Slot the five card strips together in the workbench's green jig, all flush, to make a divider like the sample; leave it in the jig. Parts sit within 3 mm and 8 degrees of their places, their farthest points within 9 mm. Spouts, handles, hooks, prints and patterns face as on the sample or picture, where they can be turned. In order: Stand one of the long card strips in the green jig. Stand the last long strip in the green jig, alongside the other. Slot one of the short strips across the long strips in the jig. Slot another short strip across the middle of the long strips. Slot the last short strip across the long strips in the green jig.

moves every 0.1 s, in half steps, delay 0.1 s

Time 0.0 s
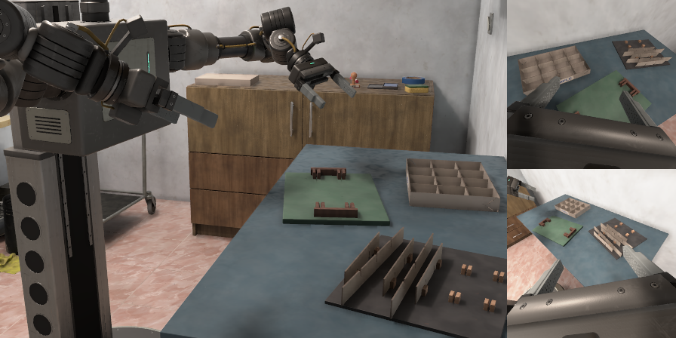C517 R477547468576548544556488418110e369544439 L552564611561555442427511433110e513538710

hold
B501500504
B502500515
B505500529
R503500502 L502500504 B507500544
R505500503 L502502504 B509500555
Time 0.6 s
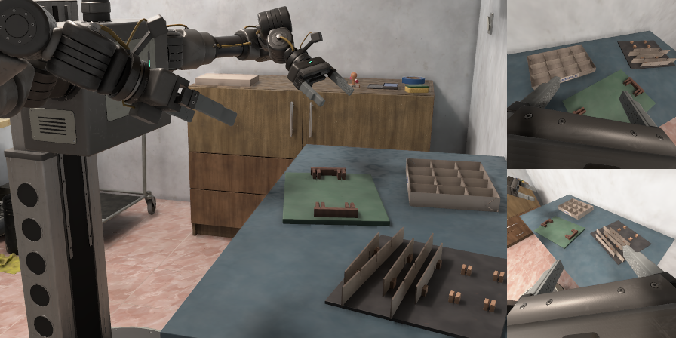C517 R483547471574548548559488421110e377543437 L552564617563555445430511430110e509538715

R505500503 B511501564
L499500502 B512501569
L501500503 B512501571
B512501570
B511501568
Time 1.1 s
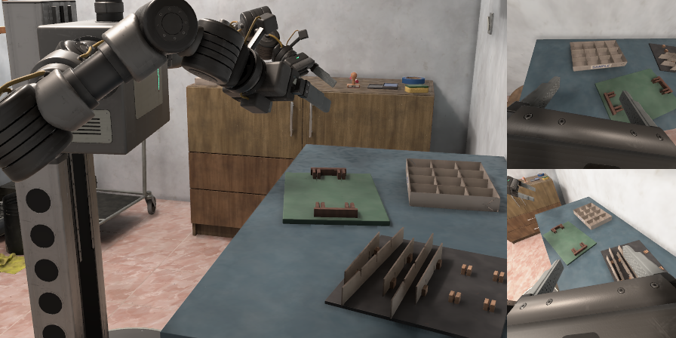C517 R517547494560548564577488437110e423544436 L549564652575555462449511415110e483538737

B510501561
B509501552
B507500541
L499500497 B505500527
R495500497 B502500514
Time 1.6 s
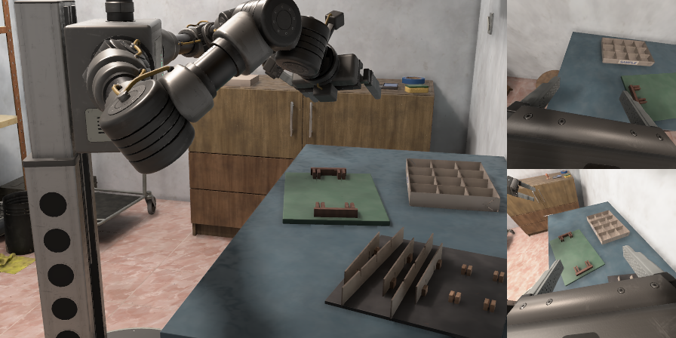C517 R543547523544548576589488456110e463544443 L538565684581555480469511405110e456538751

R496500495 L501498496
hold
hold
hold
hold
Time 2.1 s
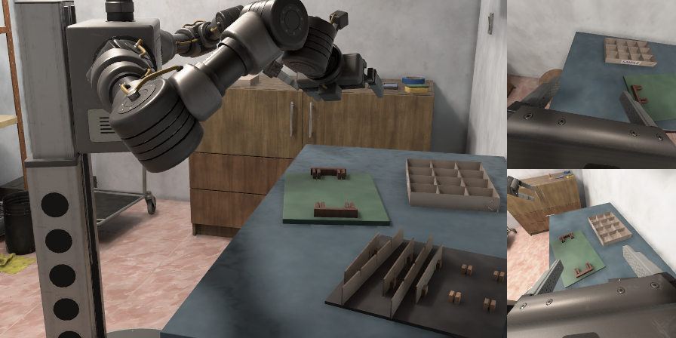C517 R544547524543548577590488458110e466544445 L537564685582555481471511405110e453538752

hold
hold
R502512489496500502460
R505524479494502505460
R510536468486504510460
R511546459479506517460
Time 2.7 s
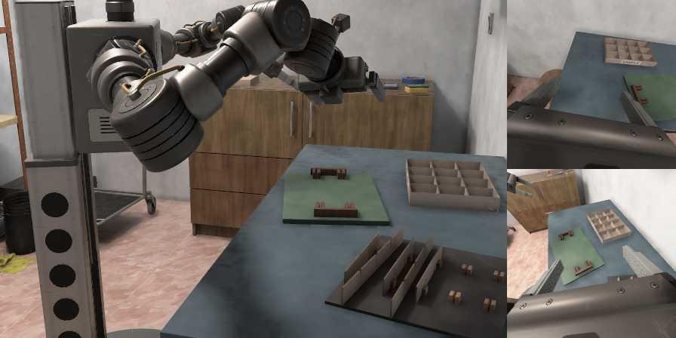C517 R545549522542551575590488458103e466543445 L537564685582555481471511405110e453538752

R512554455474508521460e537492513
R510558453471510521460e532480510
R511558452471510521460e531478511
R510556453473508522460e531472511
R510558453473508522500e522460510
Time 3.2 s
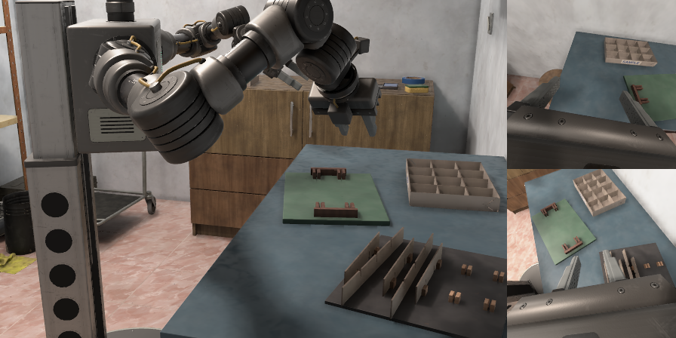C517 R548563510536573558588494453034e474541447 L537564685582555481471511405110e453538752

R510558453473510522500e518450510
R508562452474510521500e520458513
R508570450477508520500e521474512
R510582449485506514500e510488507
R515590450494502505500e495502497
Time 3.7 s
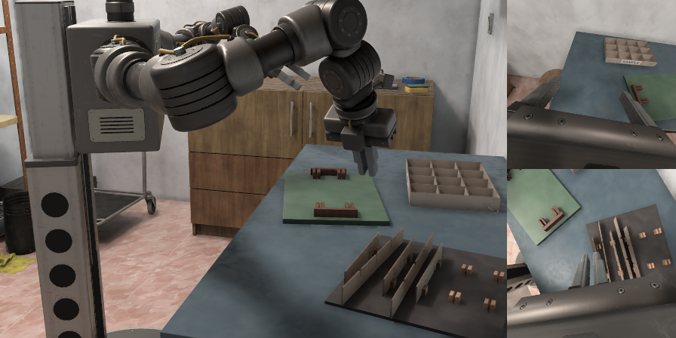C517 R550579497524590537585499447008e479531450 L537564686582555481471511405110e453538752

R512594457e490514493
R509592470
R504574483
R502552494
R501526498
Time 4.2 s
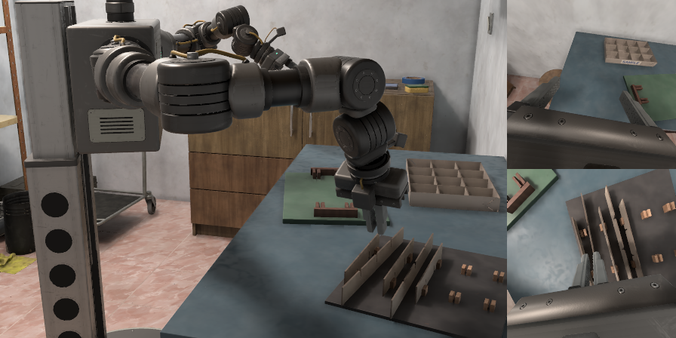C517 R553602488521591535585501447008e479534450 L537564685582555481471511405110e453538752

hold
hold
R499500502
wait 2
R500500500500500500506
hold
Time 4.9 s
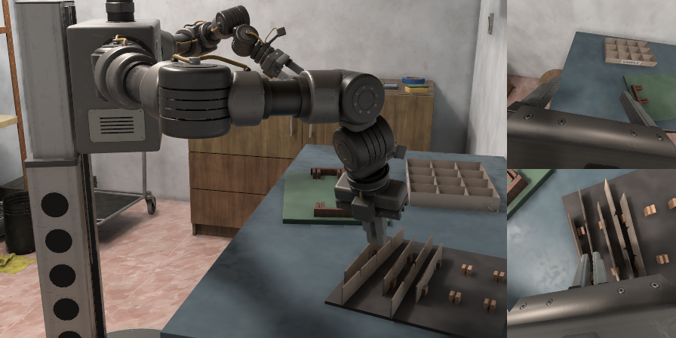C517 R553606488522591535585500447008e479536450 L537564685582555481471511405110e453538752

hold
hold
R500504500
R500518500
R500534500
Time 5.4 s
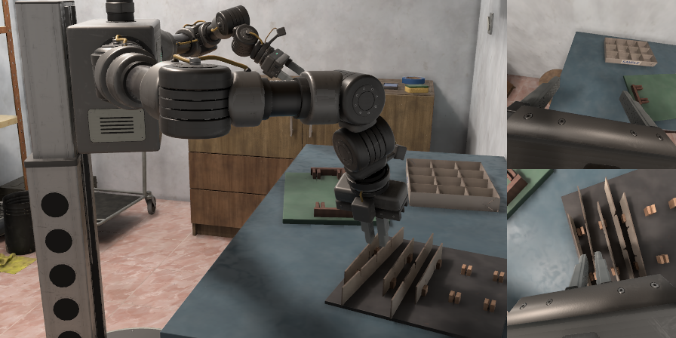C517 R553606488522591535585500447014e479536450 L537564685582555481471511405110e453538752

R500542500
R500542500
R500532500
R500522500
hold
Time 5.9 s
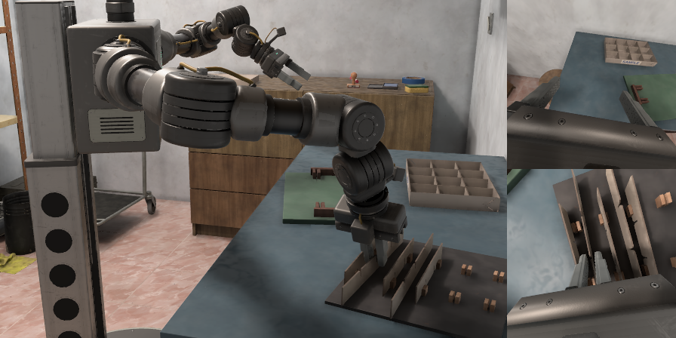C517 R553616488522591535585500447014e480539450 L537564685582555481471511405110e453538752

R500502500
R500500500500502500486
hold
R500500500500500500500
hold
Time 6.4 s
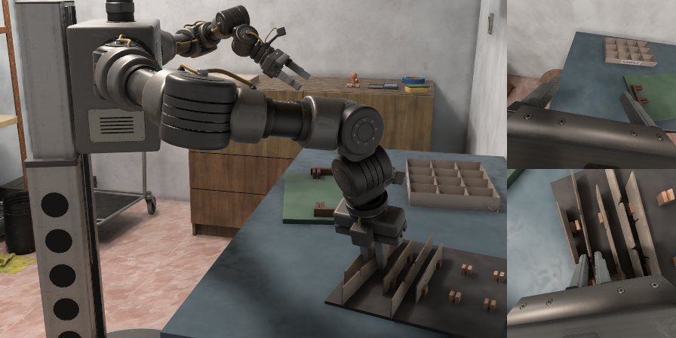C517 R553617488522591535584500446013e480540450 L537564685582555481471511405110e453538752

hold
hold
R500482500
R499462502
R498436506
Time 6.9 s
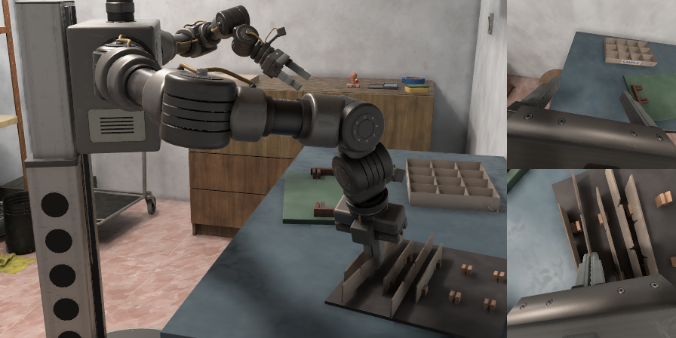C517 R553616488522591535584500446001e479539450 L537564685582555481471511405110e453538752

R497420515500498500500
R493424546500494500500
R488442579499490502500
R486462599499486502500e531476519
R485476608500484500500e536484522
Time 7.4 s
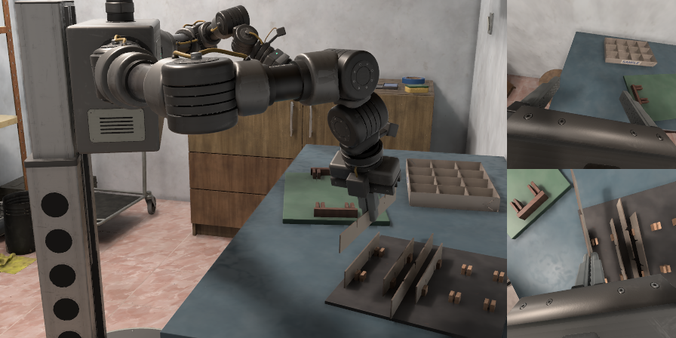C517 R551597500521591535587500450001e481534451 L537564685582555481471511405110e453538752

R483486610502484501500e541490525
R483494610502484501500
R483498610502482501500
R482500611500482500500
R483500614500484500500
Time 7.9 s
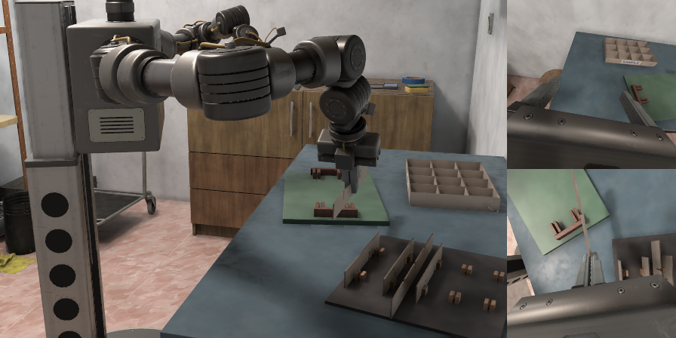C517 R547595529514591538593500464001e492531459 L537564685582555481471511405110e453538752

R484500612501484498500
R482500611503484499500
R483500607502484501500e557492565
R485502608500484500500e559490574
R483504610500482500500e557494580
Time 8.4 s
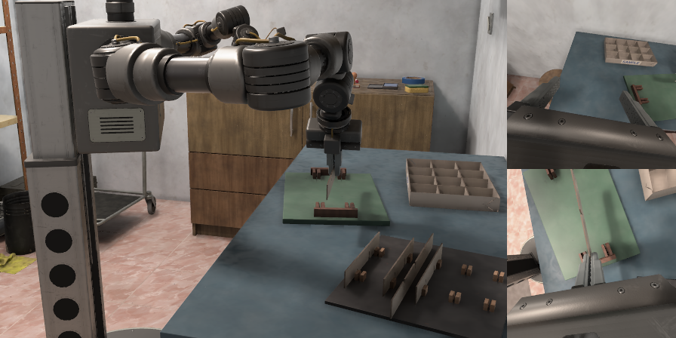C517 R543595558509591540598500479001e508530474 L537564685582555481471511405110e453538752

R482510609500482500500
R484518605500484500500
R486534595502488501500
R489546573503492499500
R494548542
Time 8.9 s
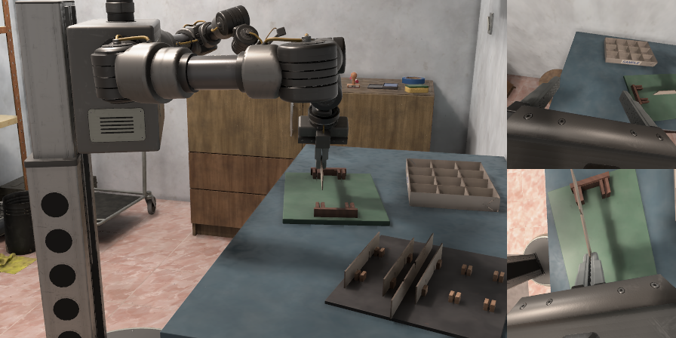C517 R538601586503591541600501492001e522532497 L537564686582555481471511405110e453538752

R498538513
R500522500
hold
hold
hold
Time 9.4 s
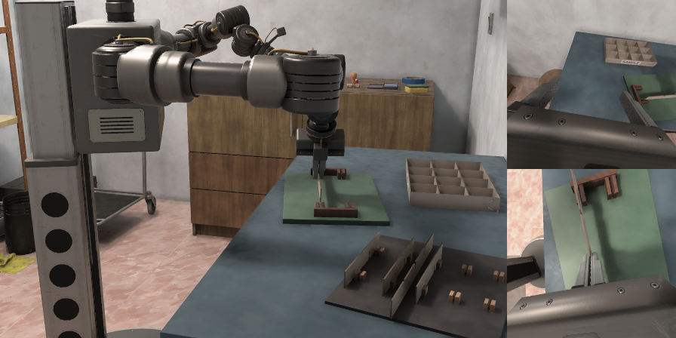C517 R538608589503591542600500493001e524538501 L537564685582555481471511405110e453538752

R500502500
R501506498
R501508498497500501500
R500510500
R500510500
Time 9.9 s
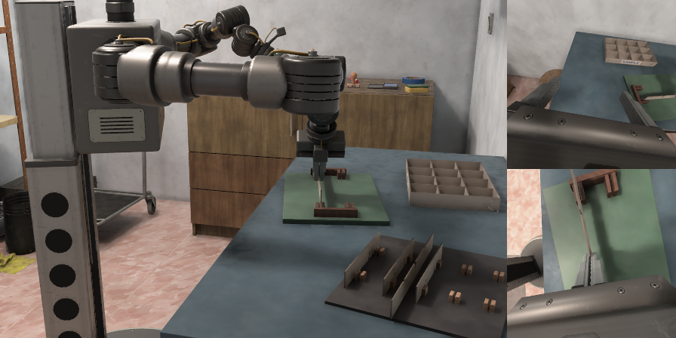C517 R538609589503591541600500493001e524538501 L537564685582555481471511405110e453538752

R500510500
R500510500
R500512500
R500512500
R500512500
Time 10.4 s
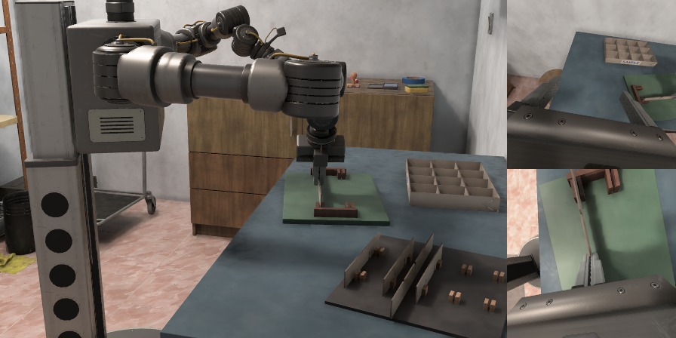C517 R538612589503592540600500493001e524540502 L537564685582555481471511405110e453538752

R498510499
R498510499
R500510500
R500512500
R500510500
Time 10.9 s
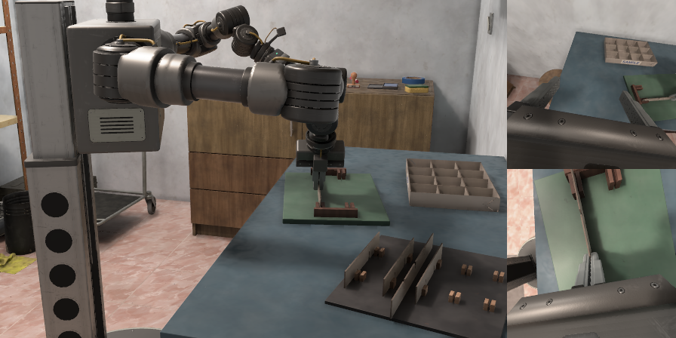C517 R538615589503591540600500493001e524542502 L537564685582555481471511405110e453538752

hold
hold
hold
R498504499500500500512
hold
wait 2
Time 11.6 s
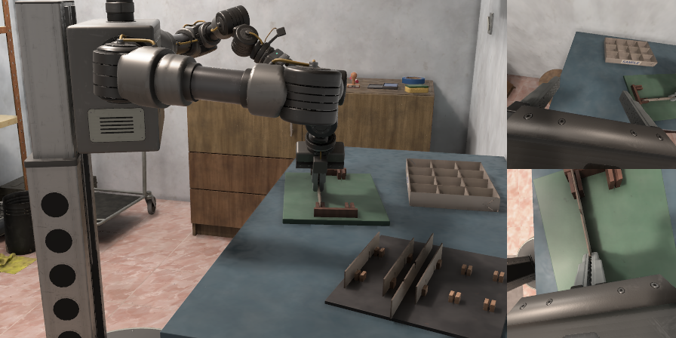C517 R538616589503591541600500493011e524543501 L537564685582555481471511405110e453538752

hold
R500498500
R500490500
R500474500
R502452489
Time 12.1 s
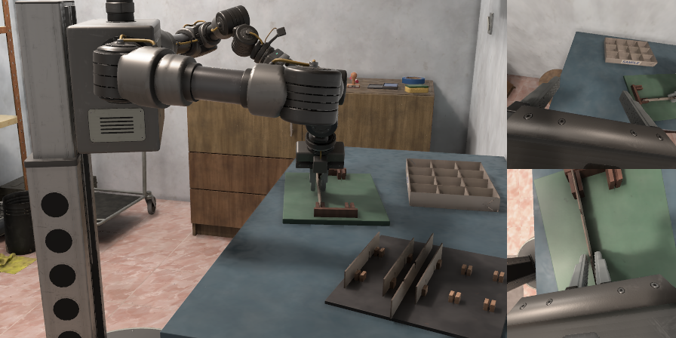C517 R538615589503591541600500493013e524543501 L537564685582555481471511405110e453538752

R506432473500502500500
R514434447500504500500
R523452416500508500500e467460431
R528472395500512500500
R529486389500512500500
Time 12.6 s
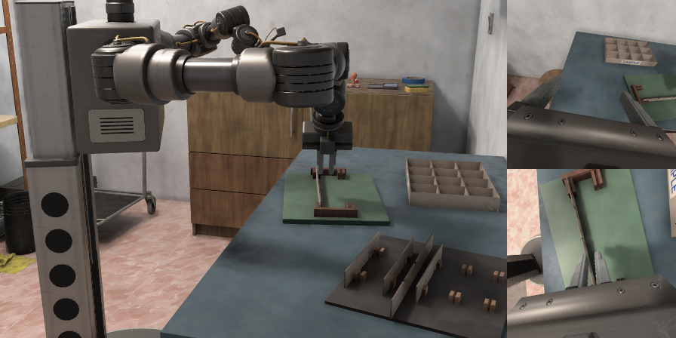C517 R542601575505591541599500489013e520533492 L537564686582555481471511405110e453538752

R529494389500512500500
R529498389500514500500
R530498388500514500500
R531500390500512500500
R530500388502514501500
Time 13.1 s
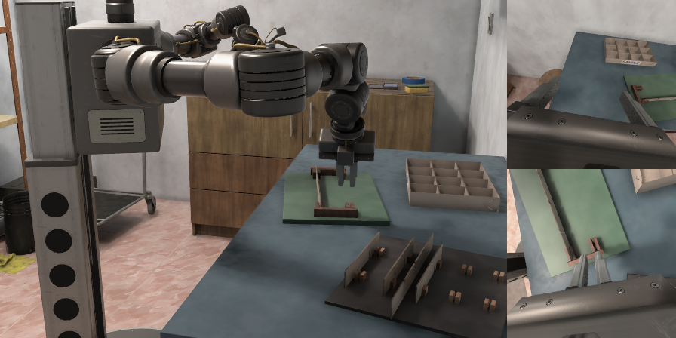C517 R550599546510591541597500477013e506533472 L537564685582555481471511405110e453538752

R529500389500514500500
R528500391500514500500e458492462
R530500392500512500500
R531500390500512500500
R529502389500514500500
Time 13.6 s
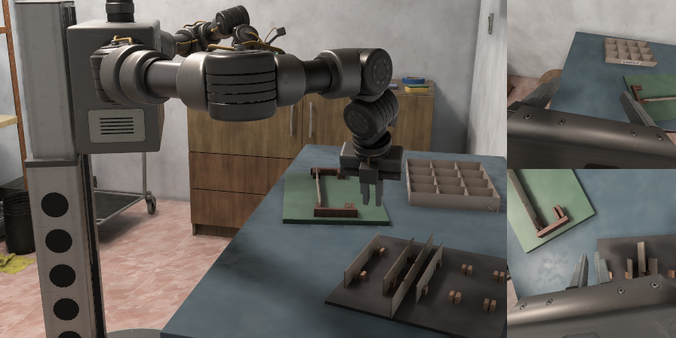C517 R558599516514590540594501465013e495532460 L537564685582555481471511405110e453538752

R529504389501514498500
R529506389498514499500
R529512394498512499500
R528520403500510500500
R521530423
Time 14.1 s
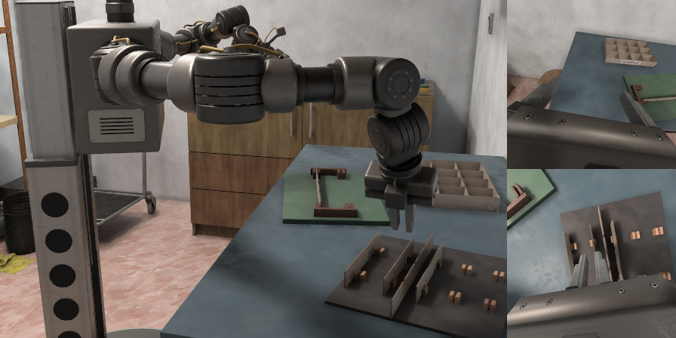C517 R566601487519590539589500455013e491533457 L537564685582555481471511405110e453538752

R512534457498502499500
R506528485
R501514496
hold
hold
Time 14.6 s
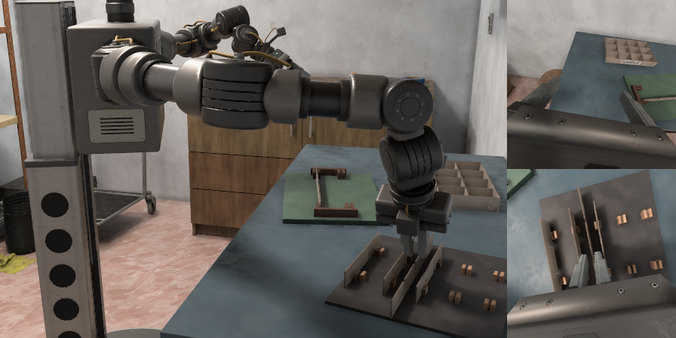C517 R568607479520590538588500453013e493535459 L537564685582555481471511405110e453538752

hold
R502512501
R502526504
R502534504
R502534501
R500530500
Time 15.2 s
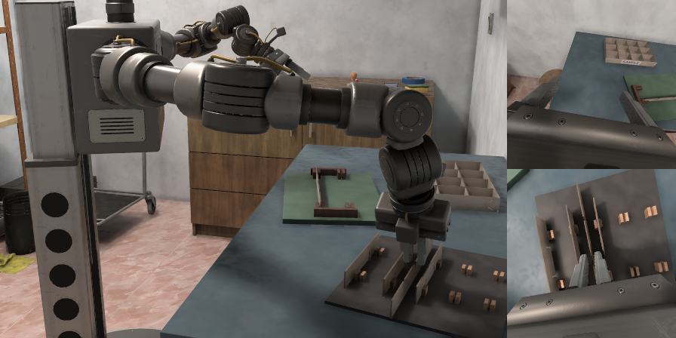C517 R568612479520590538588500453013e493537459 L537564685582555481471511405110e453538752

R500524500
hold
R500504500
hold
R498500499500500500486
hold
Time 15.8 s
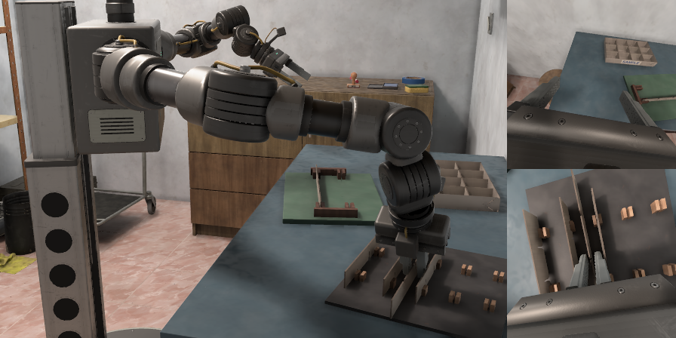C517 R568617479520590538588500453013e494540460 L537564685582555481471511405110e453538752

hold
hold
hold
hold
R499484502
R499464502
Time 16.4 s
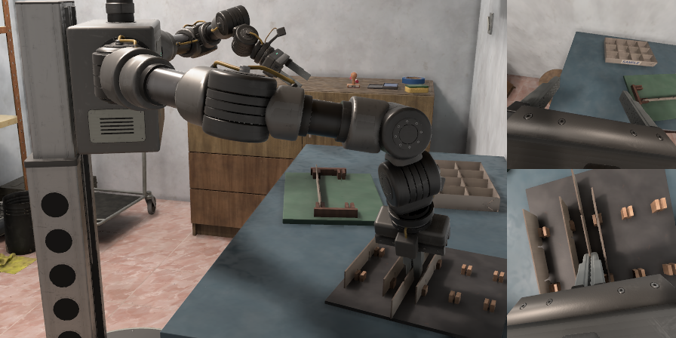C517 R568617479520590538588500453001e494540460 L537564685582555481471511405110e453538752

R501438503
R499422512
R494424542500498500500
R491438574500494500500e496468499
R488458596502490501500e504476505
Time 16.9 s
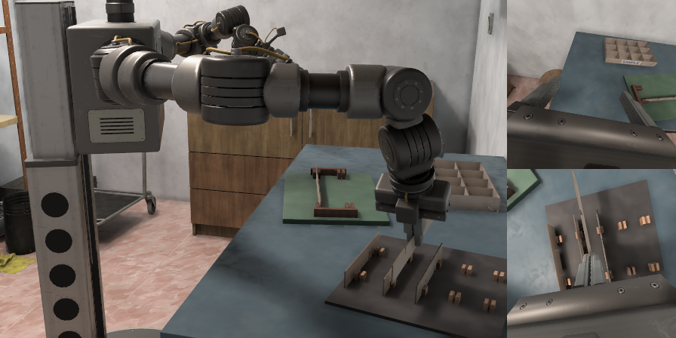C517 R568603481521590538588500453001e492533459 L537564685582555481471511405110e453538752

R487474605502488501500e512488511
R486488609500486500500e519500515
R487494608500486500500
R486498606502486501500
R487498608502488501500
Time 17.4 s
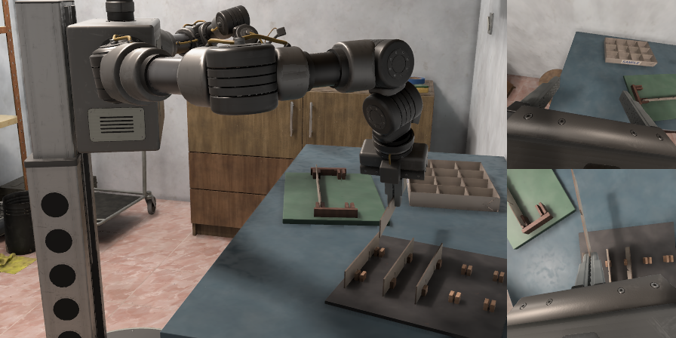C517 R564595510516590540593500463001e496530462 L537564685582555481471511405110e453538752

R486498609500488500500
R486500609500486500500
R486500609500486500500
R486500606502488501500
R485500608502488501500
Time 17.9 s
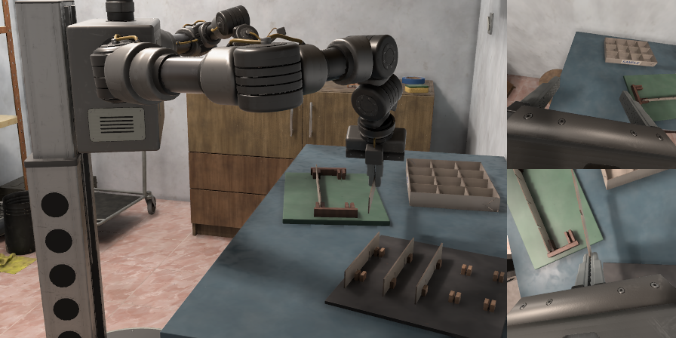C517 R561595536511590541596500473001e506531471 L537564685582555481471511405110e453538752

R487500605501488498500e541494557
R487502605501486498500
R486504606500486500500
R487512608500488500500
R488520603500490500500
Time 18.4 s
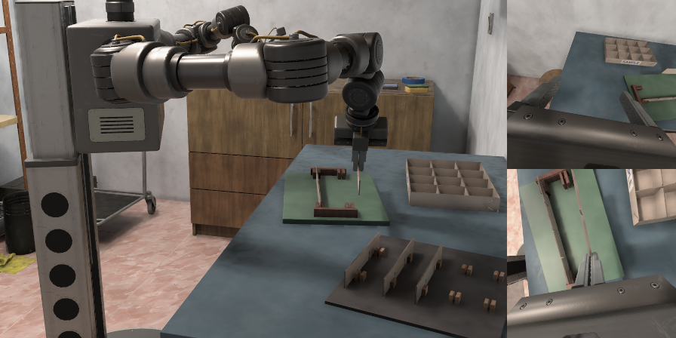C517 R557595567506590542599500486001e517530488 L537564685582555481471511405110e453538752

R488534589500492500500
R492546569501494498500
R496546538
R498538513
R500520500500500500500
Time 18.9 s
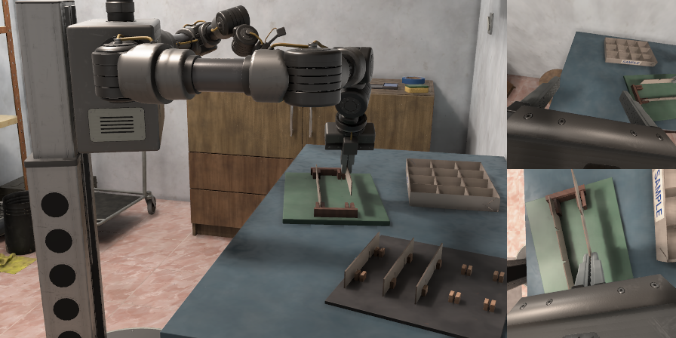C517 R554605588503590543600500493001e525536504 L537564686582555481471511405110e453538752

R499508497
hold
hold
hold
R500502500
R500506500
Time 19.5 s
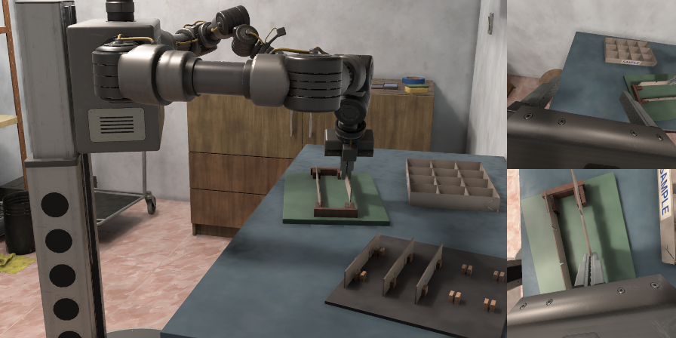C517 R554608588503590543600500493001e525538504 L537564685582555481471511405110e453538752

R498510499
R498510499502498501500
R500510500
R500512500500500500500
R500512500
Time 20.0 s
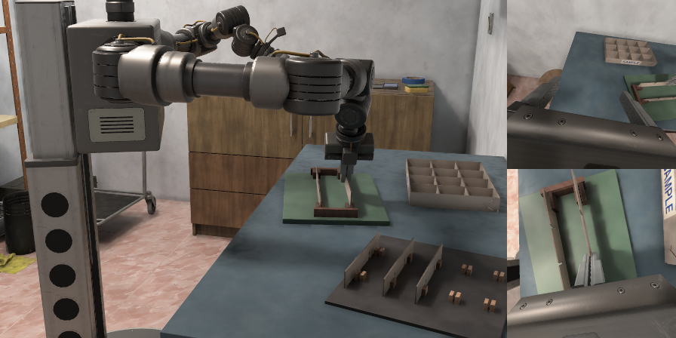C517 R554610588502590543600500494001e525539504 L537564685582555481471511405110e453538752

R498512499
R500510500
R500510500
R500510500
R500512500
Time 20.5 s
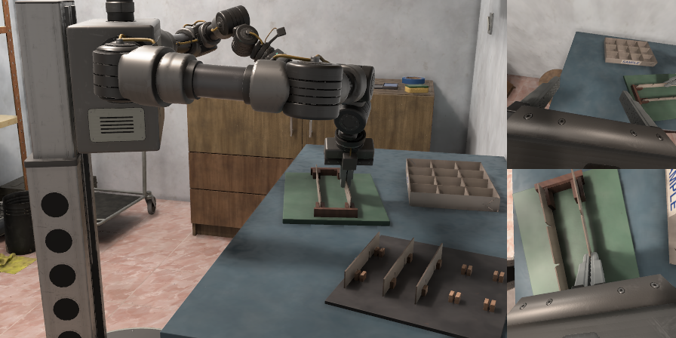C517 R554613588503590543600500493001e525541504 L537564685582555481471511405110e453538752

R500512500
R500510500
hold
hold
hold
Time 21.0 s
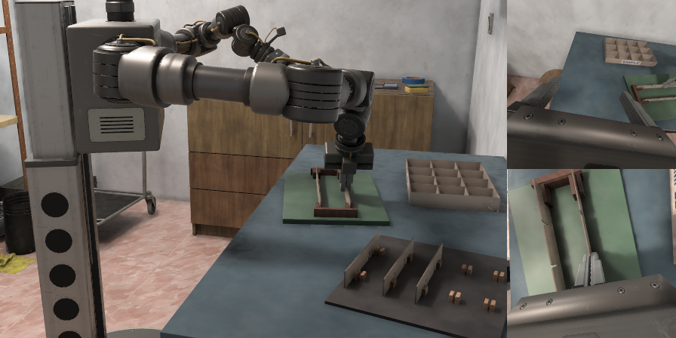C517 R554615588503590543600500493001e525543504 L537564685582555481471511405110e453538752

hold
R498504499500500500512
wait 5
R500502500
hold
R500490500
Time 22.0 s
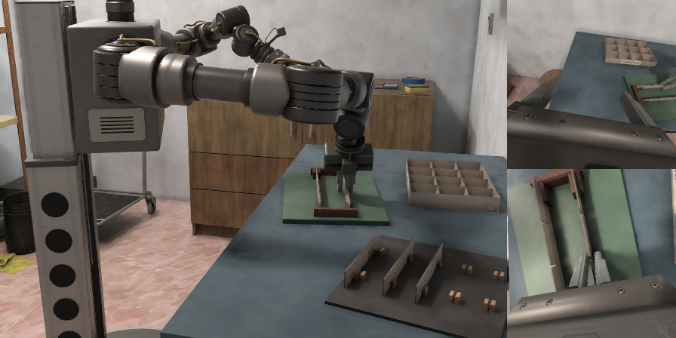C517 R554616588503590543600500493013e525543504 L537564685582555481471511405110e453538752

R500476500
R498454492
R499434477500502500500
R497434452500504500500
R494452421500510500500
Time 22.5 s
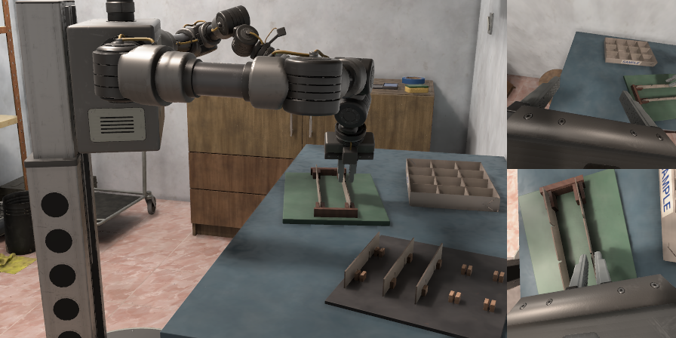C517 R554607586503590543600500493013e524538502 L537564685582555481471511405110e453538752

R494472399499514502500
R494484392499514502500
R492492391499514502500e449492415
R492496391500514500500e442494417
R492498391498516499500e441498423
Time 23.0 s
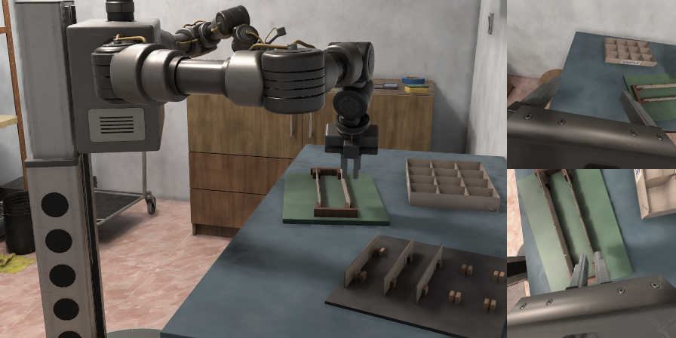C517 R553599563507590542599500483013e513533481 L537564685582555481471511405110e453538752

R492500391497516501500e441500431
R493500389499516502500e437498436
R494502392499514502500
R493500389497514501500
R492502391497514501500
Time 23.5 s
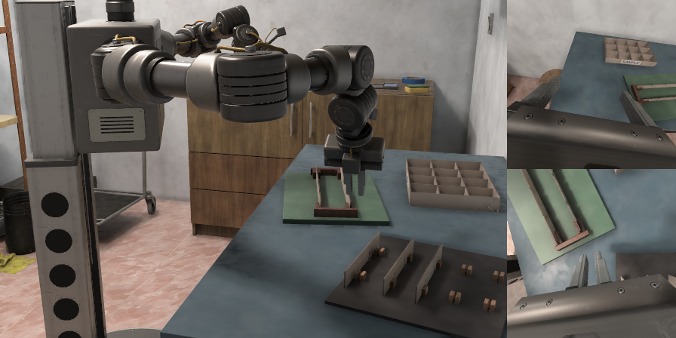C517 R551599531513591540595500468013e497533462 L537564685582555481471511405110e453538752

R492504391499516502500
R493508393499516502500
R493514393497514501500
R494522402498510499500
R495528426500508500500
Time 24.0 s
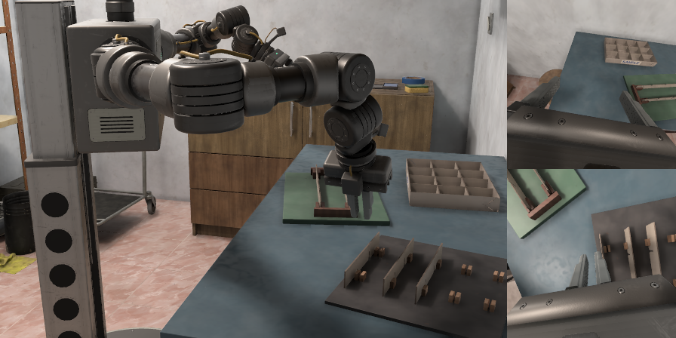C517 R549601502518591536589500455013e481535451 L537564685582555481471511405110e453538752

R496532459
R498526484
R499514497
R500502500498500499500
hold
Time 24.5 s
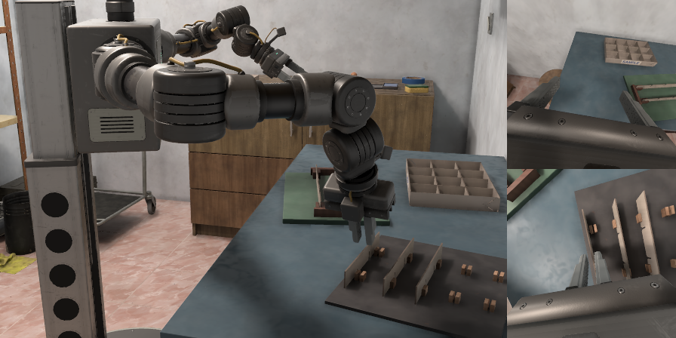C517 R548607492519591536588501452013e477537449 L537564685582555481471511405110e453538752

hold
R501514503
R501526503
R500534500
R500534500
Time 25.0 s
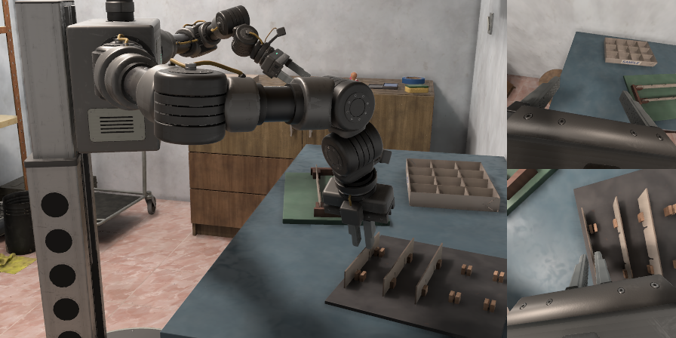C517 R548610492519592535588500452013e477538449 L537564685582555481471511405110e453538752

R498530499
R500522500
R500512500
R500504500
hold
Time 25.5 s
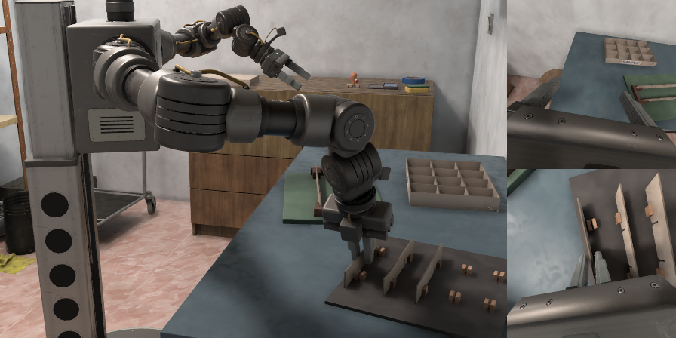C517 R548617492519592535588500452013e478540449 L537564685582555481471511405110e453538752

R500500500500500500486
hold
hold
hold
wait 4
R500482500
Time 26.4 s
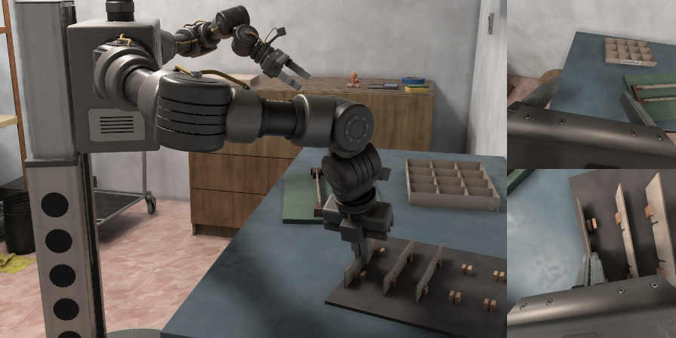C517 R548617492519592535588500452001e478540449 L537564685582555481471511405110e453538752

R499462502
R498434506e496474495
R499418516500502500500e500470500
R499422548499510502500e511474502
R500440582499520502500e526478515
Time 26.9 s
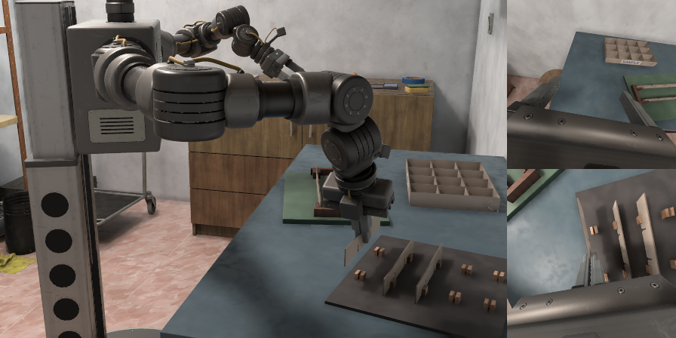C517 R548607493520591535588500452001e477536449 L537564685582555481471511405110e453538752

R502462600500528500500
R502476610502532501500
R501490612502534501500
R502494610500534500500
R501498609501534498500
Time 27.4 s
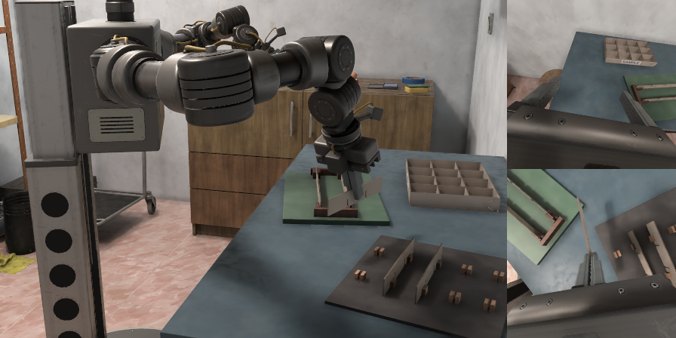C517 R548595516526592530575500434001e488532455 L537564685582555481471511405110e453538752

R500498614503534499500e582472575
R498500613502534501500e585450592
R500498611500534500500e584434611
R500500611500534500500e578434623
R498500610500534500500e570434639
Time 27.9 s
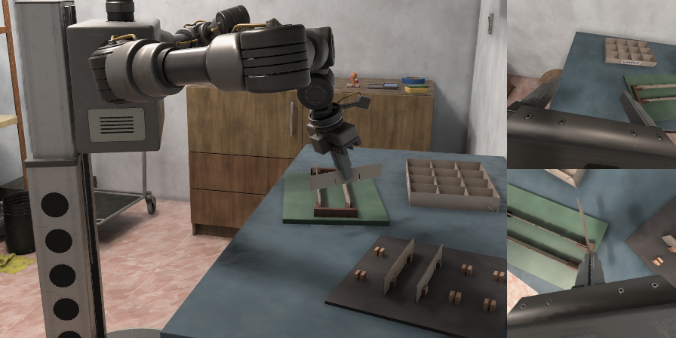C517 R548594548535592519549500413001e509522477 L537564685582555481471511405110e453538752

R499500608500534500500e557440648
R499498608500534500500e540436658
R498500610500536500500e530452658
R497502611502536501500e516464658
R498506610502534501500e502474656
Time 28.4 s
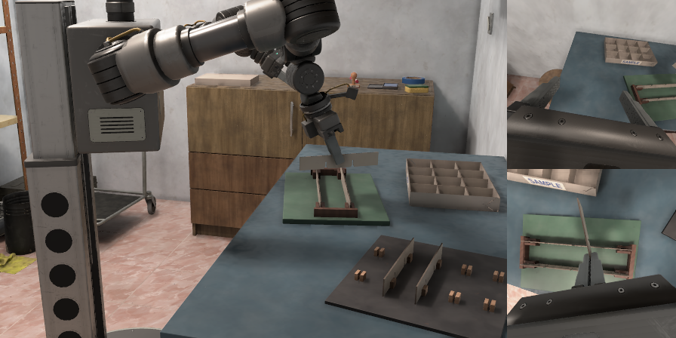C517 R548595577540592507519499402001e523507517 L537564685582555481471511405110e453538752

R498512605500532500500e496492645
R497524600501524498500e496518628
R498534585501516498500
R498540549
R499538519
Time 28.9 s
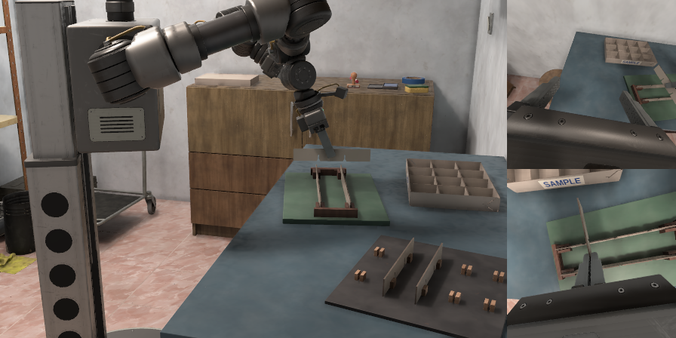C517 R548600604540592497494500400001e523507553 L537564686582555481471511405110e453538752

R500524500
R499508497500500500500
hold
hold
hold
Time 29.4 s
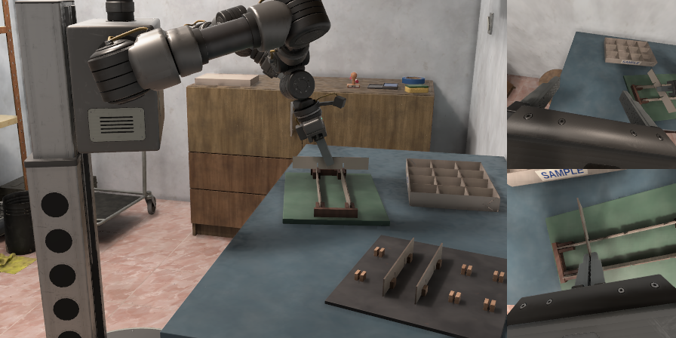C517 R547605607540592497493500400001e523511557 L537564685582555481471511405110e453538752

R501502498
R501504498
R500506500
R500506500
R500508500
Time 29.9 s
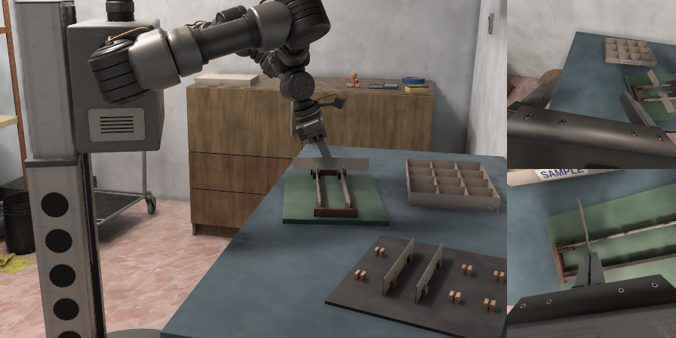C517 R548606607540592497493500400001e523512557 L537564685582555481471511405110e453538752

R500510500
R500510500
R498510499
R498512499
R500512500
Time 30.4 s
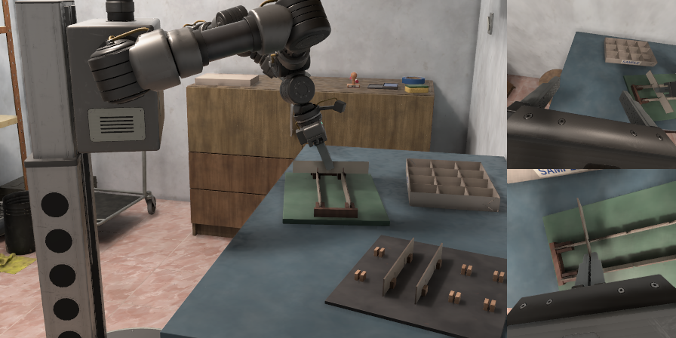C517 R548608607540591497493500400001e524514557 L537564685582555481471511405110e453538752

R500510500
R500510500
R500514500
R500514500
R500514500
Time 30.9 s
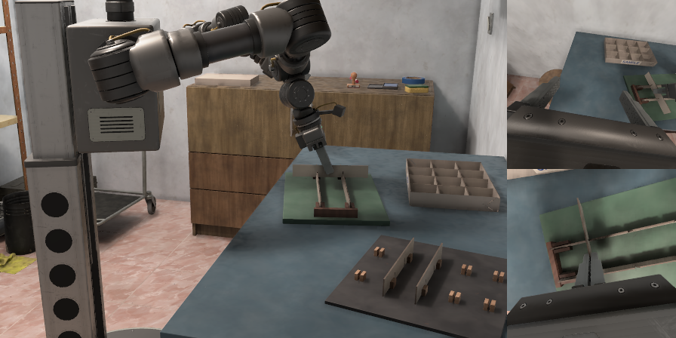C517 R548611607540591497493500400001e524516558 L537564685582555481471511405110e453538752

R500514500
R500514500
R500512500
R500512500
R500512500
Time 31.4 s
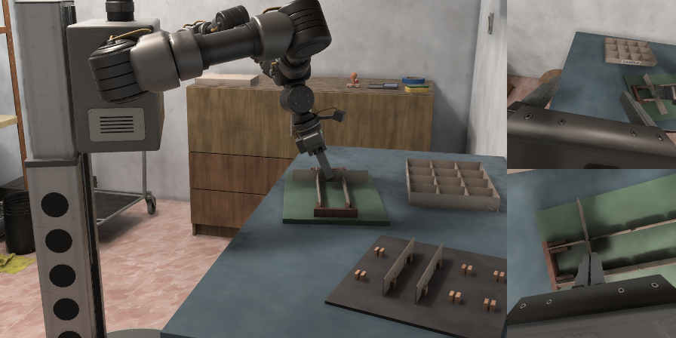C517 R548614607540591497493500400001e524518558 L537564685582555481471511405110e453538752

R500514500
R500512500
R500510500
hold
hold
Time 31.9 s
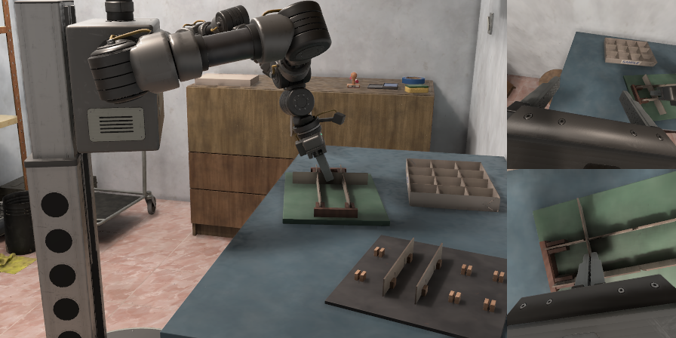C517 R548615607540591497493500400001e525519558 L537564685582554481471511405110e453538752

R502502501
hold
hold
hold
R501502498
R500500500
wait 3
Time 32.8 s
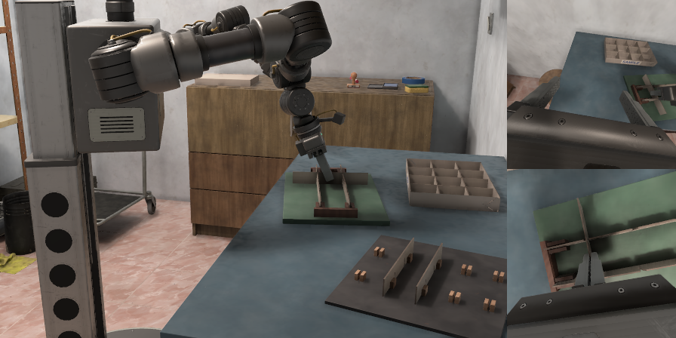C517 R548615607540591497493500400001e525519559 L537564685582555481471511405110e453538752

R500500500500500500512
hold
hold
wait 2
R498490499
R498476496
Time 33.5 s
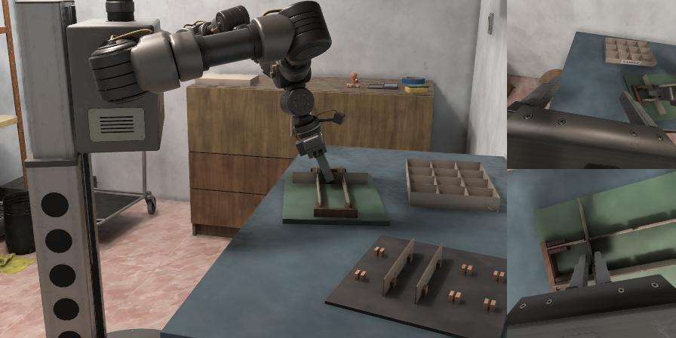C517 R548615607540591497493500400013e525519559 L537564685582555481471511405110e453538752

R502450482502498501500
R506432463502494501500
R510440432500486500500
R512460407500478500500
R514480394500472500500
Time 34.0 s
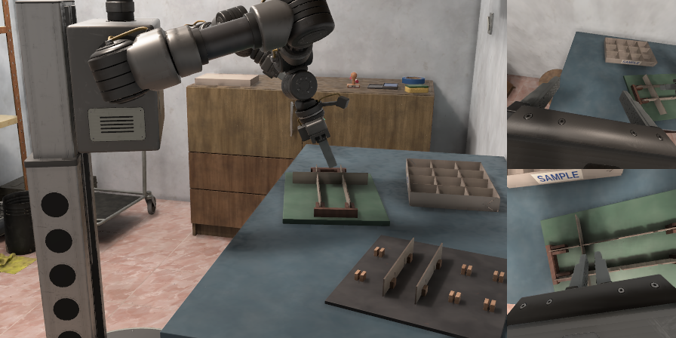C517 R548604602540592499496500400013e525510547 L537564686582555481471511405110e453538752

R516490388500470500500e491488356
R515496389500468500500
R512498390500468500500
R514498391500468500500
R515500389500468500500
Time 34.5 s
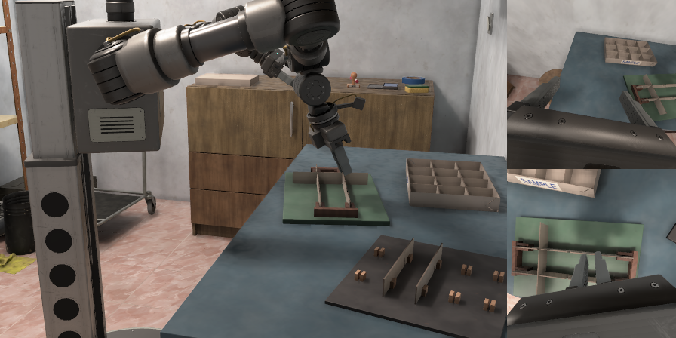C517 R553600571539591511526500403013e522509509 L537564685582555481471511405110e453538752

R513500388501466498500e439522369
R513500388499466497500
R514498391498468499500
R512500390500468500500
R514500391500468500500
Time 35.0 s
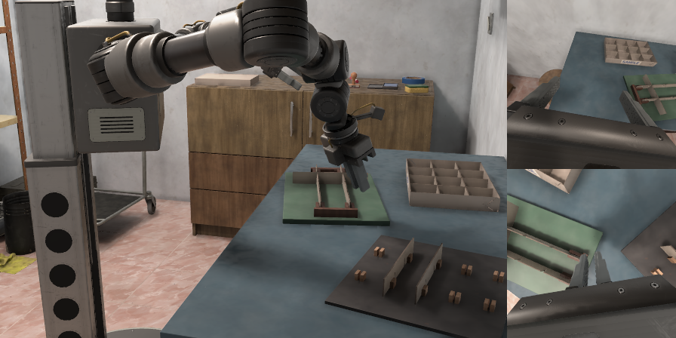C517 R556600541535591522553500415013e506515475 L537564685582555481471511405110e453538752

R513500388500466500500e436518435
R514500391501466498500e444512450
R512502390501466498500e452520457
R512504390498468499500e465526469
R512508390498470499500e481516485
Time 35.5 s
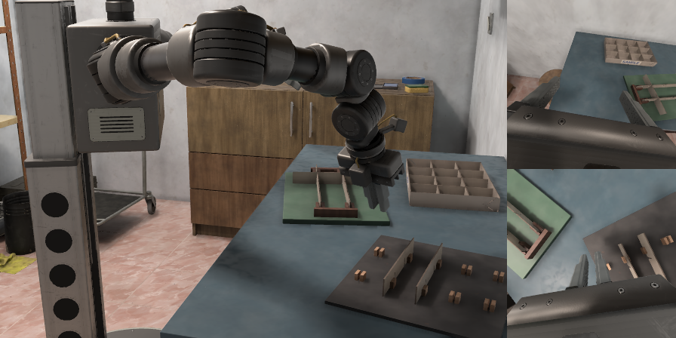C517 R560600512527591533576501435013e490521458 L537564685582555481471511405110e453538752

R511514394500474500500e493514493
R511520406500480500500e503516499
R506528434e508520503
R505532465498496499500
R503520488
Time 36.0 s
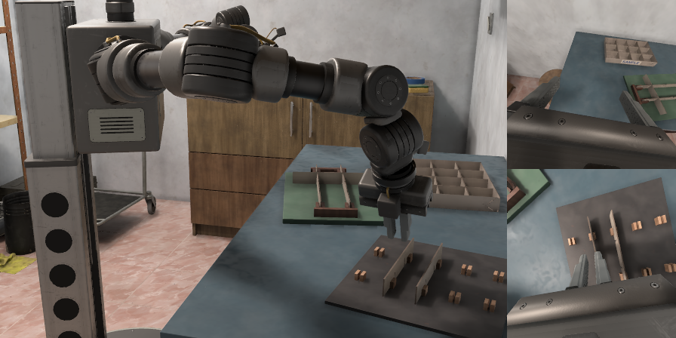C517 R563604487520590538587501451013e487525456 L537564685582555481471511405110e453538752

R501508498
hold
hold
R499514502
R499528502
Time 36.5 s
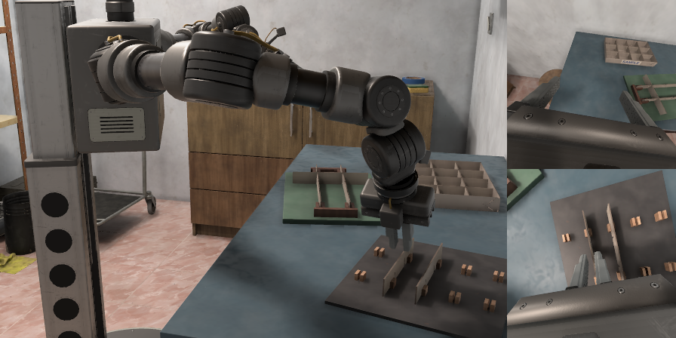C517 R563607485521590537588500452013e488527456 L537564685582555481471511405110e453538752

R500536500
R501534498
R500530500
R499522502
R500512500
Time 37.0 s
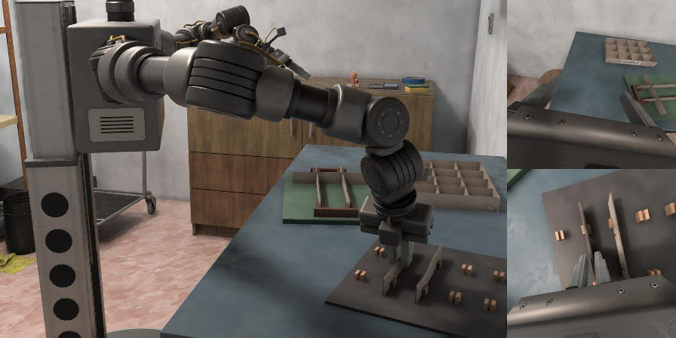C517 R563615485520591537588500452013e489530456 L537564685582555481471511405110e453538752

hold
hold
R499498502499500502486
hold
R500500500
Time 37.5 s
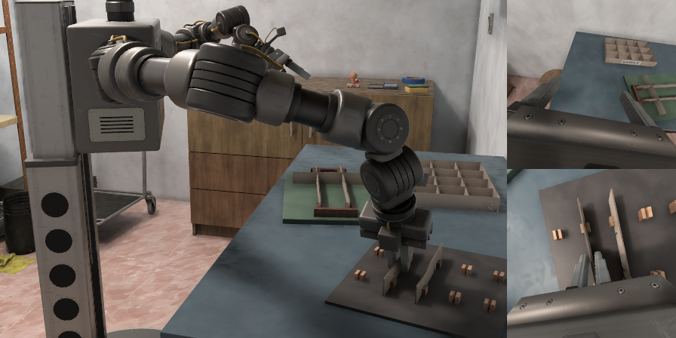C517 R563617485520591537588500452013e490531457 L537564685582555481471511405110e453538752

hold
hold
hold
R500484500
R499462502
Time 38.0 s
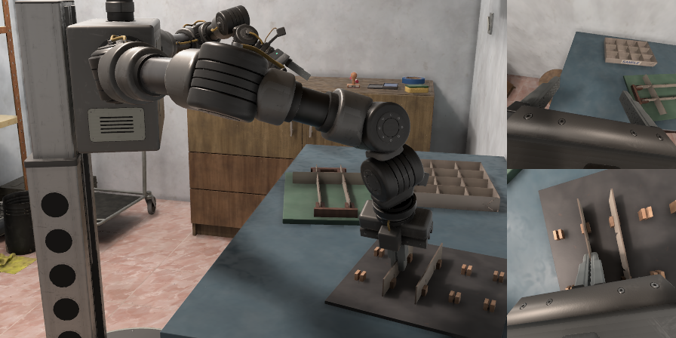C517 R563617485520591537588500452001e490531457 L537564685582555481471511405110e453538752

R500432507
R498412518500504500500
R492420550500514500500
R487442580500522500500
R486462602500530500500e497484501
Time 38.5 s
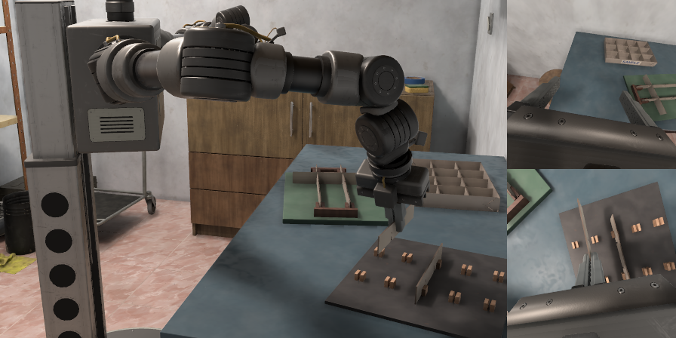C517 R562600490522591536585500448001e486525455 L537564685582555481471511405110e453538752

R486478609500536500500e510484510
R484488612502538501500e525486520
R482494611502538501500e541486533
R482498611502536501500e551482542
R483500610501536498500e563478560
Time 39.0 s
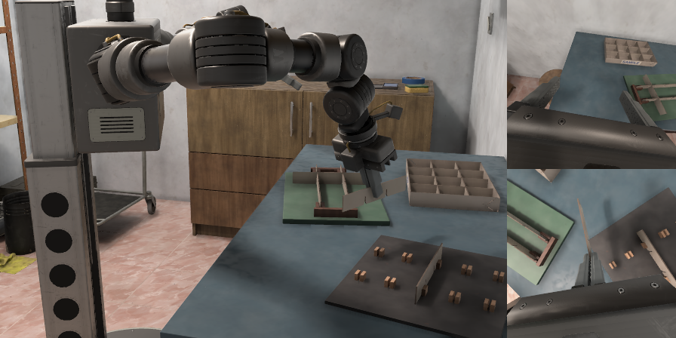C517 R558594521533591526562500422001e491521459 L537564685582555481471511405110e453538752

R482500611500538500500
R482500611502538501500
R482500611502538501500
R482500609500538500500e576464629
R482500609500538500500e568462645
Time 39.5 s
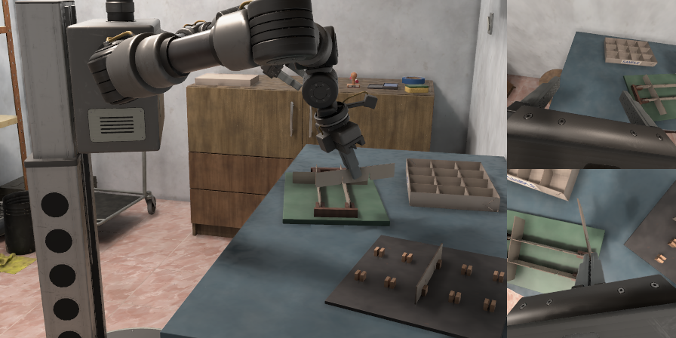C517 R553595550540591514533500405001e510514481 L537564685582555481471511405110e453538752

R481502610500538500500e556464656
R481506610500538500500e539458667
R480512607500536500500e526470668
R481524599500528500500e513482649
R484534584502520501500e503496628
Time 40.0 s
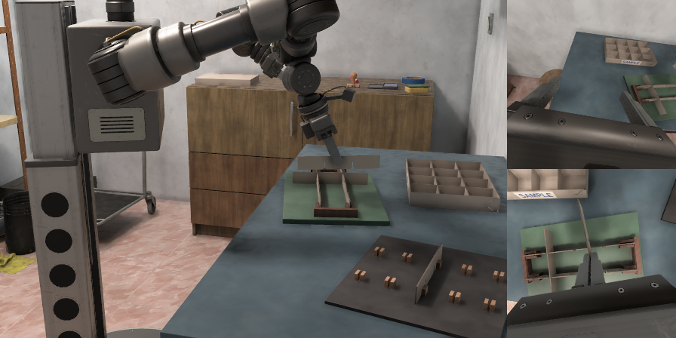C517 R548597579542591500500500400001e523504523 L537564686582555481471511405110e453538752

R491538552502512501500e503512577
R496538519e507524532
R500526500
hold
R498500499
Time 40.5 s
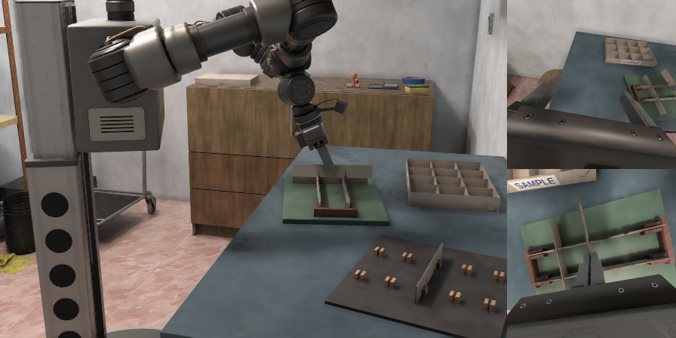C517 R546605588541591497493500400001e524507541 L537564685582555481471511405110e453538752

hold
hold
hold
hold
R500504500
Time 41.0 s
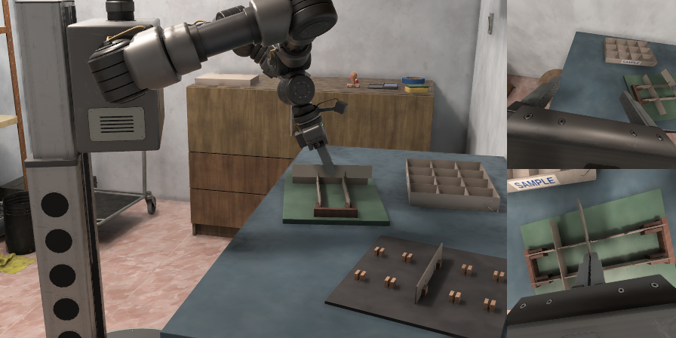C517 R546605588541591497493500400001e524507541 L537564685582555481471511405110e453538752

R500506500
R501506498
R501508498
R501510498
R500510500
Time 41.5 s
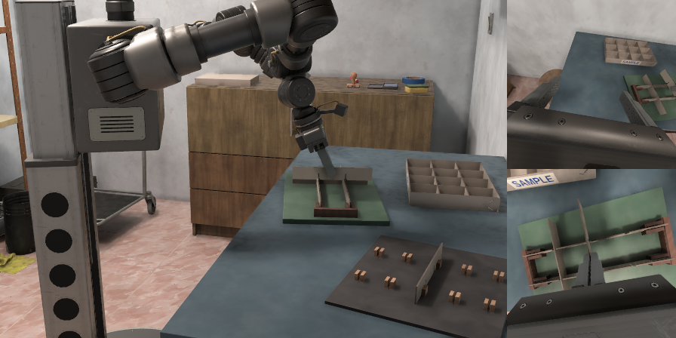C517 R546607588541591497493500400001e525508541 L537564685582555481471511405110e453538752

R500510500
R500510500
R500510500
R500512500
R500512500
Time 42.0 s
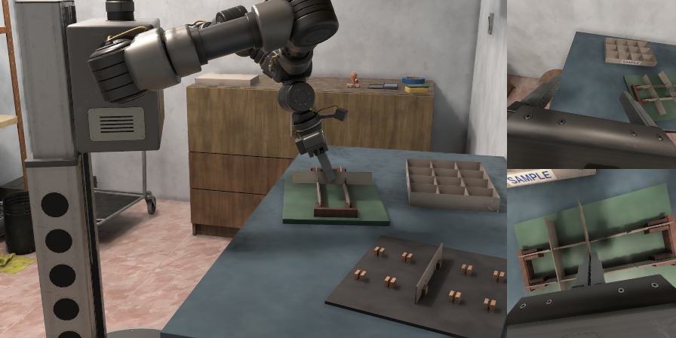C517 R546609588541591497493500400001e525510542 L537564685582555481471511405110e453538752

R501514498
R501514498
R500514500
R500514500
R498514499
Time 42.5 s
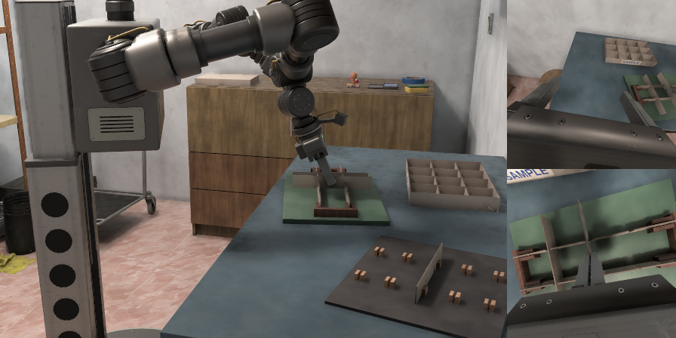C517 R546612588542591497493500400001e526513542 L537564685582555481471511405110e453538752

R498514499
R498514499
R500514500
R500514500
R500514500
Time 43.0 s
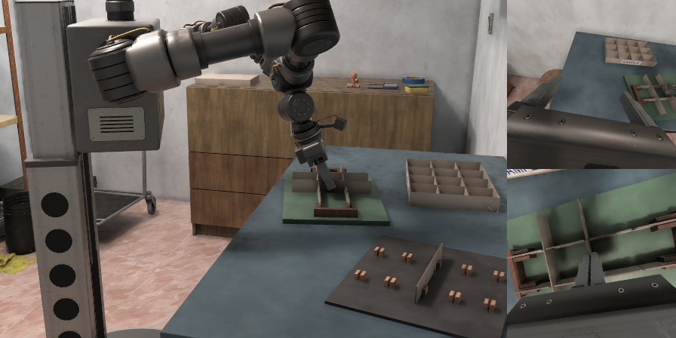C517 R546615588542591497493500400001e527515543 L537564685582555481471511405110e453538752

R498512499
hold
R500500500
hold
hold
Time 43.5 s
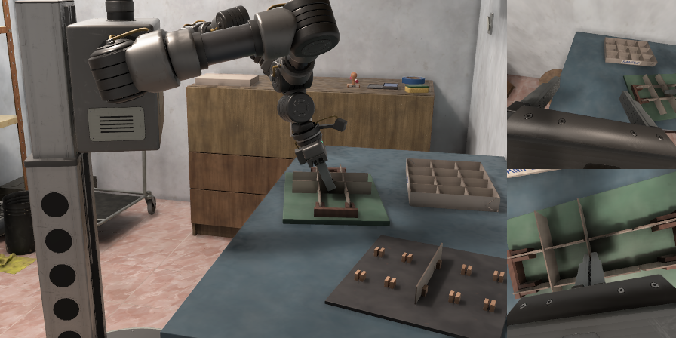C517 R546615588541591497493500400001e527516543 L537564685582555481471511405110e453538752

hold
hold
hold
R498502499500500500512
hold
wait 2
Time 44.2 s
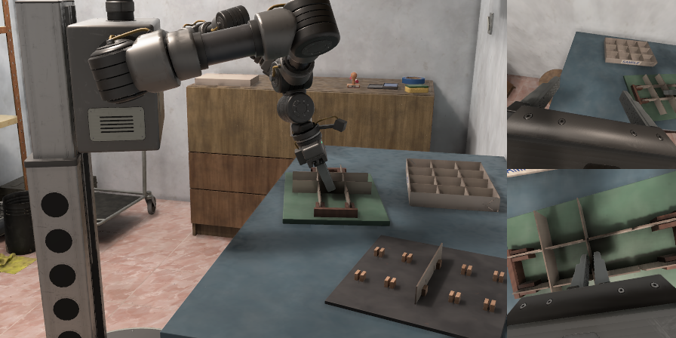C517 R546615588542591497493500400013e527516543 L537564685582555481471511405110e453538752

R500490500
R500476500
R503456492500498500500
R505436479500496500500
R512434455500492500500
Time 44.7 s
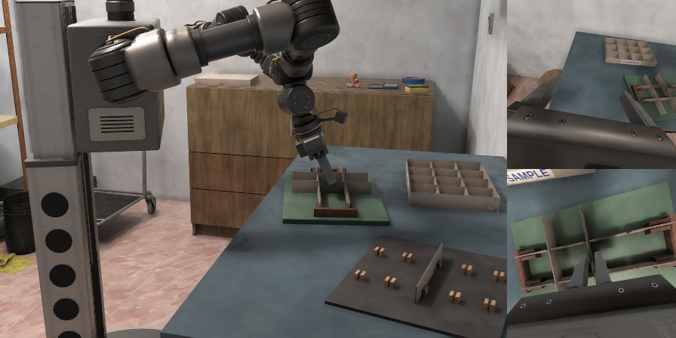C517 R547609587541591497494500400013e526512541 L537564686582555481471511405110e453538752

R519452426500482500500
R524472408500474500500
R527484400500470500500e475496362
R528492398500468500500e466506358
R527494400501468498500e456516359
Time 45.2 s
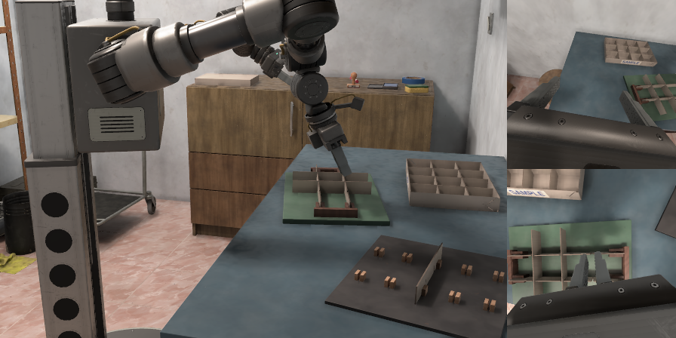C517 R552599566541591506514500401013e522505513 L537564685582555481471511405110e453538752

R525498399501468498500
R526500397500466500500
R526500397498466499500
R526500397499466497500
R524500400501466498500
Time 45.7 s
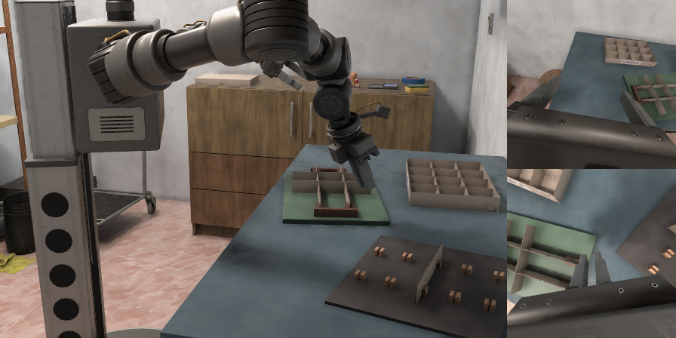C517 R560599539538591518543500410013e508512479 L537564685582555481471511405110e453538752

R524500400500468500500e442534429
R525500399500468500500
R525500399500468500500
R525500399499466497500
R524500400499466497500
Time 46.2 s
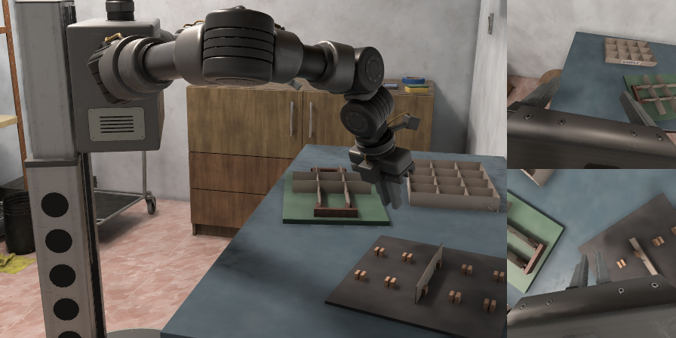C517 R566599512531590530568501426013e494519462 L537564685582555481471511405110e453538752

R524506400500468500500
R525510399500468500500e513514506
R525516403498470499500e523522513
R522526411498478499500
R516532434500488500500
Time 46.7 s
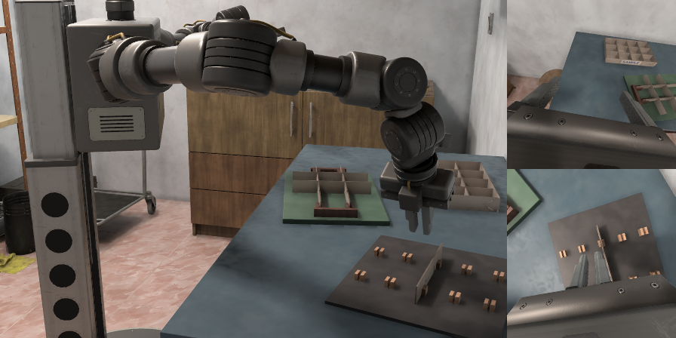C517 R573601486523590538586500449013e494523461 L537564685582555481471511405110e453538752

R510534463498494499500
R505526486498498499500
R501512498
hold
R500500500
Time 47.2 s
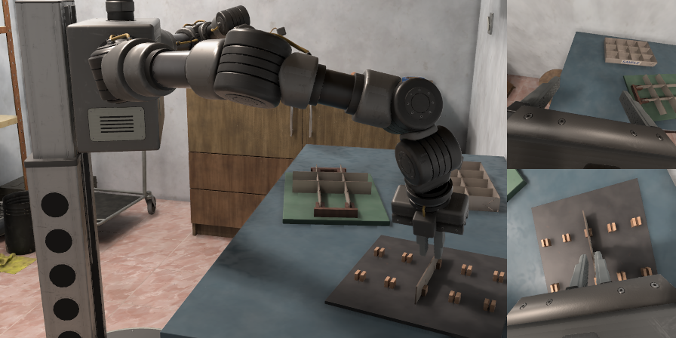C517 R575607479521590539588500452013e499527464 L537564685582555481471511405110e453538752

hold
R500506500
R500518500
R500528500
R500534500
R500534500
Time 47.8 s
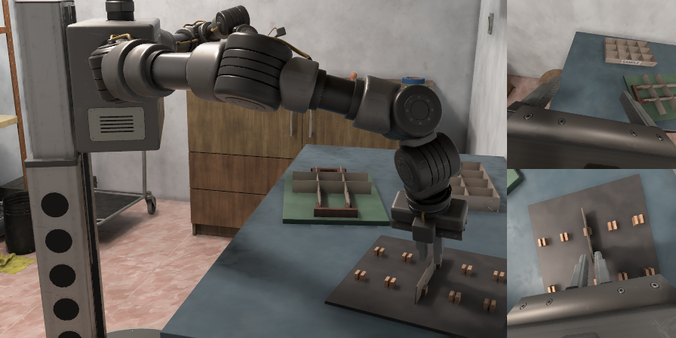C517 R575610479521590539588500452013e499529465 L537564685582555481471511405110e453538752

R500526500
R500516500
hold
R500502500
hold
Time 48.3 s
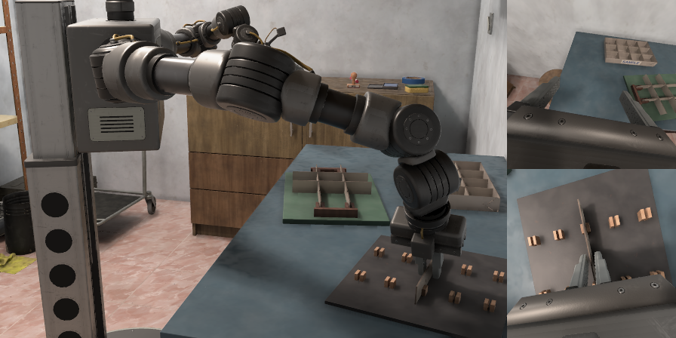C517 R575617479521590539588500452013e500532465 L537564685582555481471511405110e453538752

R498500499500500500486
hold
hold
hold
hold
hold
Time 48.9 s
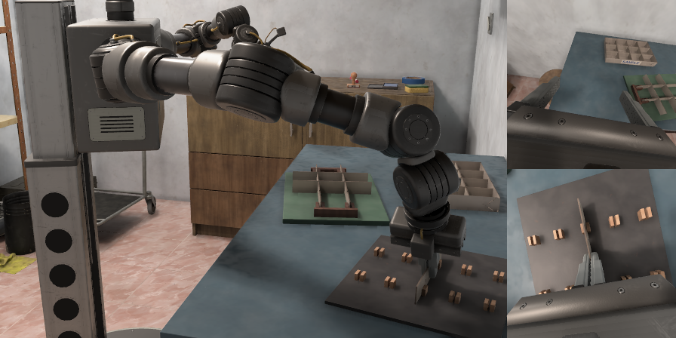C517 R575617478521590539588500452001e500532465 L537564685582555481471511405110e453538752

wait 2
R500484500
R502464501
R499436504
R495420514500504500500
R487424540499514502500
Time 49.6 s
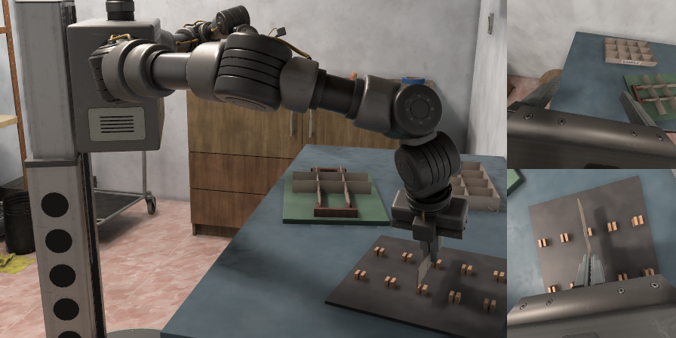C517 R575607479522590539588500452001e499528464 L537564685582555481471511405110e453538752

R477440569499522502500
R473458590500530500500
R470474598501536498500
R469486600503538499500
R469492600502536501500e504490505
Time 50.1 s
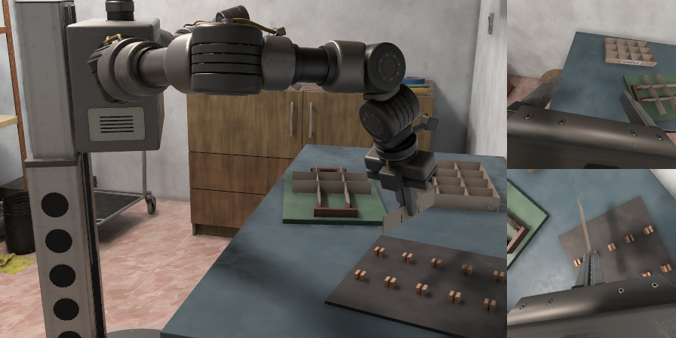C517 R568595499531590531572499431001e490523458 L537564685582555481471511405110e453538752

R469498600502536501500
R469500602502538501500
R467500601502538501500
R469500600500538500500
R467502598500538500500
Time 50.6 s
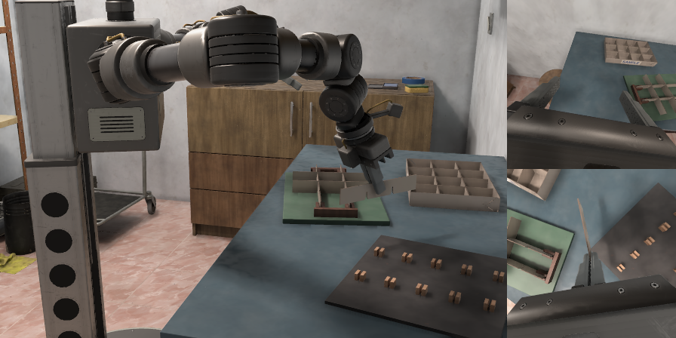C517 R560594526539590520545500411001e495521463 L537564685582555481471511405110e453538752

R467500598502538501500e572464590
R467502598502538501500e574456611
R467504598500538500500e574456630
R466508600500538500500e567450654
R468512597500536500500e550444665
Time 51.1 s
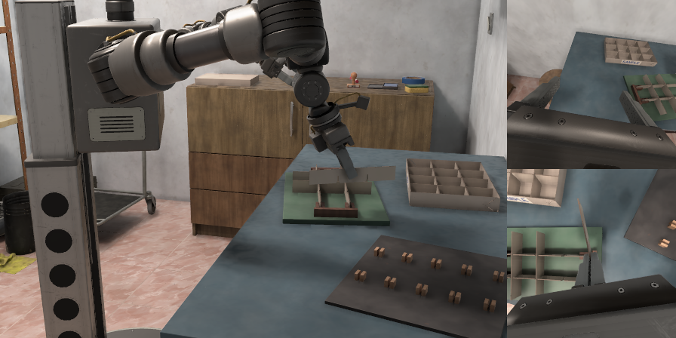C517 R551595552544590505513500401001e514512489 L537564685582555481471511405110e453538752

R469524588500530500500e537460656
R474534574502520501500e525492626
R484540545502510501500
R494538515
R498522499
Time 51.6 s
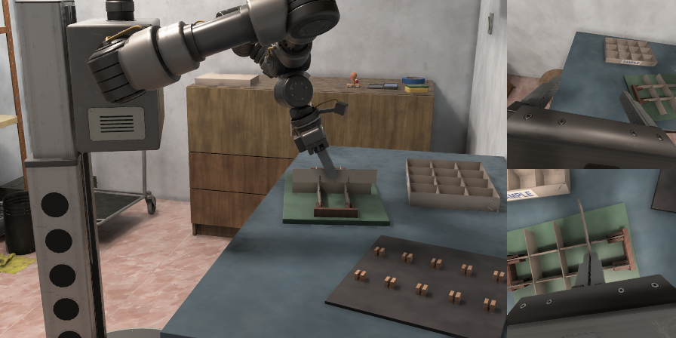C517 R545603570544590497493499400001e524505523 L537564686582555481471511405110e453538752

hold
hold
hold
R500500500
R500504500500502500500
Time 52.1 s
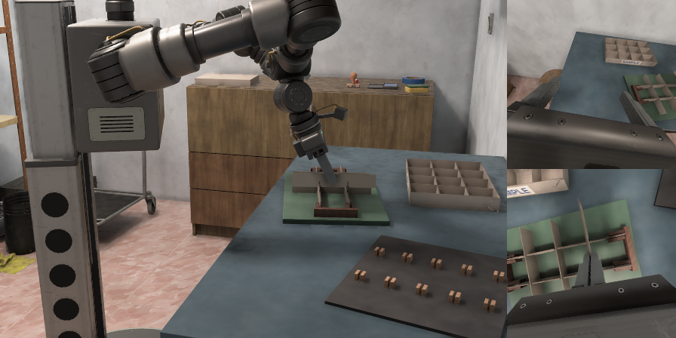C517 R545605570544590497493500400001e524508524 L537564686582555481471511405110e453538752

R502510501
R502512501
R500512500
R498510499
R500510500
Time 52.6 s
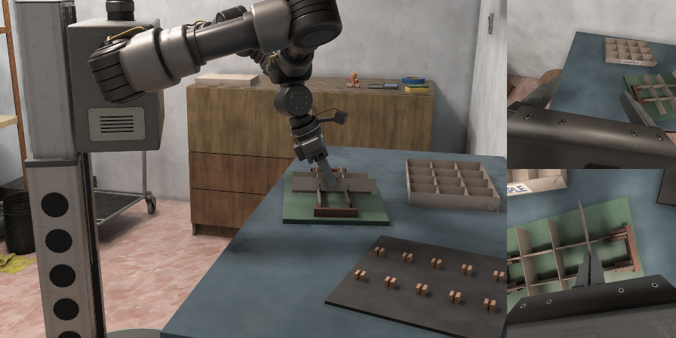C517 R545608570544590497493500400001e525510525 L537564685582555481471511405110e453538752

R500510500
R500510500
R500512500
R500514500
R500514500
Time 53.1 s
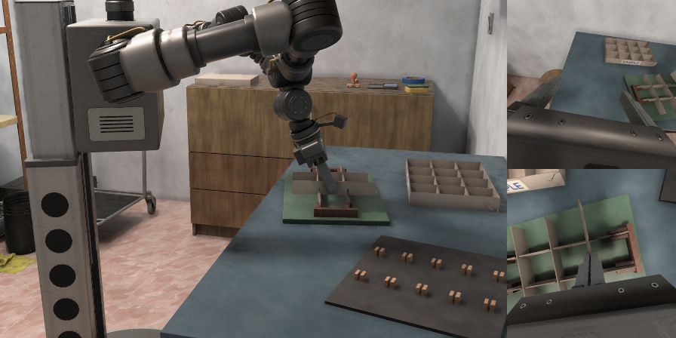C517 R545610570544590496493500400001e526512525 L537564685582555481471511405110e453538752

R500514500
R500514500
R500514500
R500514500
R500514500
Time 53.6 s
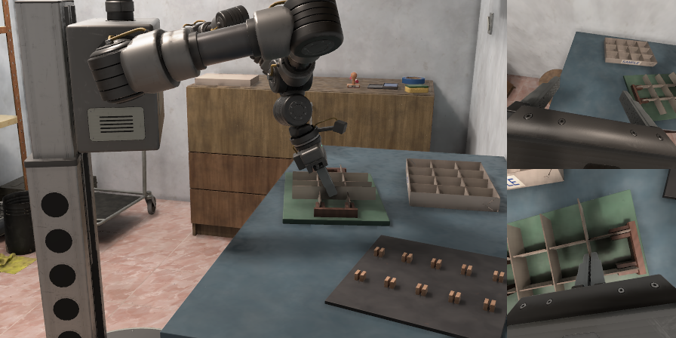C517 R545613570544590497493500400001e526514525 L537564685582555481471511405110e453538752

R500514500
R500514500
R500514500
R500514500
hold
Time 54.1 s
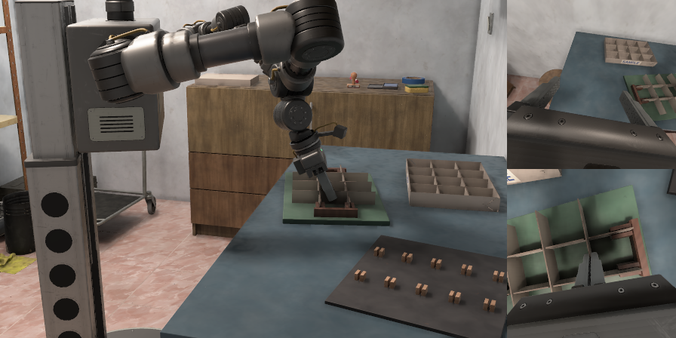C517 R545615570544590497493500400001e527517526 L537564685582555481471511405110e453538752

R500500500
hold
hold
hold
hold
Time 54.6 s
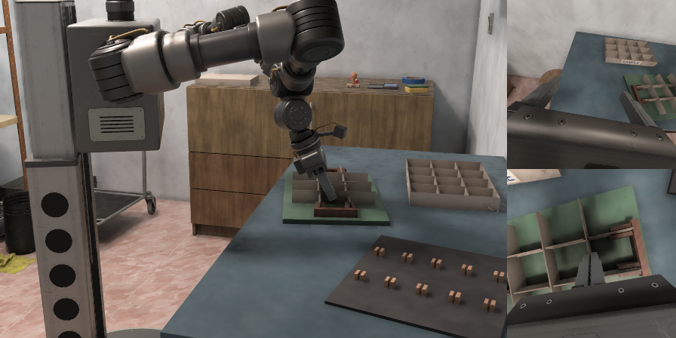C517 R545615570544590497493500400001e527517526 L537564685582555481471511405110e453538752

hold
R500500500500500500512
hold
hold
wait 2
R498488499
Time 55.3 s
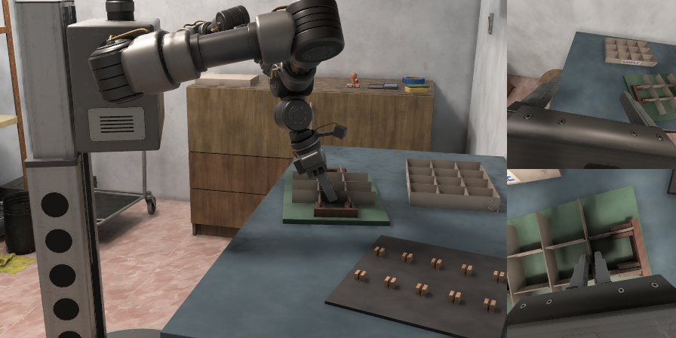C517 R545615570544590497493500400013e527517526 L537564685582555481471511405110e453538752

R498472499500500500527
R500450500
R496432499
R488422497
R480420494e470420491
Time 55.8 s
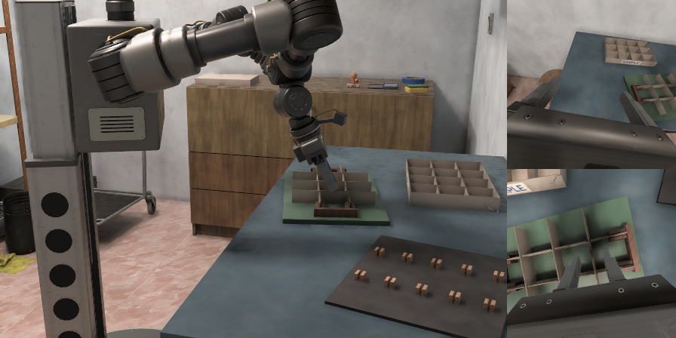C517 R544606570544590497493500400040e525509524 L537564685582555481471511405110e453538752

R471426490e462410499
R463434487499500502500e462422496
R466450489e472448491
R477468491e481468492
R489484495
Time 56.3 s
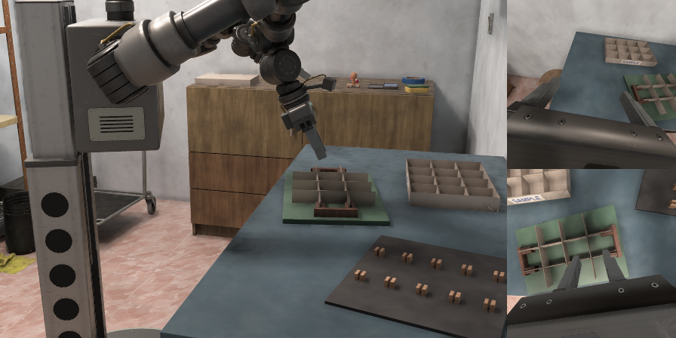C517 R538588568544590497493500400040e516490522 L537564685582555481471511405110e453538752

hold
hold
hold
hold
hold
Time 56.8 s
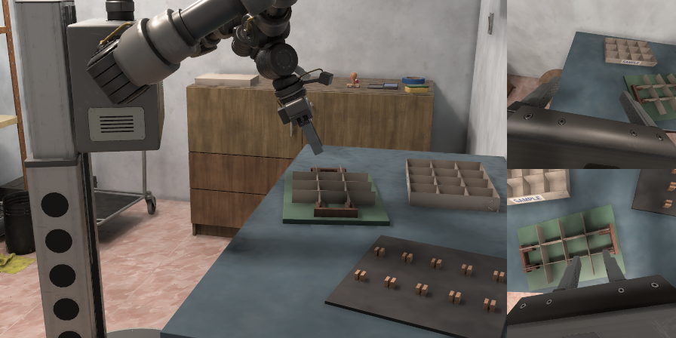C517 R535585567544590496493500400040e515488521 L537564685582555481471511405110e453538752

hold
hold
hold
hold
hold
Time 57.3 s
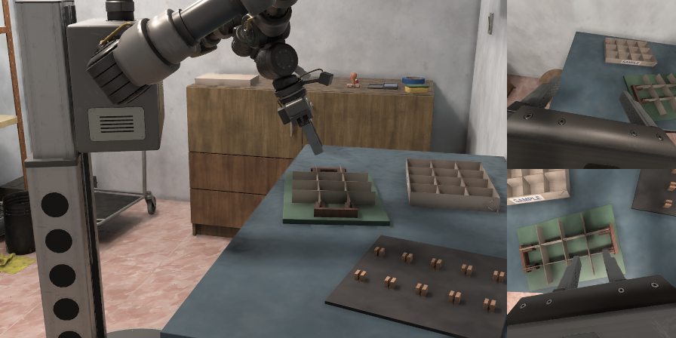C517 R535585567544590496493499400040e515488522 L537564685582555481471511405110e453538752

done
